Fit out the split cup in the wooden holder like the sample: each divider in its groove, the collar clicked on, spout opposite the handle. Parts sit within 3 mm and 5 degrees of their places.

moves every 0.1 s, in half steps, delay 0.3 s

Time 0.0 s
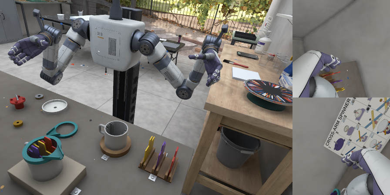C531 R403555408554494416421529447096t515488623i521606624m504606625r487607622l472604602e373624495 L562553403422509438440460569096t515512623i521394624m504394625r487393622l472396602e577616480

hold
R500496500 L500496500
R500484500e500484500 L500484500e500484500
R500466500e500466500 L500466500e500466500
R500450500e500452498 L500450500e502450498
R500444502e499446492 L500444502e504446497
R500446500e499448492 L500446500e504448497
R500450500e500452496 L500452500e502452498
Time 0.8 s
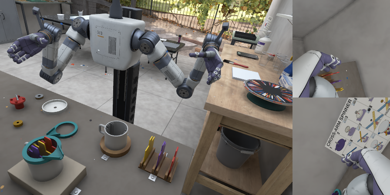C531 R403551408554494416421529447096t515488623i521606624m504606625r487607622l472604602e373618494 L562548403422509438440460569096t515512623i521394624m504394625r487393622l472396602e577610479

R500456500e500456500 L500456500e500454500
R500456500e500456500 L500456500e500456500
R500456500e500456500 L500454500e500454500
R500456500e500456502 L500456500e498456500
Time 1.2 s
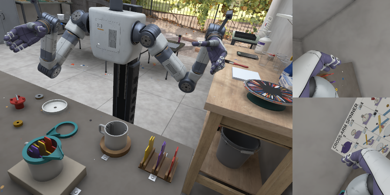C531 R403541408554494416421529447096t515488623i521606624m504606625r487607622l472604602e373608493 L562538403422510438440460569096t515512623i521394624m504394625r487393622l472396602e578601479

R500464500e501460510 L500464500e493462505
R500480500e502474514 L500480500e491476507
hold
R500500500
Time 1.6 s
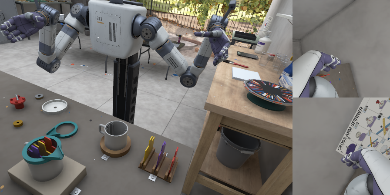C531 R403532408554494416421529447096t515488623i521606624m504606625r487607622l472604602e373600494 L562529403422510438440460569096t515512623i521394624m504394625r487393622l472396602e577592479

hold
hold
hold
hold
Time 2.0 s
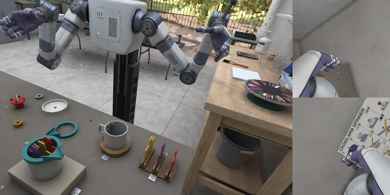C531 R403531408554494416421529447096t515488623i521606624m504606625r487607622l472604602e373599495 L562528403422510438440460569096t515512623i521394624m504394625r487393622l472396602e577591480

Lr500504501
Li501500500m501500500r500524499l501512505
Li502500500m502500500r501557481l505543504
Li502500500r502558455l507562480
Lr503536451l505548456
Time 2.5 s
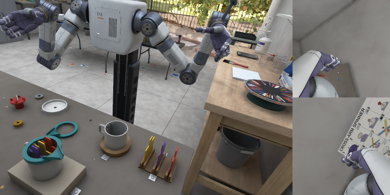C531 R403530408554494416421529447096t515488623i521606624m504606625r487607622l472604602e373599495 L562528403422509438440460569096t515512623i521394624m504394625r487396622l472396603e577591480

Lr501510469l503520459
Lr501501490
Lr500500498l500499492
L499506496500500498500t500492501i500511501m500508500r500499496
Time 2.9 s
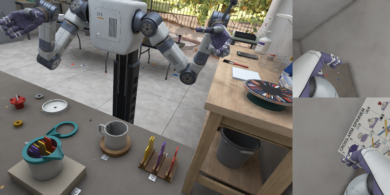C531 R403530408554494416421529447096t515488623i521606624m504606625r487607622l472604602e373599495 L562528403422509438440460569096t515512623i523394624m506394625r490460572l479462568e577591480

L494522483503498492500t500488501i500515501m500512500
L488544468506494485500t500486501i501513500m500512500
L484566454509492479500t500488500i501511500m500512500r500500499
L479582445511490473500t500487500i500512500m500512500
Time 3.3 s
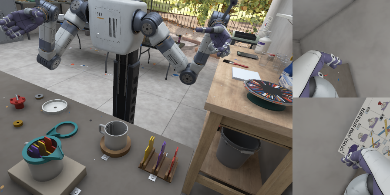C531 R403530408554494416421529447096t515488623i521606624m504606625r487607622l472604602e373599495 L562529402422510438440460569092t515507624i523402626m506399625r490460568l479461560e576591480

L477590441512488471500t500487500i500512500m500512500
L475590438512488469500t500488500i500512500m500512500
L475590438512488469500t500490500i500512500m501512500
L476592436512488469500t500491500i500512500m501512500
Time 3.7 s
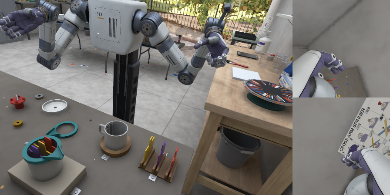C531 R403530408554494416421529447096t515488623i521606624m504606625r487607622l472604602e373599495 L558545391430528435429467562055t515489624i524420625m506417625r490460567l478461560e575593484

L476594436512488469500t500491500m500512500
L476592436512490469500t500490500i500506500m500505500e510488485
L476590436512490469500t500494500m500506500e511486473
L478590437512488469500t500496500e509488463
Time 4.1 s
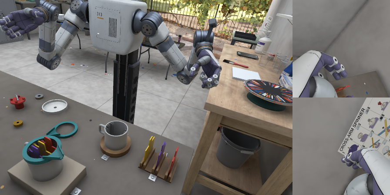C531 R403530408554494416421529447096t515488623i521606624m504606625r487607622l472604602e373599495 L555561381440544433420476555031t515478624i524433626m507430626r490460567l478461560e575593485

L477588439512488471500t500498499i500502499m500502499r500500499l500500499e502492454
L479582445509490473500t500499500i500501500m500501500e496494451
L482568453509492477500t500497500i500502500m500502500e493496457
L486550466506494483500t500494498i499503499m500504499r500500498l501499498e492498465
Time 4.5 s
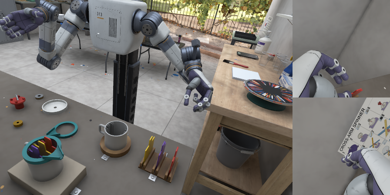C531 R403530408554494416421529447096t515488623i521606624m504606625r487607622l472604602e373599495 L550581367458562434412491547017t515470624i524438625m507438625r490460566l478461560e576591478

L492526481503496490500t500499500i500499500m499500500r500500499l501500499
Lm500499500r500500501l500500501
hold
Ll500500501
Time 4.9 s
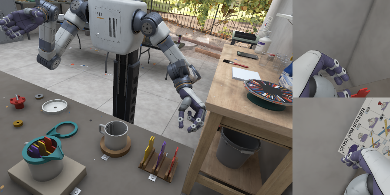C531 R403530408554494416421529447096t515488623i521606624m504606625r487607622l472604602e373599495 L548592360468569435410500544010t515466623i523441625m507440625r490460565l479461558e575591471

hold
L495506491
L489516476
L483528462
L478538453500498500500
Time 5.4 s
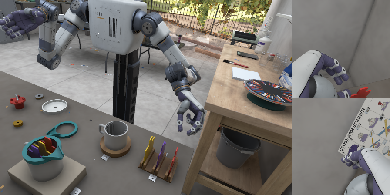C531 R403530408554494416421529447096t515488623i521606624m504606625r487607622l472604602e373599495 L548592360469569435410500543015t515468624i524438625m507439625r490460566l478461560e575591471

L478542453e474510463
L479540459t500498500i500502500m500502500
L486532470t500495500i500505500m500505500
L489524478t500495500i500505500
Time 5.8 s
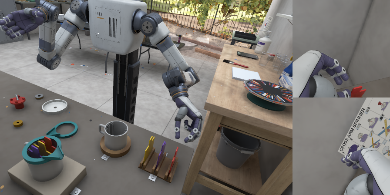C531 R403530408554494416421529447096t515488623i521606624m504606625r487607622l472604602e373599495 L544598352469569435410500543015t515468624i524438625m507438625r490460566l478461560e570593464

L496514487t500495500i500505500m500505500
Lt500496500i500505500m500505500
Lt500496500i500505500m500505500
Lt500498500m500502500
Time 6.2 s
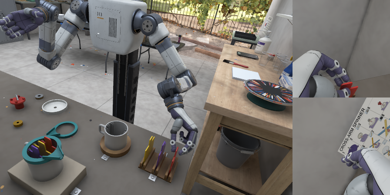C531 R403530408554494416421529447096t515488623i521606624m504606625r487607622l472604602e373599495 L541604346469569435409500542004t515463624i524443626m507444625r490460566l478461560e567594461

Lt500495498i499502499m499501499r500500499
L500494500t501490496i499503498m499503498r500500497l501500497
L500474500
L500448500500504500500i499504498m500505498r500500497
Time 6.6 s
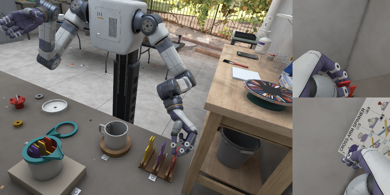C531 R403530408554494416421529447096t515488623i521606624m504606625r487607622l472604602e373599495 L541604346469569435409500542001t515462625i524447626m507446626r490460566l478461560e567594461

L502430498502516500500i499505499r500500497l501499497e534462486
L504424499502530500500r500500497e551446492
L504422497500540500500r500500497l500500498e557438499
L504424499500544500500r500500497l500500498
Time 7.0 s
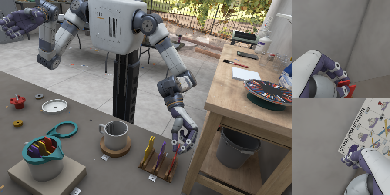C531 R403530408554494416421529447096t515488623i521606624m504606625r487607622l472604602e373599495 L541598346468569435410500544000t515460624i524446625m506447625r490460563l479461557e570591459

L498422502500544500500
L487428506500544500500
L468442516498544502500r500499498l500499498
L453460524500544502500
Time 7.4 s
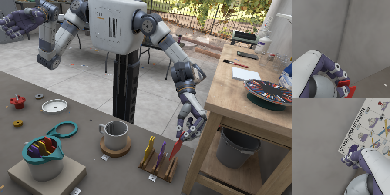C531 R403530408554494416421529447096t515488623i521606624m504606625r487607622l472604602e373599495 L541583346453570446425500566000t515461624i524447626m506447625r490460559l479460553e580579459

L442480531500544500500
L437492533500544500500r499499499l500499499e512484503
L437498533500542500500e508488503
L437500534500542502500e506488499
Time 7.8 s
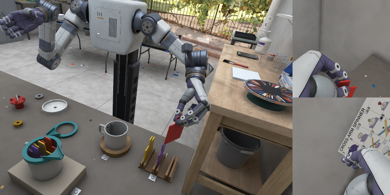C531 R403530408554494416421529447096t515488623i521606624m504606625r487607622l472604602e373599495 L534573350439569462447500585000t515461624i524447626m506447625r490459557l478459551e584573459

L435500534500544502500r500498499
L433502534500544500500
L434498532500544500500
L434500532500544500500
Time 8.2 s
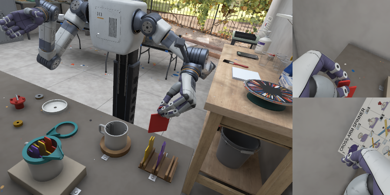C531 R403530408554494416421529447096t515488623i521606624m504606625r487607622l472604602e373599495 L520573359430569483477500597000t515461624i524447626m506447625r490458556l478458551e585571459

L436498532500544502500
L436500532500544502500
L433502534500544500500
L436504532500542500500
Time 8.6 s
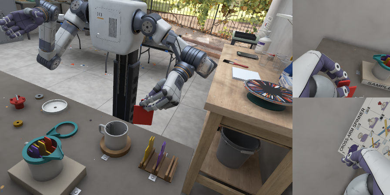C531 R403530408554494416421529447096t515488623i521606624m504606625r487607622l472604602e373599495 L508573365428569502502500600000t515461624i524447626m506447625r490457556l478458550e584568454

L446514526500538500500
L462518517500530500500
L479516509
L494506503500506500500
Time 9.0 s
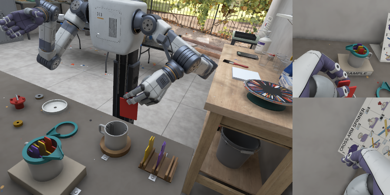C531 R403530408554494416421529447096t515488623i521606624m504606625r487607622l472604602e373599495 L496573372431569522531500595000t515461624i524447626m506447625r490457556l478458550e581568448

hold
hold
L498516500495494505500
L496532500491490509500
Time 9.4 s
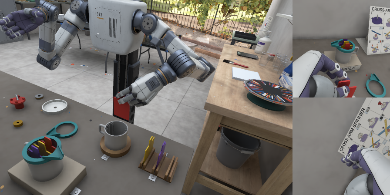C531 R403530408554494416421529447096t515488623i521606624m504606625r487607622l472604602e373599495 L492576374434569529541500591000t515461624i524447626m506447625r490457556l478458550e579570446

L496542501491492509500
L500534500
L500522500
hold
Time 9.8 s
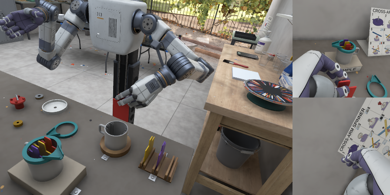C531 R403530408554494416421529447096t515488623i521606624m504606625r487607622l472604602e373599495 L492580374430568523537506593000t515461624i524447626m506447625r490457556l478458550e579574450

hold
hold
L500516500500498500500
L500530500
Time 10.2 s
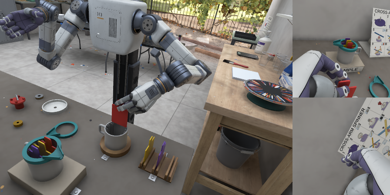C531 R402530408554494416421529447096t515488623i521606624m504606625r487607622l472604602e373599495 L491583374430567523536507593000t515461624i524447626m506447625r490457556l478458550e578576451

L500528500
hold
hold
hold
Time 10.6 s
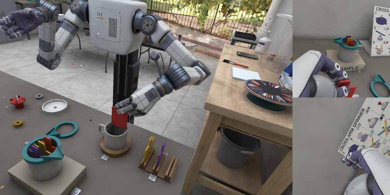C531 R403530408554494416421529447096t515488623i521606624m504606625r487607622l472604602e373599495 L491587374429567522535507593000t515461624i524447626m506447625r490457556l478458550e578578453

L500524500
L500548500
L500568500
L500570500
L500562500
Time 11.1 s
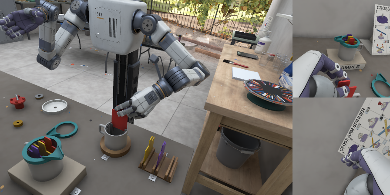C531 R403530408554494416421529447096t515488623i521606624m504606625r487607622l472604602e373599495 L492591374429567522535507593000t515461624i524447626m506447625r490457556l478458550e577580454

L500546500t500494498i499504498m500503498
L500526500t500498499i500501499m500501499
Lt500501500i500499500m500499500
Lt500503500i500496500m500497500
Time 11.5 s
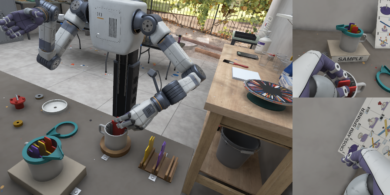C531 R403530408554494416421529447096t515488623i521606624m504606625r487607622l472604602e373599495 L492603374429567522536507593000t515461624i524447626m506447625r490457556l478458550e574585456

Lt500505500i500495500m500495500
Lt500506500i500494500m500494500r500502504l501502502
Lt500502500l500502505
Lr500502507l500501504
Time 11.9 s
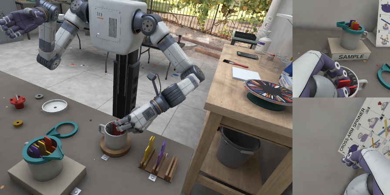C531 R403530408554494416421529447096t515488623i521606624m504606625r487607622l472604602e373599495 L492604374429567522535507593005t515464624i524443625m507444625r490457556l478458550e574585457

L500500500r500500504l500501505
Lr500500502
Lr500500502l501500504
Lr500500502l501500502
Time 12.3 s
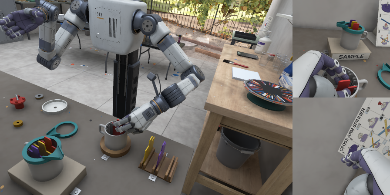C531 R403530408554494416421529447096t515488623i521606624m504606625r487607622l472604602e373599495 L492604374429567522535507593012t515466624i524439625m507439625r490459562l478461556e574585457

Lr500500502
Lr500500502l500500501
L500488500
L500468500r500501501
L500452498500494500500t500502500i500499500m500499500
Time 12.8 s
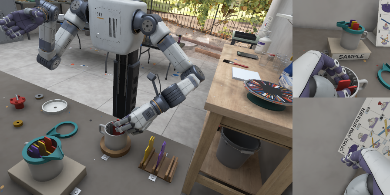C531 R403530408554494416421529447096t515488623i521606624m504606625r487607622l472604602e373599495 L492604374429567522535507593012t515466624i524439625m507439625r490459565l479461560e574585457

L504446500500482500500
L510452501502470498500
L518464500502464498500
L527476497502460500500
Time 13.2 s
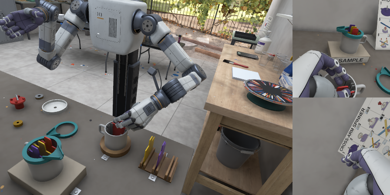C531 R403530408554494416421529447096t515488623i521606624m504606625r487607622l472604602e373599495 L492597373428567519531507595014t515468624i524439625m507439625r490460566l479461560e577582456

L533488494502460502500
L535494494502458502500
L537498495502458500500
L537500495504458500500
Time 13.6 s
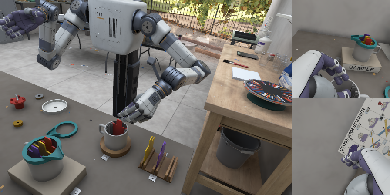C531 R403530408554494416421529447096t515488623i521606624m504606625r487607622l472604602e373599495 L496591372426567501506505600015t515468624i524438625m507438625r490460566l479461560e581579462

L537502493504458500500
L535502492502460500500
L535502492502460498500
L535500494502460498500e472532513
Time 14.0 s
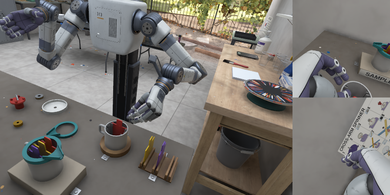C531 R403530408554494416421529447096t515488623i521606624m504606625r487607622l472604602e373599495 L504591370428567482478503598015t515468624i524438625m507438625r490460566l479461560e579586468

L535498494502458500500e469530506
L533500492502458500500
L533500492502458500500
L533500492502460498500
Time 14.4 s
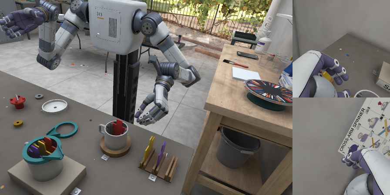C531 R403530408554494416421529447096t515488623i521606624m504606625r487607622l472604602e373599495 L511591368436568464452502588015t515468624i524438625m507438625r490460566l479461560e573592471

L533500492502458500500
L533502492502458500500
L533508492504458500500e466520482
L529514492504460499500e468518482
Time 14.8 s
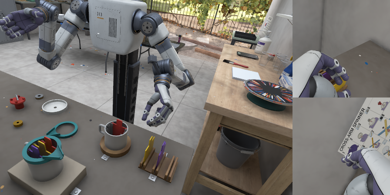C531 R403530408554494416421529447096t515488623i521606624m504606625r487607622l472604602e373599495 L518591366448568448430501571015t515468624i524438625m507438625r490460566l479461560e566598470

L521524495502460498500e462522483
L510524497502466498500e463520487
Le477512493
L500504498500494500500
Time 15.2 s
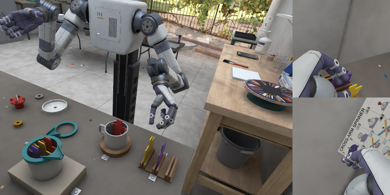C531 R403530408554494416421529447096t515488623i521606624m504606625r487607622l472604602e373599495 L524594365464569438413500550015t515468624i524438625m507438625r490460566l479461560e559603467

hold
hold
L493512489
L487524476
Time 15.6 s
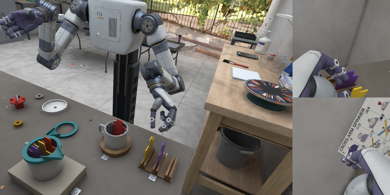C531 R403530408554494416421529447096t515488623i521606624m504606625r487607622l472604602e373599495 L525595364470569435409500542015t515468624i524438625m507438625r490460566l479461560e556604467

L482532466500502500500
L484534464t500496500i500505500m500505500
L487530472
L490522481t500496500i499506500m500505500e493500489
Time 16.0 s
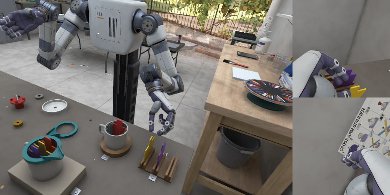C531 R402530408554494416421529447096t515488623i521606624m504606625r487607622l472604602e373599495 L523600359469570435410500543014t515468624i524439626m507439625r490460566l479461560e554605465

Lt500496500i499506500m500505500
L499504496i500506500m500505500
Lt500496500m500505500
Lt500499499i500502499m500501499
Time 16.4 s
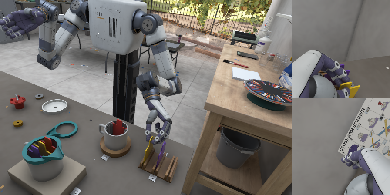C531 R403530408554494416421529447096t515488623i521606624m504606625r487607622l472604602e373599495 L521604356469569435410500543004t515463624i524445626m507445625r490460566l479461560e552605463

Lt501494498i499503498m499502498r500500498l500500498
Lt501491497i498504498m499503498r500500497l501500497
L500496500r500500497
L500478500r500500497l501499497
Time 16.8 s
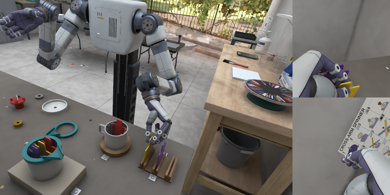C531 R403530408554494416421529447096t515488623i521606624m504606625r487607622l472604602e373599495 L521604356469569435410500543000t515463624i524448626m506447625r490460566l478461559e552605463

L500456500500502500500i499505498r500500497
L502442498500514500500r500500497l500500498
L504438499500528500500r500500497l500500498
L506442497500538500500e558462491
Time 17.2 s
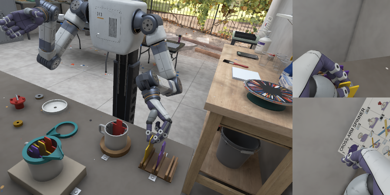C531 R403530408554494416421529447096t515488623i521606624m504606625r487607622l472604602e373599495 L521600356469570435410500543000t515462624i523448625m506447625r490460561l479460556e552605461

L506444499500542500500i499504499r500499497l500499498e561456494
L504444497500544500500e559454493
L502444496500544500500e551454492
L498446498500542500500r500499499l500499498e547454492
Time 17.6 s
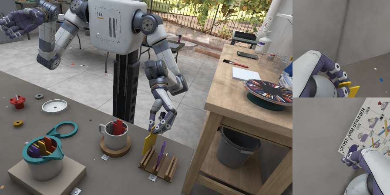C531 R403530408554494416421529447096t515488623i521606624m504606625r487607622l472604602e373599495 L521589356456570444421500562000t515462624i524448625m506447625r490460558l479460553e561598459

L494448501500542502500
L485452504500544502500
L475460507500544500500r499498499
L464472512500544500500
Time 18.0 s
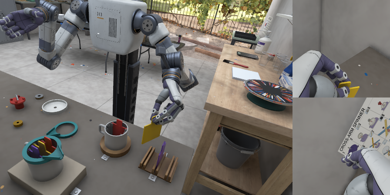C531 R403530408554494416421529447096t515488623i521606624m504606625r487607622l472604602e373599495 L520578356442570459442500582000t515462624i524448626m506447625r490459557l478459551e570589457

L458482515500542500500
L454492516500542500500
L452496516500542500500
L452500516500544502500
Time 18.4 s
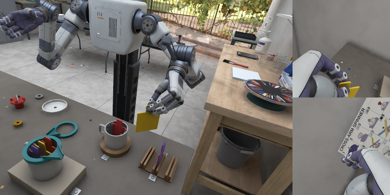C531 R403530408554494416421529447096t515488623i521606624m504606625r487607622l472604602e373599495 L514572359432570477468500595000t515462624i524448626m506447625r490457556l478458551e574583455

L452500516500544502500
L452500516500544500500
L452500516500542500500
L450500516500542500500
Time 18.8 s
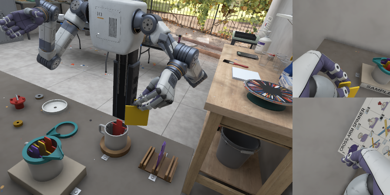C531 R403530408554494416421529447096t515488623i521606624m504606625r487607622l472604602e373599495 L503572363428570500500500600000t515462624i524448626m506447625r490457556l478458551e574581451

L450504516502542500500
L456510513500542500500
L465516510500538500500
L477514507500524500500
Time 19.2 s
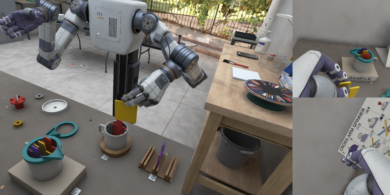C531 R403530408554494416421529447096t515488623i521606624m504606625r487607622l472604602e373599495 L494572367431570521528499596000t515462624i524448626m506447625r490457556l478458551e571579444

Lt500493497
hold
hold
hold
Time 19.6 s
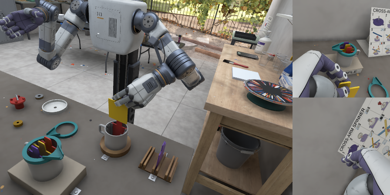C531 R402530408554494416421529447096t515488623i521606624m504606625r487607622l472604602e373599495 L490574369435570530542499591000t515462624i523448626m506447625r490457556l478458551e567579440

L502518502496492503500
L503532504493486507500
L503538506495488507500
L502532502498494504500
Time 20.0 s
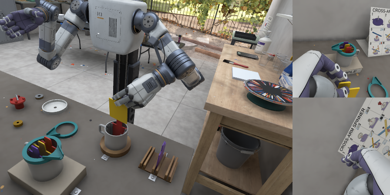C531 R402530408554494416421529447096t515488623i521606624m504606625r487607622l472604602e373599495 L490575369434570529540501591000t515462623i523448626m506447625r490457556l478458551e568580441

L500522500
hold
hold
hold
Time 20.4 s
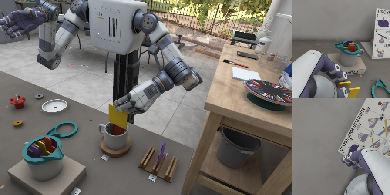C531 R403530408554494416421529447096t515488623i521606624m504606625r487607622l472604602e373599495 L490582369431568523535504594000t515462623i523448626m506447625r490457556l478458551e568585447

hold
hold
L500500500498494502500
L500498502496488501500
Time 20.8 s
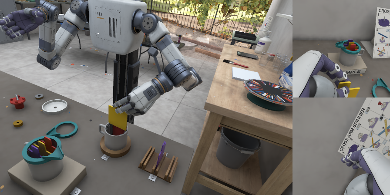C531 R403530408554494416421529447096t515488623i521606624m504606625r487607622l472604602e373599495 L490582369431568523535504594000t515462623i523448626m506447625r490457556l478458551e568585447

L500498502496490501500
hold
hold
hold
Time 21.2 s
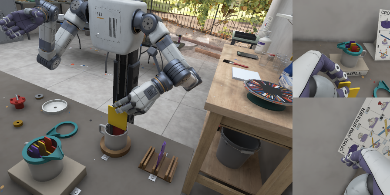C531 R403530408554494416421529447096t515488623i521606624m504606625r487607622l472604602e373599495 L490581369429568518530506595000t515462623i523448626m506447625r490457556l478458551e569585449

L500502500
hold
L500502502
hold
hold
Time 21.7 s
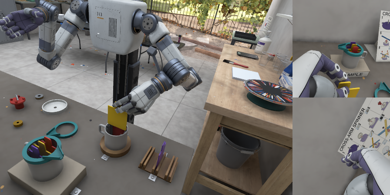C531 R403530408554494416421529447096t515488623i521606624m504606625r487607622l472604602e373599495 L490582369429568518530506595000t515462623i523448626m506447625r490457556l478458551e569586449

hold
L500514500
L500528500
L500526500
hold
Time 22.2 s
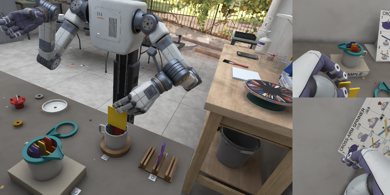C531 R403530408554494416421529447096t515488623i521606624m504606625r487607622l472604602e373599495 L490583369429568518530506595000t515462623i523448626m506447625r490457556l478458551e569586449

hold
hold
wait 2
L500498500
hold
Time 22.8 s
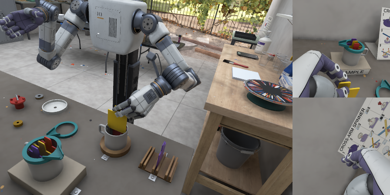C531 R403530408554494416421529447096t515488623i521606624m504606625r487607622l472604602e373599495 L490586369429568518530506595000t515462623i523448626m506447625r490457556l478458551e568587451

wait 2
L500518500t501493498i499505498
L500538498
L498556500
L498558498
L500550500
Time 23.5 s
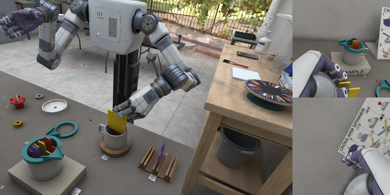C531 R403530408554494416421529447096t515488623i521606624m504606625r487607622l472604602e373599495 L490589369429568518530506595000t515462624i523449625m506447625r490457556l478458551e568588452

L500536500t501494499i499503499
L500518498t500498500i500501500m500501500
Lt500501500i500499500m500499500
L500500498502500500500t500502500i500498500m500497500
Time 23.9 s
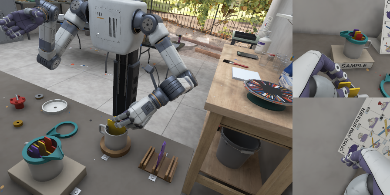C531 R403530408554494416421529447096t515488623i521606624m504606625r487607622l472604602e373599495 L490598369429568518530506595000t515462624i523449625m506447625r490457556l478458551e566592454

hold
hold
hold
Lt500501500
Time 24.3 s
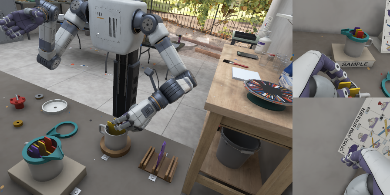C531 R403530408554494416421529447096t515488623i521606624m504606625r487607622l472604602e373599495 L490599369429568518530505595004t514464624i524446626m506445625r490457556l478458551e566592454

L500494500500498500500
L500476500500492500500t500502500
L506462501500484498500t500504500i500492500m500494500r500501502l500501501
L518458500500474498500t500502500r501503503l501502505
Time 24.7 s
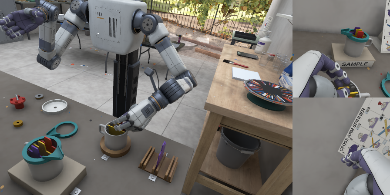C531 R403530408554494416421529447096t515488623i521606624m504606625r487607622l472604602e373599495 L490598369429568518529505596005t514465624i524446626m506444625r490457556l478458551e566592454

L531468498502464500500t501502500r500501505l500501504
L541482495502460502500r500501503l501502504
L547492494502458500500r500500502l501501504
L549498494502460500500r500500502l501500504
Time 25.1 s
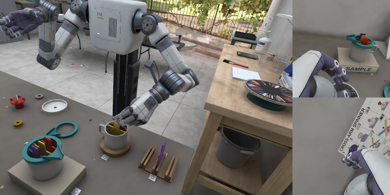C531 R402530408554494416421529447096t515488623i521606624m504606625r487607622l472604602e373599495 L493592368427568507514505599014t515467624i524439626m506439625r490459559l478460554e569590457

L549500494502460500500r500500502
L549502494502458500500r500500502l500500502
L549502494502458500500r500500502
L549500492502458500500r500500502
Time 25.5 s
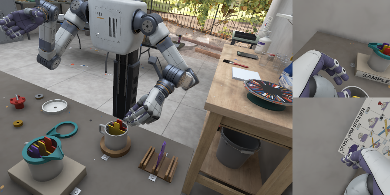C531 R403530408554494416421529447096t515488623i521606624m504606625r487607622l472604602e373599495 L504591366428568485483504599015t515468624i524438626m506438625r490459563l479461559e570593464

L549500492502460500500r500500502
L547500494502460500500
L547500494502458500500
L547500494502458500500
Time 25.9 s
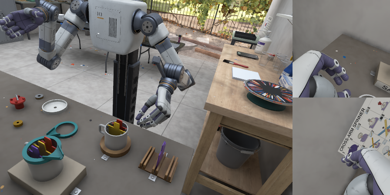C531 R403530408554494416421529447096t515488623i521606624m504606625r487607622l472604602e373599495 L514590364434568467457502590015t515468624i524438626m506438625r490459565l479461560e567597469

L547500492502458498500
L547500492502458498500
L545502492502460500500
L545506492502460500500
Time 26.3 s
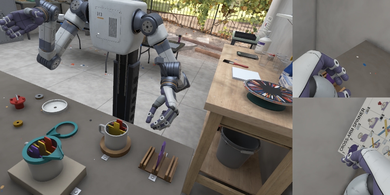C531 R403530408554494416421529447096t515488623i521606624m504606625r487607622l472604602e373599495 L522591362444568452436501577015t515468624i524438626m506438625r490459565l479461560e561602470

L541512491502458500500
L531524494502460500500e467516490
L521528497502466500500
L510520497502480498500
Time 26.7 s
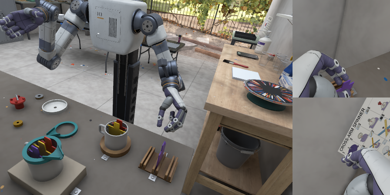C531 R403530408554494416421529447096t515488623i521606624m504606625r487607622l472604602e373599495 L532591360459569440417500556015t515468624i524438626m506438625r490459565l479461560e555605468

hold
L500502500500498500500
hold
hold
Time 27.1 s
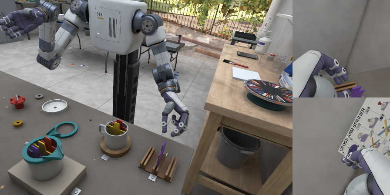C531 R403530408554494416421529447096t515488623i521606624m504606625r487607622l472604602e373599495 L535595359469570435410500543015t515468624i524438626m506438625r490459565l479461560e551607467

L495508489
L491520479
L486530470
L484534466t500498501i500505500m500504500
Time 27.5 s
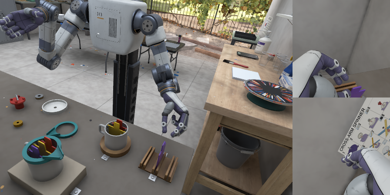C531 R403530408554494416421529447096t515488623i521606624m504606625r487607622l472604602e373599495 L534596358469569435409500542015t515468624i524438626m506438625r490459565l479461560e551608467

L486530470t500496501i500506500m500505500
L491522479t500495500i500506500m500505500
L495514489t500494500i500507500m500505500
Lt500494500i500506500m500505500
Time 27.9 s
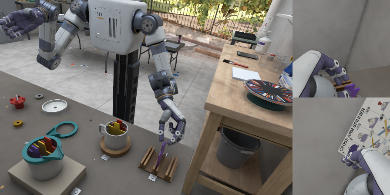C531 R403530408554494416421529447096t515488623i521606624m504606625r487607622l472604602e373599495 L532602353469569435409500542008t515466625i524443626m506442626r490459565l479461560e547608465

Lt500495500m500505500
L500500500t500497498i499504498m500501499
Lt500492497i498506498m500502498r500500499l500500498
Lt501490496m500503498r500500497l501500497
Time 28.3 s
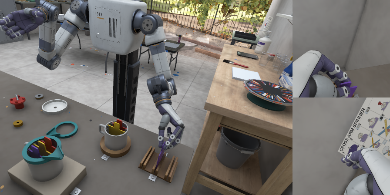C531 R403530408554494416421529447096t515488623i521606624m504606625r487607622l472604602e373599495 L531603352469569435409500542000t515462626i524447626m506447626r490459565l479461560e546609464

L500498500
L500480500t501490497i499506498r500500497l501499497e507492491
L500458500r500500497e511488479
L502440498500512500500
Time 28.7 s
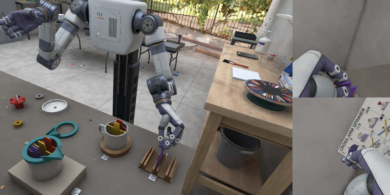C531 R403530408554494416421529447096t515488623i521606624m504606625r487607622l472604602e373599495 L531603352469569435409500542000t515461624i524448626m506447625r490459563l479461557e546609464

L502434498500526500500r500500497l500500498
L504432499500538500500
L506434499500542500500m499504498r500499497l500500498
L504434499500544500500
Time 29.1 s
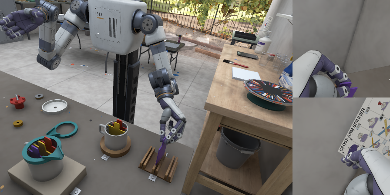C531 R402531408554494416421529447096t515488623i521606624m504606625r487607622l472604602e373599495 L531594351465569437413500549000t515461625i524448626m506447625r490459560l479460555e550605460

L502432498500544500500m500504498l500499498
L492438501500544500500r499499498e549454480
L479444503500544500500e541456479
L463458507500544502500
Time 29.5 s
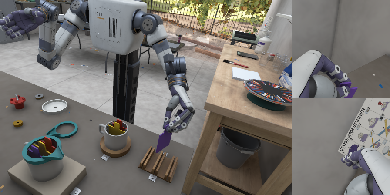C531 R403530408554494416421529447096t515488623i521606624m504606625r487607622l472604602e373599495 L531579352447570452433500574000t515461625i524448626m506447625r490458557l479460552e561598457

L452472512500542502500r500499500l500499499
L444488515500544500500
L440494515500544500500
L440498513500544500500
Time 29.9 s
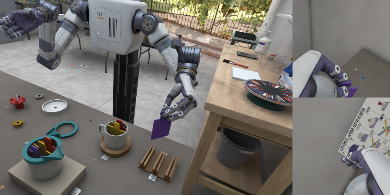C531 R403530408554494416421529447096t515488623i521606624m504606625r487607622l472604602e373599495 L525572354436569467454500589000t515461625i524448626m507447625r490458556l478459551e567591453

L440500515500542500500
L440500515500542502500
L440500515500544502500
L440500513500544500500
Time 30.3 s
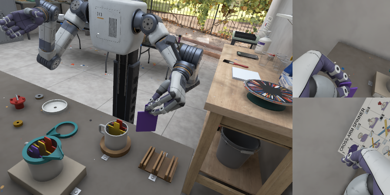C531 R403530408554494416421529447096t515488623i521606624m504606625r487607622l472604602e373599495 L513571357430570487481500598000t515461625i524448626m507447625r490457556l478458550e567588450

L438500514500544500500
L438500514500542500500
L438502514500542500500
L444508513500540500500
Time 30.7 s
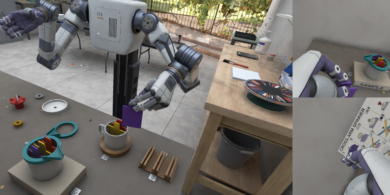C531 R403530408554494416421529447096t515488623i521606624m504606625r487607622l472604602e373599495 L501572361429570508511500599000t515461625i524448626m507447625r490457556l478458550e565586444

L454516510500538500500
L471514506500526502500
L488508502
hold
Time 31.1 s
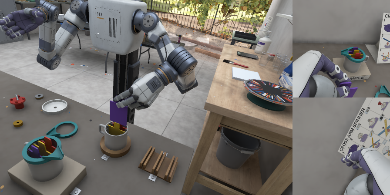C531 R402530408554494416421529447096t515488623i521606624m504606625r487607622l472604602e373599495 L489574364434570529540500592000t515461625i524448626m507447625r490457556l478458550e559584437

hold
Lt502490497
L500506500502494500500
L502520500502484500500
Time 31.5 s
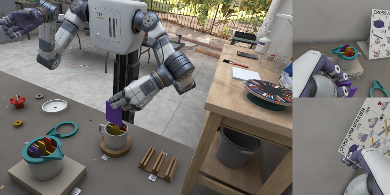C531 R403530408554494416421529447096t515488623i521606624m504606625r487607622l472604602e373599495 L488574365434569530542500591000t515461625i524448626m507447625r490457556l478458550e558585436

L504532502502478502500
L504534502500484502500
L502530502
L500518500
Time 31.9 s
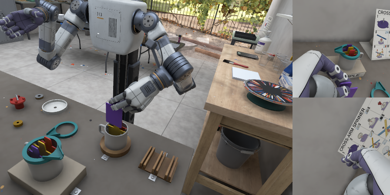C531 R402530408554494416421529447096t515488623i521606624m504606625r487607622l472604602e373599495 L488577364432569525534499594000t515461625i524448626m507447625r490457556l478458550e559587439

hold
hold
hold
L502502500
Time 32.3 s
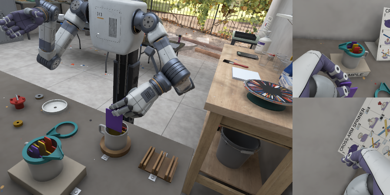C531 R403530408554494416421529447096t515488623i521606624m504606625r487607622l472604602e373599495 L489581365431568523531500595000t515461625i524448626m507447625r490457556l478458550e559589442

L502506500
L500518500
L500526500
L500522500
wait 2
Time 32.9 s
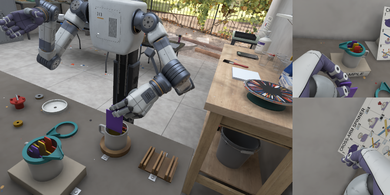C531 R403530408554494416421529447096t515488623i521606624m504606625r487607622l472604602e373599495 L489583365431568523531500595000t515461625i524448626m507447625r490457556l478458550e559590443

hold
L500486500
L500472500
L500462500
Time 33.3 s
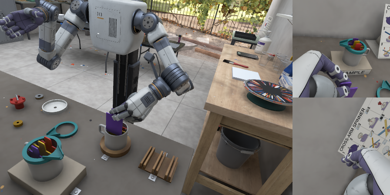C531 R403530408554494416421529447096t515488623i521606624m504606625r487607622l472604602e373599495 L489585365431568523531500595000t515461625i524448626m507447625r490457556l478458550e559591444

L500462500
L500474500
hold
L500498500500502500500
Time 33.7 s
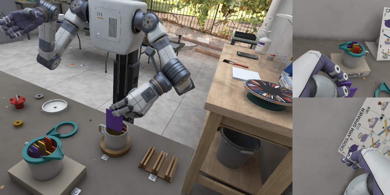C531 R403530408554494416421529447096t515488623i521606624m504606625r487607622l472604602e373599495 L489579365431568523531500595000t515461625i524448626m507447625r490457556l478458550e560588441

L500500500t503490497
hold
hold
L500514500
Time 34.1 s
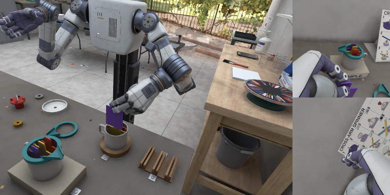C531 R403530408554494416421529447096t515488623i521606624m504606625r487607622l472604602e373599495 L489578365431568524532500595000t516461625i524448626m507447625r490457556l478458550e560588441

L500526500
L500524500
hold
hold
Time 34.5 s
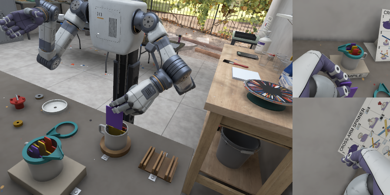C531 R403530408554494416421529447096t515488623i521606624m504606625r487607622l472604602e373599495 L489580365431568524532500595000t516461625i524448626m507447625r490457556l478458550e560589442

L500500500
hold
L500502500
L498504500
L498512500
L500522500
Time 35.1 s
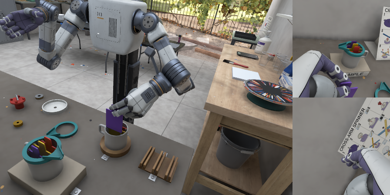C531 R403530408554494416421529447096t515488623i521606624m504606625r487607622l472604602e373599495 L489581365431568524532500595000t516461625i524448626m507447625r490457556l478458550e559589442

L500524500
hold
L500504500
hold
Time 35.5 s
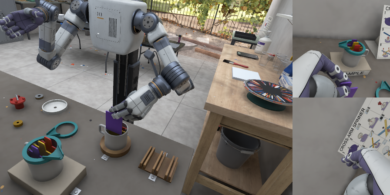C531 R403530408554494416421529447096t515488623i521606624m504606625r487607622l472604602e373599495 L489585365431568524532500595000t516461625i524448626m507447625r490457556l478458550e559590443

hold
L500520500
L500540500
L500556500
L500556500500500498500
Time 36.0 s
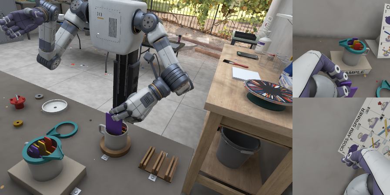C531 R403530408554494416421529447096t515488623i521606624m504606625r487607622l472604602e373599495 L489586365431568524532500595000t516461625i524448626m507447625r490457556l478458550e559591444

L500548500
L500536500t501493497i499504498m499503498
L500520500t500497499i500501499m500501499
L500508498t500501500i500499500m500499500
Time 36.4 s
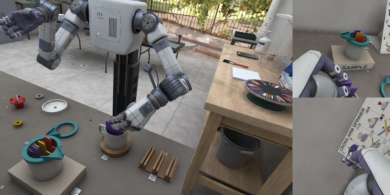C531 R403530408554494416421529447096t515488623i521606624m504606625r487607622l472604602e373599495 L489597365431569524532499595000t516461625i524448626m507447625r490457556l478458550e558594447

Lt500503500i500497500m500497500
Lt500504500i500496500m500496500
Li499496500
Lt500501500i499495500r500501501l500501501
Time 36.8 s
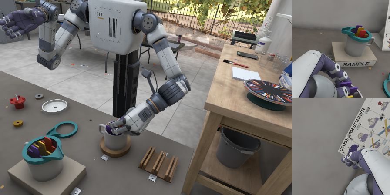C531 R403530408554494416421529447096t515488623i521606624m504606625r487607622l472604602e373599495 L489599364432569524532499595002t515463625i525446626m506445625r490457556l478458550e557595448

hold
L498488500500502498500t500512500i500487500m500489500r500501502l501501503
L496468501499508496500t500523500i500477500m500477500r500501506l501501503
L483456504497518494500t500537499i500469499m500468500l501501506
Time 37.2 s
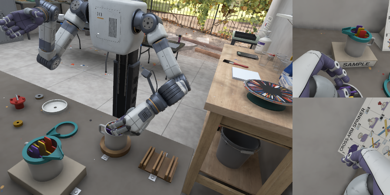C531 R403530408554494416421529447096t515488623i521606624m504606625r487607622l472604602e373599495 L489599364432569524532499595008t516465624i524441626m507442625r490458557l478459551e557595448

L464458512495528489500t500546495i500466499m500465500r500501503
L443468517494536487500t500528497i500475498m500474499r500500502l500501504
L433484520492538487500t500510498i500488498r500500502l500500502
L427494521492540487500r500500502
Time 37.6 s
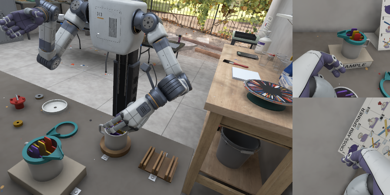C531 R403530408554494416421529447096t515488623i521606624m504606625r487607622l472604602e373599495 L486593365437572529542499591081t516503624i524406626m507408626r490459563l479461557e557591442

L427498523491540489500t500497501r500500502
L426498525491538489500
L426498525489538491500l500500501
L426498525487538490500
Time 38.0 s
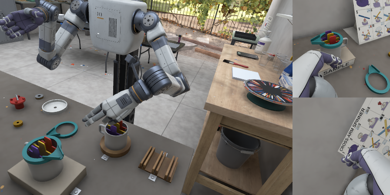C531 R403530408554494416421529447096t515488623i521606624m504606625r487607622l472604602e373599495 L473591370453579540564499577096t516513622i524394624m507394625r490459565l478461559e549588433

L426498525487538490500
L426502525487538490500
L426506525487538492500
L428514525487538494500
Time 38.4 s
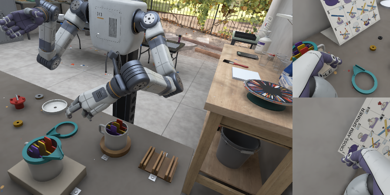C531 R403530408554494416421529447096t515488623i521606624m504606625r487607622l472604602e373599495 L457591376472586543583499555096t516512623i524394624m507394625r490459566l478461560e539585425

L433524524487538494500
L441538521484538496500
L449550518484540496500
L462560515484538498500
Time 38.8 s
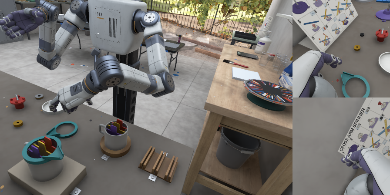C531 R403530408554494416421529447096t515488623i521606624m504606625r487607622l472604602e373599495 L446593380485590542594499535096t516512623i524394624m507394625r490459566l478461560e527583420

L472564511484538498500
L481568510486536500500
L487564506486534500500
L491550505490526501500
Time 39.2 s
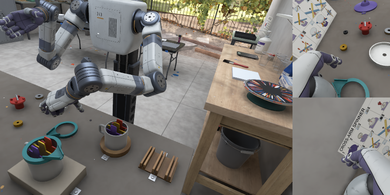C531 R402530408554494416421529447096t515488623i521606624m504606625r487607622l472604602e373599495 L438604383497594534600500509096t516512623i524394624m507394625r490459566l478461560e519584420

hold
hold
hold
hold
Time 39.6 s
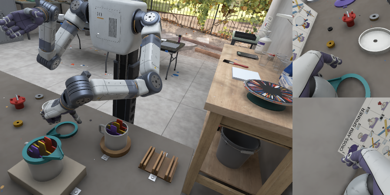C531 R402530408554494416421529447096t515488623i521606624m504606625r487607622l472604602e373599495 L436614383503596528600500491096t516512623i524394624m507394625r490459566l478461560e516585420

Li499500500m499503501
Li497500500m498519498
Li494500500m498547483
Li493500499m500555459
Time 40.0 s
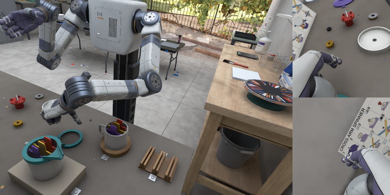C531 R403530408554494416421529447096t515488623i521606624m504606625r487607622l472604602e373599495 L436614383502596528600500492096t516512623i523394624m506396625r490459566l478461560e516585420

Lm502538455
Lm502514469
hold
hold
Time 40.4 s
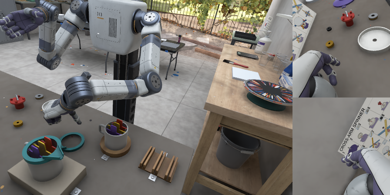C531 R403530408554494416421529447096t515488623i521606624m504606625r487607622l472604602e373599495 L436614383502596528600500492072t516512623i516395623m506455581r490459566l478461560e516585420

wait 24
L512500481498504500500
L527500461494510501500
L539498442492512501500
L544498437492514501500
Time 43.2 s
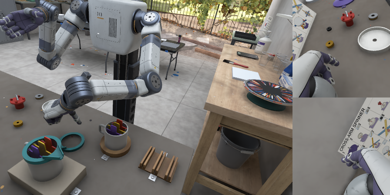C531 R403530408554494416421529447096t515488623i521606624m504606625r487607622l472604602e373599495 L437614383502596528600500492072t516512623i516394623m507456575r490459566l478461560e516584420

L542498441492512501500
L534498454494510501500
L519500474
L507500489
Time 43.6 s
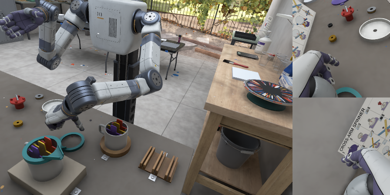C531 R403530408554494416421529447096t515488623i521606624m504606625r487607622l472604602e373599495 L444614372504597523599500483072t516512623i516394623m507456575r490459566l478461560e515578416

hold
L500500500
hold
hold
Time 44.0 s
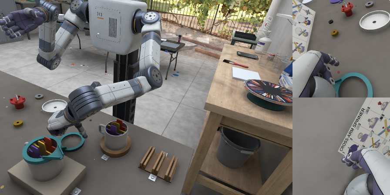C531 R403530408554494416421529447096t515488623i521606624m504606625r487607622l472604602e373599495 L447614367504598521598500480072t516512623i516394623m507456575r490459566l478461560e514576415

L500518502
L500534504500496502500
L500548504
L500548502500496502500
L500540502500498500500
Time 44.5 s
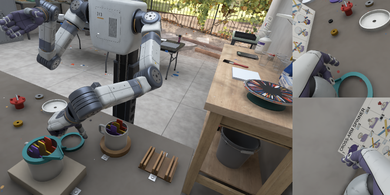C531 R403530408554494416421529447096t515488623i521606624m504606625r487607622l472604602e373599495 L447617368504598521598500481072t516512623i516394623m507456575r490459566l478461560e515578415

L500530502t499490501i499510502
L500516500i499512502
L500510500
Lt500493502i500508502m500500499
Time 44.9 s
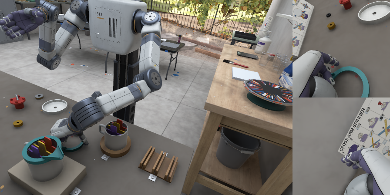C531 R403530408554494416421529447096t515488623i521606624m504606625r487607622l472604602e373599495 L447625368503598521598501483063t515506624i515400625m507456575r490459566l478461560e514580417

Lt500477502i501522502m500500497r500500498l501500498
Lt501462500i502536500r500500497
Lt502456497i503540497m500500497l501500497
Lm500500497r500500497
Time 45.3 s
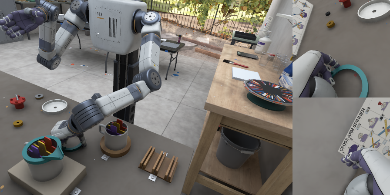C531 R403530408554494416421529447096t515488623i521606624m504606625r487607622l472604602e373599495 L447625368503598520598501483059t515505624i515404626m507456573r490459565l479461559e514580417

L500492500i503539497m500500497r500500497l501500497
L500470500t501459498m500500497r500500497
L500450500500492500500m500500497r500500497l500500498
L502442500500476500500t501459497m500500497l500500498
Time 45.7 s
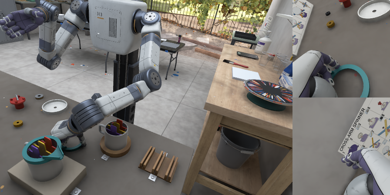C531 R403530408554494416421529447096t515488623i521606624m504606625r487607622l472604602e373599495 L447625368503598521598501483058t516503625i515404626m507456569r490459561l479461555e514580417

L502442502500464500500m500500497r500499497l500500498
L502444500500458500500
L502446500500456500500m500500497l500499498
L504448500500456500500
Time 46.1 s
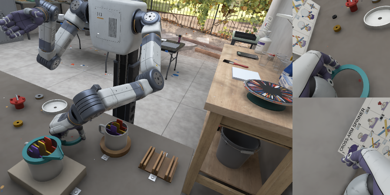C531 R402530408554494416421529447096t515488623i521606624m504606625r487607622l472604602e373599495 L447615368500598520600500496058t515503625i515404626m507456566r490459558l479461553e519581418

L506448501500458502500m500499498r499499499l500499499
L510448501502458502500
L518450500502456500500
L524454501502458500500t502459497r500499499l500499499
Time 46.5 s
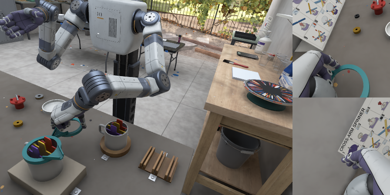C531 R402530408554494416421529447096t515488623i521606624m504606625r487607622l472604602e373599495 L448603368493598519596501528058t515503625i515404626m507455563r490458556l479459551e526582420

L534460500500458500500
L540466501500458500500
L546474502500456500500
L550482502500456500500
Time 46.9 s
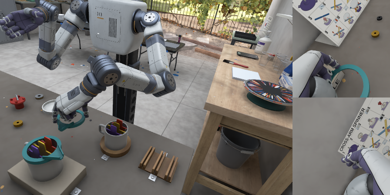C531 R402530408554494416421529447096t515488623i521606624m504606625r487607622l472604602e373599495 L452595368488598518586501551058t515503624i515404626m507455562r490457556l478458551e533583421

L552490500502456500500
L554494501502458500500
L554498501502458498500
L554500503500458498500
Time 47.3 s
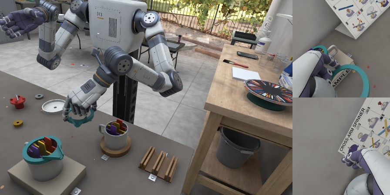C531 R403530408554494416421529447096t515488623i521606624m504606625r487607622l472604602e373599495 L463591368483598513565501576058t515503624i515404626m507455562r490457555l478458550e542584425

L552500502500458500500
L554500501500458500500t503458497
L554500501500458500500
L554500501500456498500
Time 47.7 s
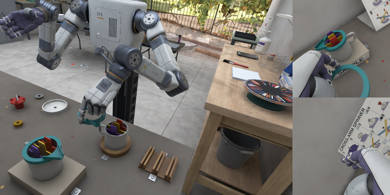C531 R403530408554494416421529447096t515488623i521606624m504606625r487607622l472604602e373599495 L473591368480598508540501591058t515503624i515404626m507455562r490457555l478458550e549585430

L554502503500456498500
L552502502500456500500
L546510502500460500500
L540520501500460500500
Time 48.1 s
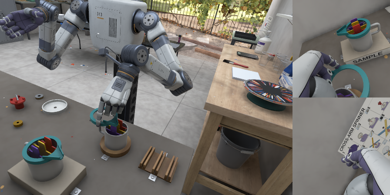C531 R403530408554494416421529447096t515488623i521606624m504606625r487607622l472604602e373599495 L482591368479598503516501599058t515503625i515404626m507455562r490457555l478458550e554586434

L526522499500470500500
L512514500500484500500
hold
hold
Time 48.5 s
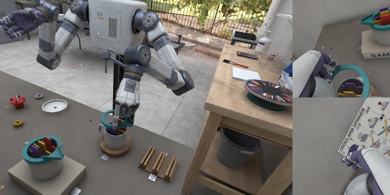C531 R403530408554494416421529447096t515488623i521606624m504606625r487607622l472604602e373599495 L490594368478598497489501599058t515503625i515404626m507455562r490457555l478458550e557588438

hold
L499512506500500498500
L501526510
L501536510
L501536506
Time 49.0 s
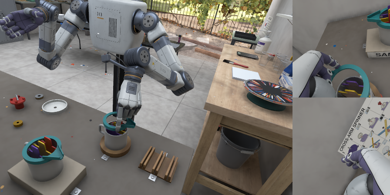C531 R403530408554494416421529447096t515488623i521606624m504606625r487607622l472604602e373599495 L491595368479598497488501599058t515503625i515404626m507455562r490457555l478458550e557588439

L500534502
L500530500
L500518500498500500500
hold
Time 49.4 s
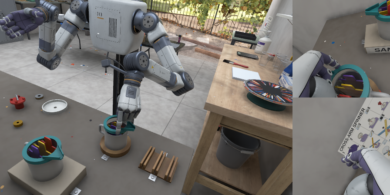C531 R403530408554494416421529447096t515488623i521606624m504606625r487607622l472604602e373599495 L491602370480598497488501599058t515503625i515404626m507455562r490457555l478458550e558590442

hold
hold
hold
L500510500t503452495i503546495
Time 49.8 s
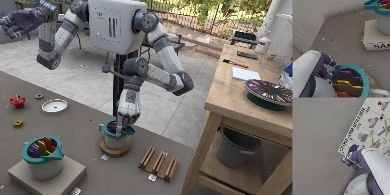C531 R403530408554494416421529447096t515488623i521606624m504606625r487607622l472604602e373599495 L491604370480598496488502599058t515503625i515404626m507455562r490457555l478458550e558591443

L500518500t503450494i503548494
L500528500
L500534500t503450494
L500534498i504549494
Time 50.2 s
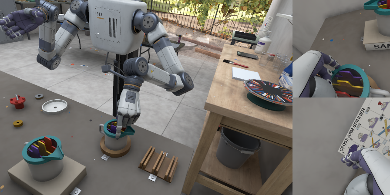C531 R403530408554494416421529447096t515488623i521606624m504606625r487607622l472604602e373599495 L491605370479598496488502599058t516503625i515405626m507455562r490457555l478458550e558591444

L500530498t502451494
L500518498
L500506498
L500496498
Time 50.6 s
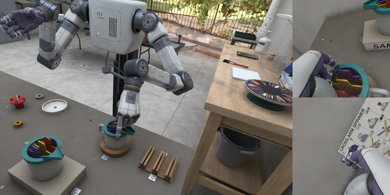C531 R403530409554494416421529447096t515488623i521606624m504606625r487607622l472604602e373599495 L491605370479598495488503599057t516502625i514404625m507455562r490457555l478458550e558592445

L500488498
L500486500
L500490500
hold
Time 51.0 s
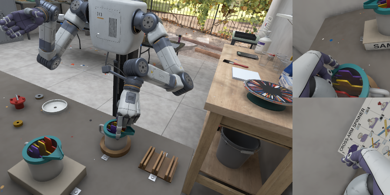C531 R402531408554494416421529447096t515488623i521606624m504606625r487607622l472604602e373599495 L491605370480598496488502599057t516502625i514404625m507455562r490457555l478458550e558591443

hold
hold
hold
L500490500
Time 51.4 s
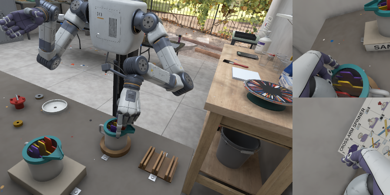C531 R403530408554494416421529447096t515488623i521606624m504606625r487607622l472604602e373599495 L491603370480598496488502599057t516502625i514404625m507455562r490457555l478458550e558591443

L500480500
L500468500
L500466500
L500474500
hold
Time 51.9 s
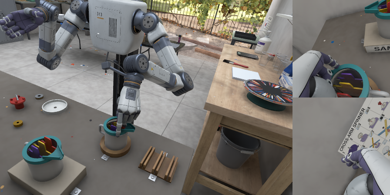C531 R403530408554494416421529447096t515488623i521606624m504606625r487607622l472604602e373599495 L491600370480598496488502599057t516502625i514404625m507455562r490457555l478458550e558590442

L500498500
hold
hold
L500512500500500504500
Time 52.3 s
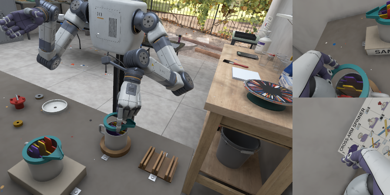C531 R403530408554494416421529447096t515488623i521606624m504606625r487607622l472604602e373599495 L491597370480598496488502599057t516502625i514404625m507455562r490457555l478458550e557589440

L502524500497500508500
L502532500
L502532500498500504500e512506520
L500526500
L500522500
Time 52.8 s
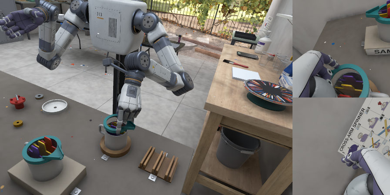C531 R403530408554494416421529447096t515488623i521606624m504606625r487607622l472604602e373599495 L491601370476597495488502599057t516502625i514404625m507455562r490457555l478458550e558591443

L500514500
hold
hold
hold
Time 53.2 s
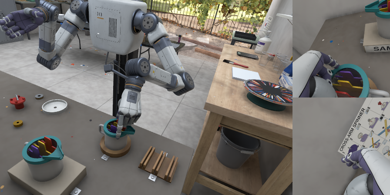C531 R403530408554494416421529447096t515488623i521606624m504606625r487607622l472604602e373599495 L491605370476597494488503599057t516502625i514404625m507455562r490457555l478458550e559592445

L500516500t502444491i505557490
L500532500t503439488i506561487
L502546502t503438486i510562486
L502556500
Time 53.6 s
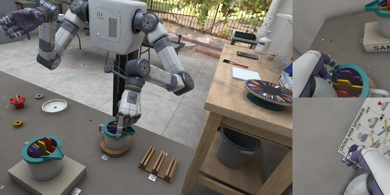C531 R402530408554494416421529447096t515488623i521606624m504606625r487607622l472604602e373599495 L490605370475597494488503599057t516502625i511404625m507455562r490457555l478458550e559592446

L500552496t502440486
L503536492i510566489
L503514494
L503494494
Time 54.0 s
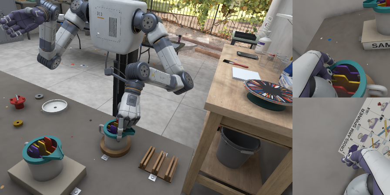C531 R402530410554494416421529447096t515488623i521606624m504606625r487607622l472604602e373599495 L490608371475597493488504599054t519496625i511400622m507455561r490457555l478458550e560593448

L503480492
L503470492
L500474498t501446486
Lt501449487i510571490
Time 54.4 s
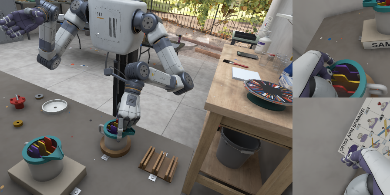C531 R403531408554494416421529447096t515488623i521606624m504606625r487607622l472604602e373599495 L491606370476597494488503599052t519493626i511396621m507455562r490457555l478458550e559592446

hold
hold
hold
hold
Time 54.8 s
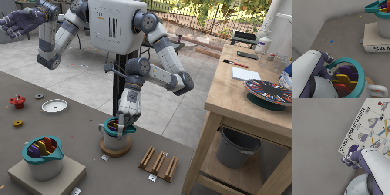C531 R402530408554494416421529447096t515488623i521606624m504606625r487607622l472604602e373599495 L491603370476597494488503599051t519491626i513394620m507455562r490457555l478458550e559592445

L500500502500500498500t502454489i506568493
L500500504502500496500t501463493i504560497
L499502508503500494500t501472497i505552502r500499500
L499502508503500492500t500481499i506543504
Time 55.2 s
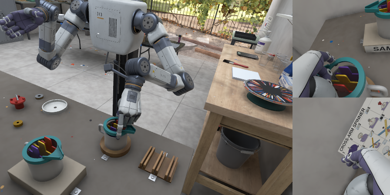C531 R403530408554494416421529447096t515488623i521606624m504606625r487607622l472604602e373599495 L491604370476597494488503599051t518491626i513394620m507455562r490457555l478458550e559592445

L499502508501500492500t499483499i505539504
L499500508501500494500t499479500i502531503
L499500506500500496500t500478501i501524502
Lt501479501i501521502
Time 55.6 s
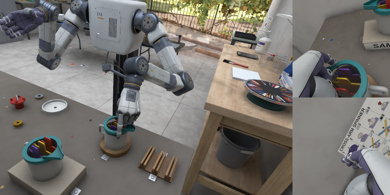C531 R403530408554494416421529447096t515488623i521606624m504606625r487607622l472604602e373599495 L491604372481598496488502599057t518501625i514403624m507455562r490456555l478458550e558591444

Lt501480501i500520502
Li500519502
Lt501481501
L500502498500500502500t501482501i501518502
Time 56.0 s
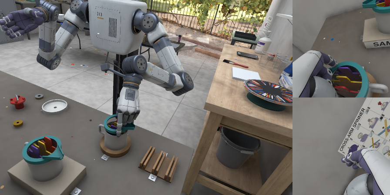C531 R403530408554494416421529447096t515488623i521606624m504606625r487607622l472604602e373599495 L491604372482598496488502599058t519502625i514402625m507455562r490456555l478458550e558591443

L501500494497500506500
L503500490495498507500
L503500488493498507500
L503498490493500507500i501517502
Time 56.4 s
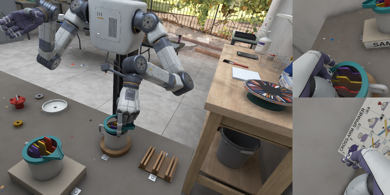C531 R402530408554494416421529447096t515488623i521606624m504606625r487607622l472604602e373599495 L491604372481598495488503599058t520501625i513402625m507455562r490456555l478458550e558591444

hold
L500498500500500502500
hold
hold
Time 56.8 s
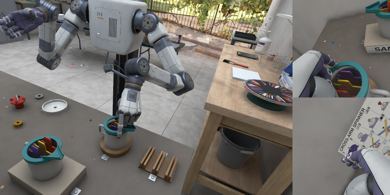C531 R403530408554494416421529447096t515488623i521606624m504606625r487607622l472604602e373599495 L491603370477597491487506599058t520501625i513402625m507455562r490456555l478458550e560592446

L498504500498500500500
L498506500
L500510502
L500512500
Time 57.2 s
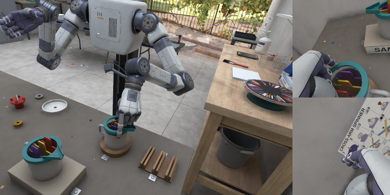C531 R403530408554494416421529447096t515488623i521606624m504606625r487607622l472604602e373599495 L491604370477597491487506599058t520501625i513402625m507455562r490456555l478458550e560592446

L500514500
L500514500
L500512500t501482501i500516502
L500508500
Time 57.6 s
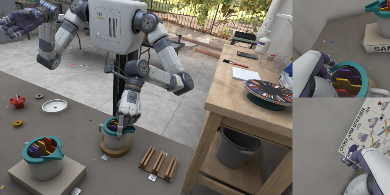C531 R403530408554494416421529447096t515488623i521606624m504606625r487607622l472604602e373599495 L491606370477597491487506599058t520501625i513402625m507455562r490456555l478458550e560593447

hold
hold
hold
Lt500491501i501508501
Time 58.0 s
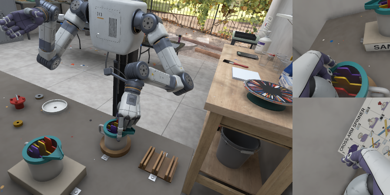C531 R403530408554494416421529447096t515488623i521606624m504606625r487607622l472604602e373599495 L491607370477597491487506599058t521501625i511402624m507455562r490456555l478458550e560593448

Lt499500500i500500501
Lt500502500i500498500
Lt500504500i500497500
Lt499508499i501494499m500501503r500501502l500501501
Lt496508498i503494499m500501506r500503504l500501503
Lt496504499i504498500m500500507r500503506l501502506
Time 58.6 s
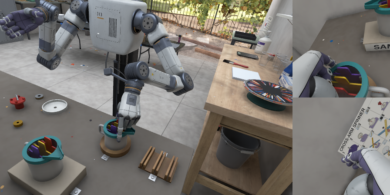C531 R403530408554494416421529447096t515488623i521606624m504606625r487607622l472604602e373599495 L491607370477597491487506599064t521506625i511398624m507455562r490456556l478458550e560593448

Lt496501500m500500506r500503504l501501504
Li501501501m500500505r500500506
Lm500501504r500499504l500500502
Lr500499503
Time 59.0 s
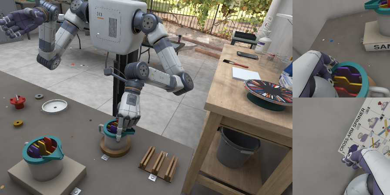C531 R403530408554494416421529447096t515488623i521606624m504606625r487607622l472604602e373599495 L491607370477597491487506599072t517512623i515394623m507456570r490460561l479460555e560593448

Ll500500502
Ll500500502
Lr500500501
L500496500
L500490500
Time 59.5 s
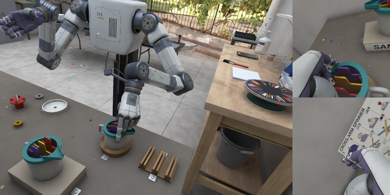C531 R403530408554494416421529447096t515488623i521606624m504606625r487607622l472604602e373599495 L491607370477597491487506599070t516511623i515395624m507457574r490459565l478460558e560593448

L500480500
L500472500
L500472500500504498500t500487501i500515502
L498480498503512494500t500485501i500517502
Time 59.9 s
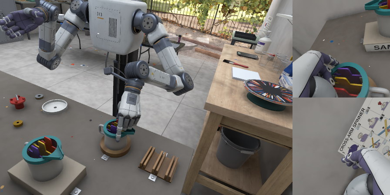C531 R403530408554494416421529447096t515488623i521606624m504606625r487607622l472604602e373599495 L491605370477597491487506599070t515511623i515395624m507457574r490459566l478460559e560593447

L497488496505520491500t499487500
L497492494507524491500t499495501i500504501r500500499l501500500
L497494496507526491500t500491500i500508500m500500499r500500498l501500499
L497494496505526491500t500499500i500500499m500500501r500501500l501501501
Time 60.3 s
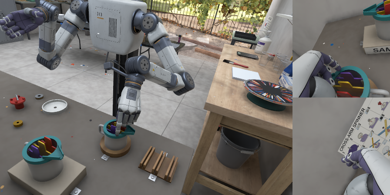C531 R403530408554494416421529447096t515488623i521606624m504606625r487607622l472604602e373599495 L491601370479598494494505600049t515498624i515411626m507457574r490459566l478460559e560590444

L496494498505522491500
L496496498503514494500r500500501l500500501
hold
hold
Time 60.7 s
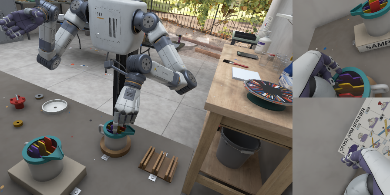C531 R403530408554494416421529447096t515488623i521606624m504606625r487607622l472604602e373599495 L490600369485599501511501599044t515494625i515413625m507457574r490460566l479461560e560586440

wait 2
L500506498
L500512496
L500516496
L500514498
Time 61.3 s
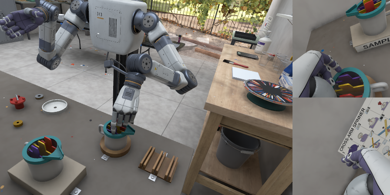C531 R403530408554494416421529447096t515488623i521606624m504606625r487607622l472604602e373599495 L490600369486599502513500599046t515495625i515412625m507457575r490460566l479461560e560586439

L500518500t500499500
L498520500e503500504
Lt500498500
hold
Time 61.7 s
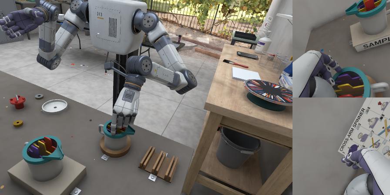C531 R403530408554494416421529447096t515488623i521606624m504606625r487607622l472604602e373599495 L490602369486599502513500599047t515496624i515411625m507457575r490460566l479461560e560587440

Li500501501
Lt500497500
L500518500
L500522500
L500528500
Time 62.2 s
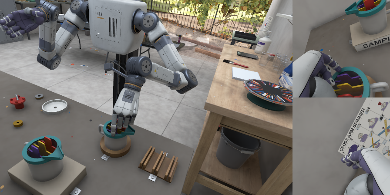C531 R403530409554494416421529447096t515488623i521606624m504606625r487607622l472604602e373599495 L490602369486599501513501599047t515496624i515412626m507457575r490460566l479461560e561586440

L500534500t500496501
L500542500
L500544500
hold
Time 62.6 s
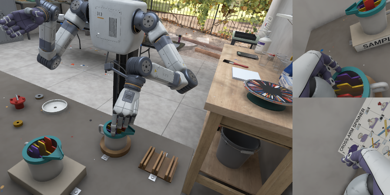C531 R402530409554494416421529447096t515488623i521606624m504606625r487607622l472604602e373599495 L490602369485599500513502599047t515496624i515411626m507457575r490460566l479461560e561586440

Lt500495501
hold
Li501501500
Lt500494501
L500546498t500493501i500504500m500500499
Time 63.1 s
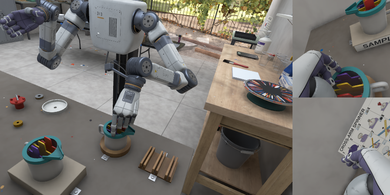C531 R403530409554494416421529447096t515488623i521606624m504606625r487607622l472604602e373599495 L490603369485599501513501599047t516496624i515411625m507457575r490460566l479461560e561586440

L498550498t500489500i500509500m500500497r500500497l500500498
L498554500t500488500
L498558500t499491501i500506501m500500497r500500497l501500497
Lt500492501i500504501m500500497r500500497
Lt500494501i500503501m500500497r500500497l500500498
Li500502500m500500497r500499498l500499498
Lt499495501i500501500m500499499
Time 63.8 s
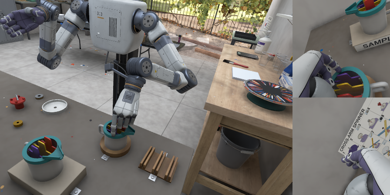C531 R402530410554494416421529447096t515488623i521606624m504606625r487607622l472604602e373599495 L490603369485599500513502599047t515497624i515412625m507457571r490460563l479461557e561586440

Lm500500501r499499501l500500501
L500548500t499496501i500500501m500500502
L500532500m500500502r500500502
L500518500m500500502l500500501
L500506498
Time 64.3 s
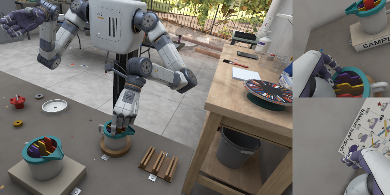C531 R402530410554494416421529447096t515488623i521606624m504606625r487607622l472604602e373599495 L490603369485599501514501599047t516496624i515411625m507457570r490459562l479460556e561586440

L500498500t500494500i501504500
L500494500t500489500i501509500m500500498r500500498l501500499
L500492500t500492501i500506501r500500499
L500492498t500503501i500496501m500500501r500500501l500500501
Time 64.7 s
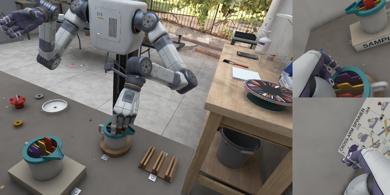C531 R403530408554494416421529447096t515488623i521606624m504606625r487607622l472604602e373599495 L490602369486599502513500599045t515495624i515412626m507457571r490459563l478460557e561586440

Lt500514500i500486499m500500504r500501503
Lt500519498i500480497m500500505r500501503
Ll500500502
Lr500500502
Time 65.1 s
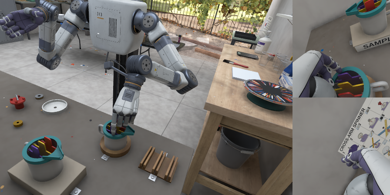C531 R403530408554494416421529447096t515488623i521606624m504606625r487607622l472604602e373599495 L490601369486599502513500599052t515499625i515407626m507457572r490459563l478460557e561585439

hold
Ll501501501
hold
hold
hold
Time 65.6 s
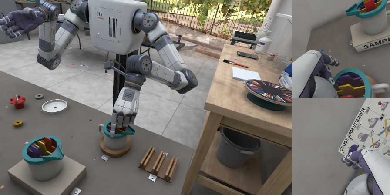C531 R403530408554494416421529447096t515488623i521606624m504606625r487607622l472604602e373599495 L490601369486599502513500599072t515512623i515394624m507457575r490460566l479461560e561585439

hold
L500508502
L500514504
L500518504
L500518500t500495501i500505501
L500516500
L500510500t500493501i500506501
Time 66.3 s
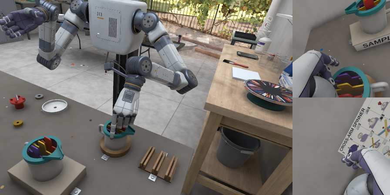C531 R403530408554494416421529447096t515488623i521606624m504606625r487607622l472604602e373599495 L490603369486599502513500599072t515512623i515394624m507457575r490460566l479461560e561586440

Lt500493501i500508501
L500502500t500496500
Lt500499500i500502500
Lt500490502i500510502m500500498r500500499l500500499
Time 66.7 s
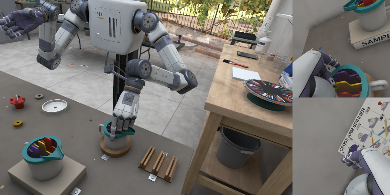C531 R403530408554494416421529447096t515488623i521606624m504606625r487607622l472604602e373599495 L490605369486599502513500599060t515505624i515403625m507457575r490460566l479461560e561587441

Lt500480502i500519502m500500497r500500497l500500497
L500498500t500473501i501525501m500500497
L500496500i501525501m500500497r500500497l501500497
L500494500m500500497r500500497l501499497
L500490500t501475501m500500497
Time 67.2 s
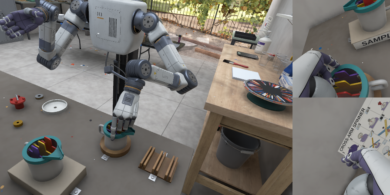C531 R403530408554494416421529447096t515488623i521606624m504606625r487607622l472604602e373599495 L490605369486599502513500599058t515504625i515404626m507457572r491460564l479461558e561587441

L500490500i501525501m500500497r500500497l500500498
Lm500500497r499500497l500500498
hold
L500498500m500500497r500499498l500499498
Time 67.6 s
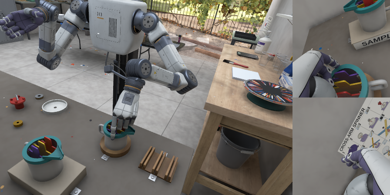C531 R403530408554494416421529447096t515488623i521606624m504606625r487607622l472604602e373599495 L490604369486599502513500599058t515503625i515404626m507457569r491460561l479460555e561586441

hold
hold
Lm500499498r499499499l500499499
L500502500
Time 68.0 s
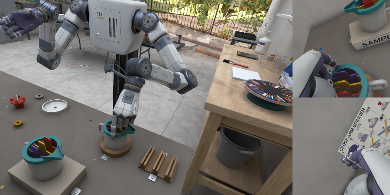C531 R403530408554494416421529447096t515488623i521606624m504606625r487607622l472604602e373599495 L490604369486599502513500599058t515503625i515404625m507456565r490460558l479460552e561586441

L500506500
L500510500t500487501i500513501
L500510500t499500500i500500501m500501501r501500500
Lt500502500i500498500
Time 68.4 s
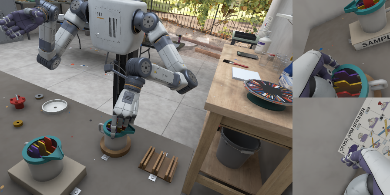C531 R403530408554494416421529447096t515488623i521606624m504606625r487607622l472604602e373599495 L490604369486599502513500599058t515503625i515404625m507455563r490459557l478459551e561586441

Lt500504500i500497500
Lt500507499i500492498m500500503r500501502l500501502
Lm500500506l501503503
Li501496499m500500506r499501506l500502505
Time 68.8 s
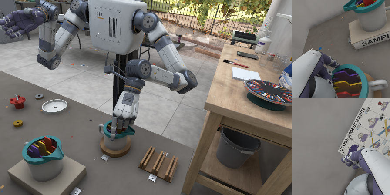C531 R403530408554494416421529447096t515488623i521606624m504606625r487607622l472604602e373599495 L490605369486599501513500599063t515507624i515401626m507456564r491459557l478459551e561587441

Lm500500506r499500504l500501503
L500492500m500500505r500500503l500500502
L500476500r500500502l501500502
L500452500502500502500r500500502
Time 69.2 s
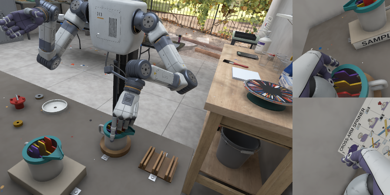C531 R403530408554494416421529447096t515488623i521606624m504606625r487607622l472604602e373599495 L490605369486599502513500599071t515512623i515394624m507457570r490460562l478461556e561587441

L504426502501500506500r500500502l500500502
L513408510502500512500r500500502
L531412526502500516500l500500502
L549428542503500521500
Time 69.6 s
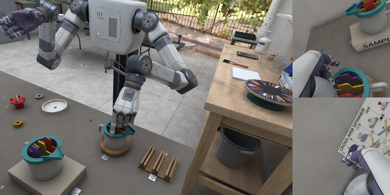C531 R403530408554494416421529447096t515488623i521606624m504606625r487607622l472604602e373599495 L490597369484599502513500599072t515512623i515394624m507457574r490460564l479461558e561585439

L564450556503500523500
L567466561503500523500
L558478554504500519500
L542486537502500512500
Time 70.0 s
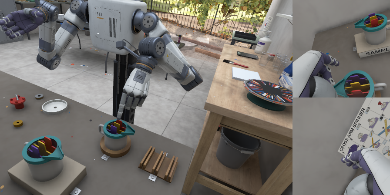C531 R403530408554494416421529447096t515488623i521606624m504606625r487607622l472604602e373599495 L499582378470595504513500599072t515512623i515394624m507457574r490460566l479461560e569580443

L520494519
hold
L500500500
hold
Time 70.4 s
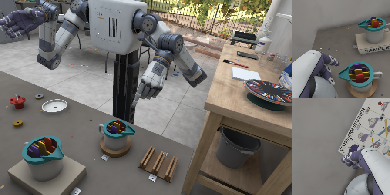C531 R403530408554494416421529447096t515488623i521606624m504606625r487607622l472604602e373599495 L506579385463593504513500599072t515512623i515394624m507457574r490460566l479461560e575582455

hold
hold
hold
hold
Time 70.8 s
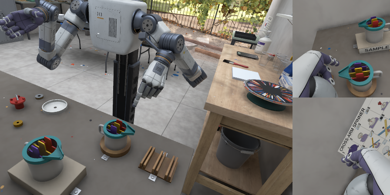C531 R403530408554494416421529447096t515488623i521606624m504606625r487607622l472604602e373599495 L506579385463593505513500599072t515512623i515394624m507457574r490460566l479461560e575582454

hold
hold
hold
hold
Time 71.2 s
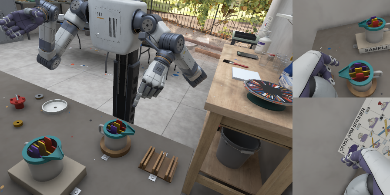C531 R403530408554494416421529447096t515488623i521606624m504606625r487607622l472604602e373599495 L506579385463593505513500599072t515512623i515394624m507457574r490460566l479461560e575582454

hold
hold
hold
hold
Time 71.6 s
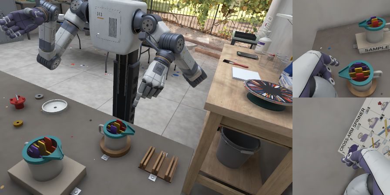C531 R403530408554494416421529447096t515488623i521606624m504606625r487607622l472604602e373599495 L506579385463593505513500599072t515512623i515394624m507457574r490460566l479461560e575582454

done
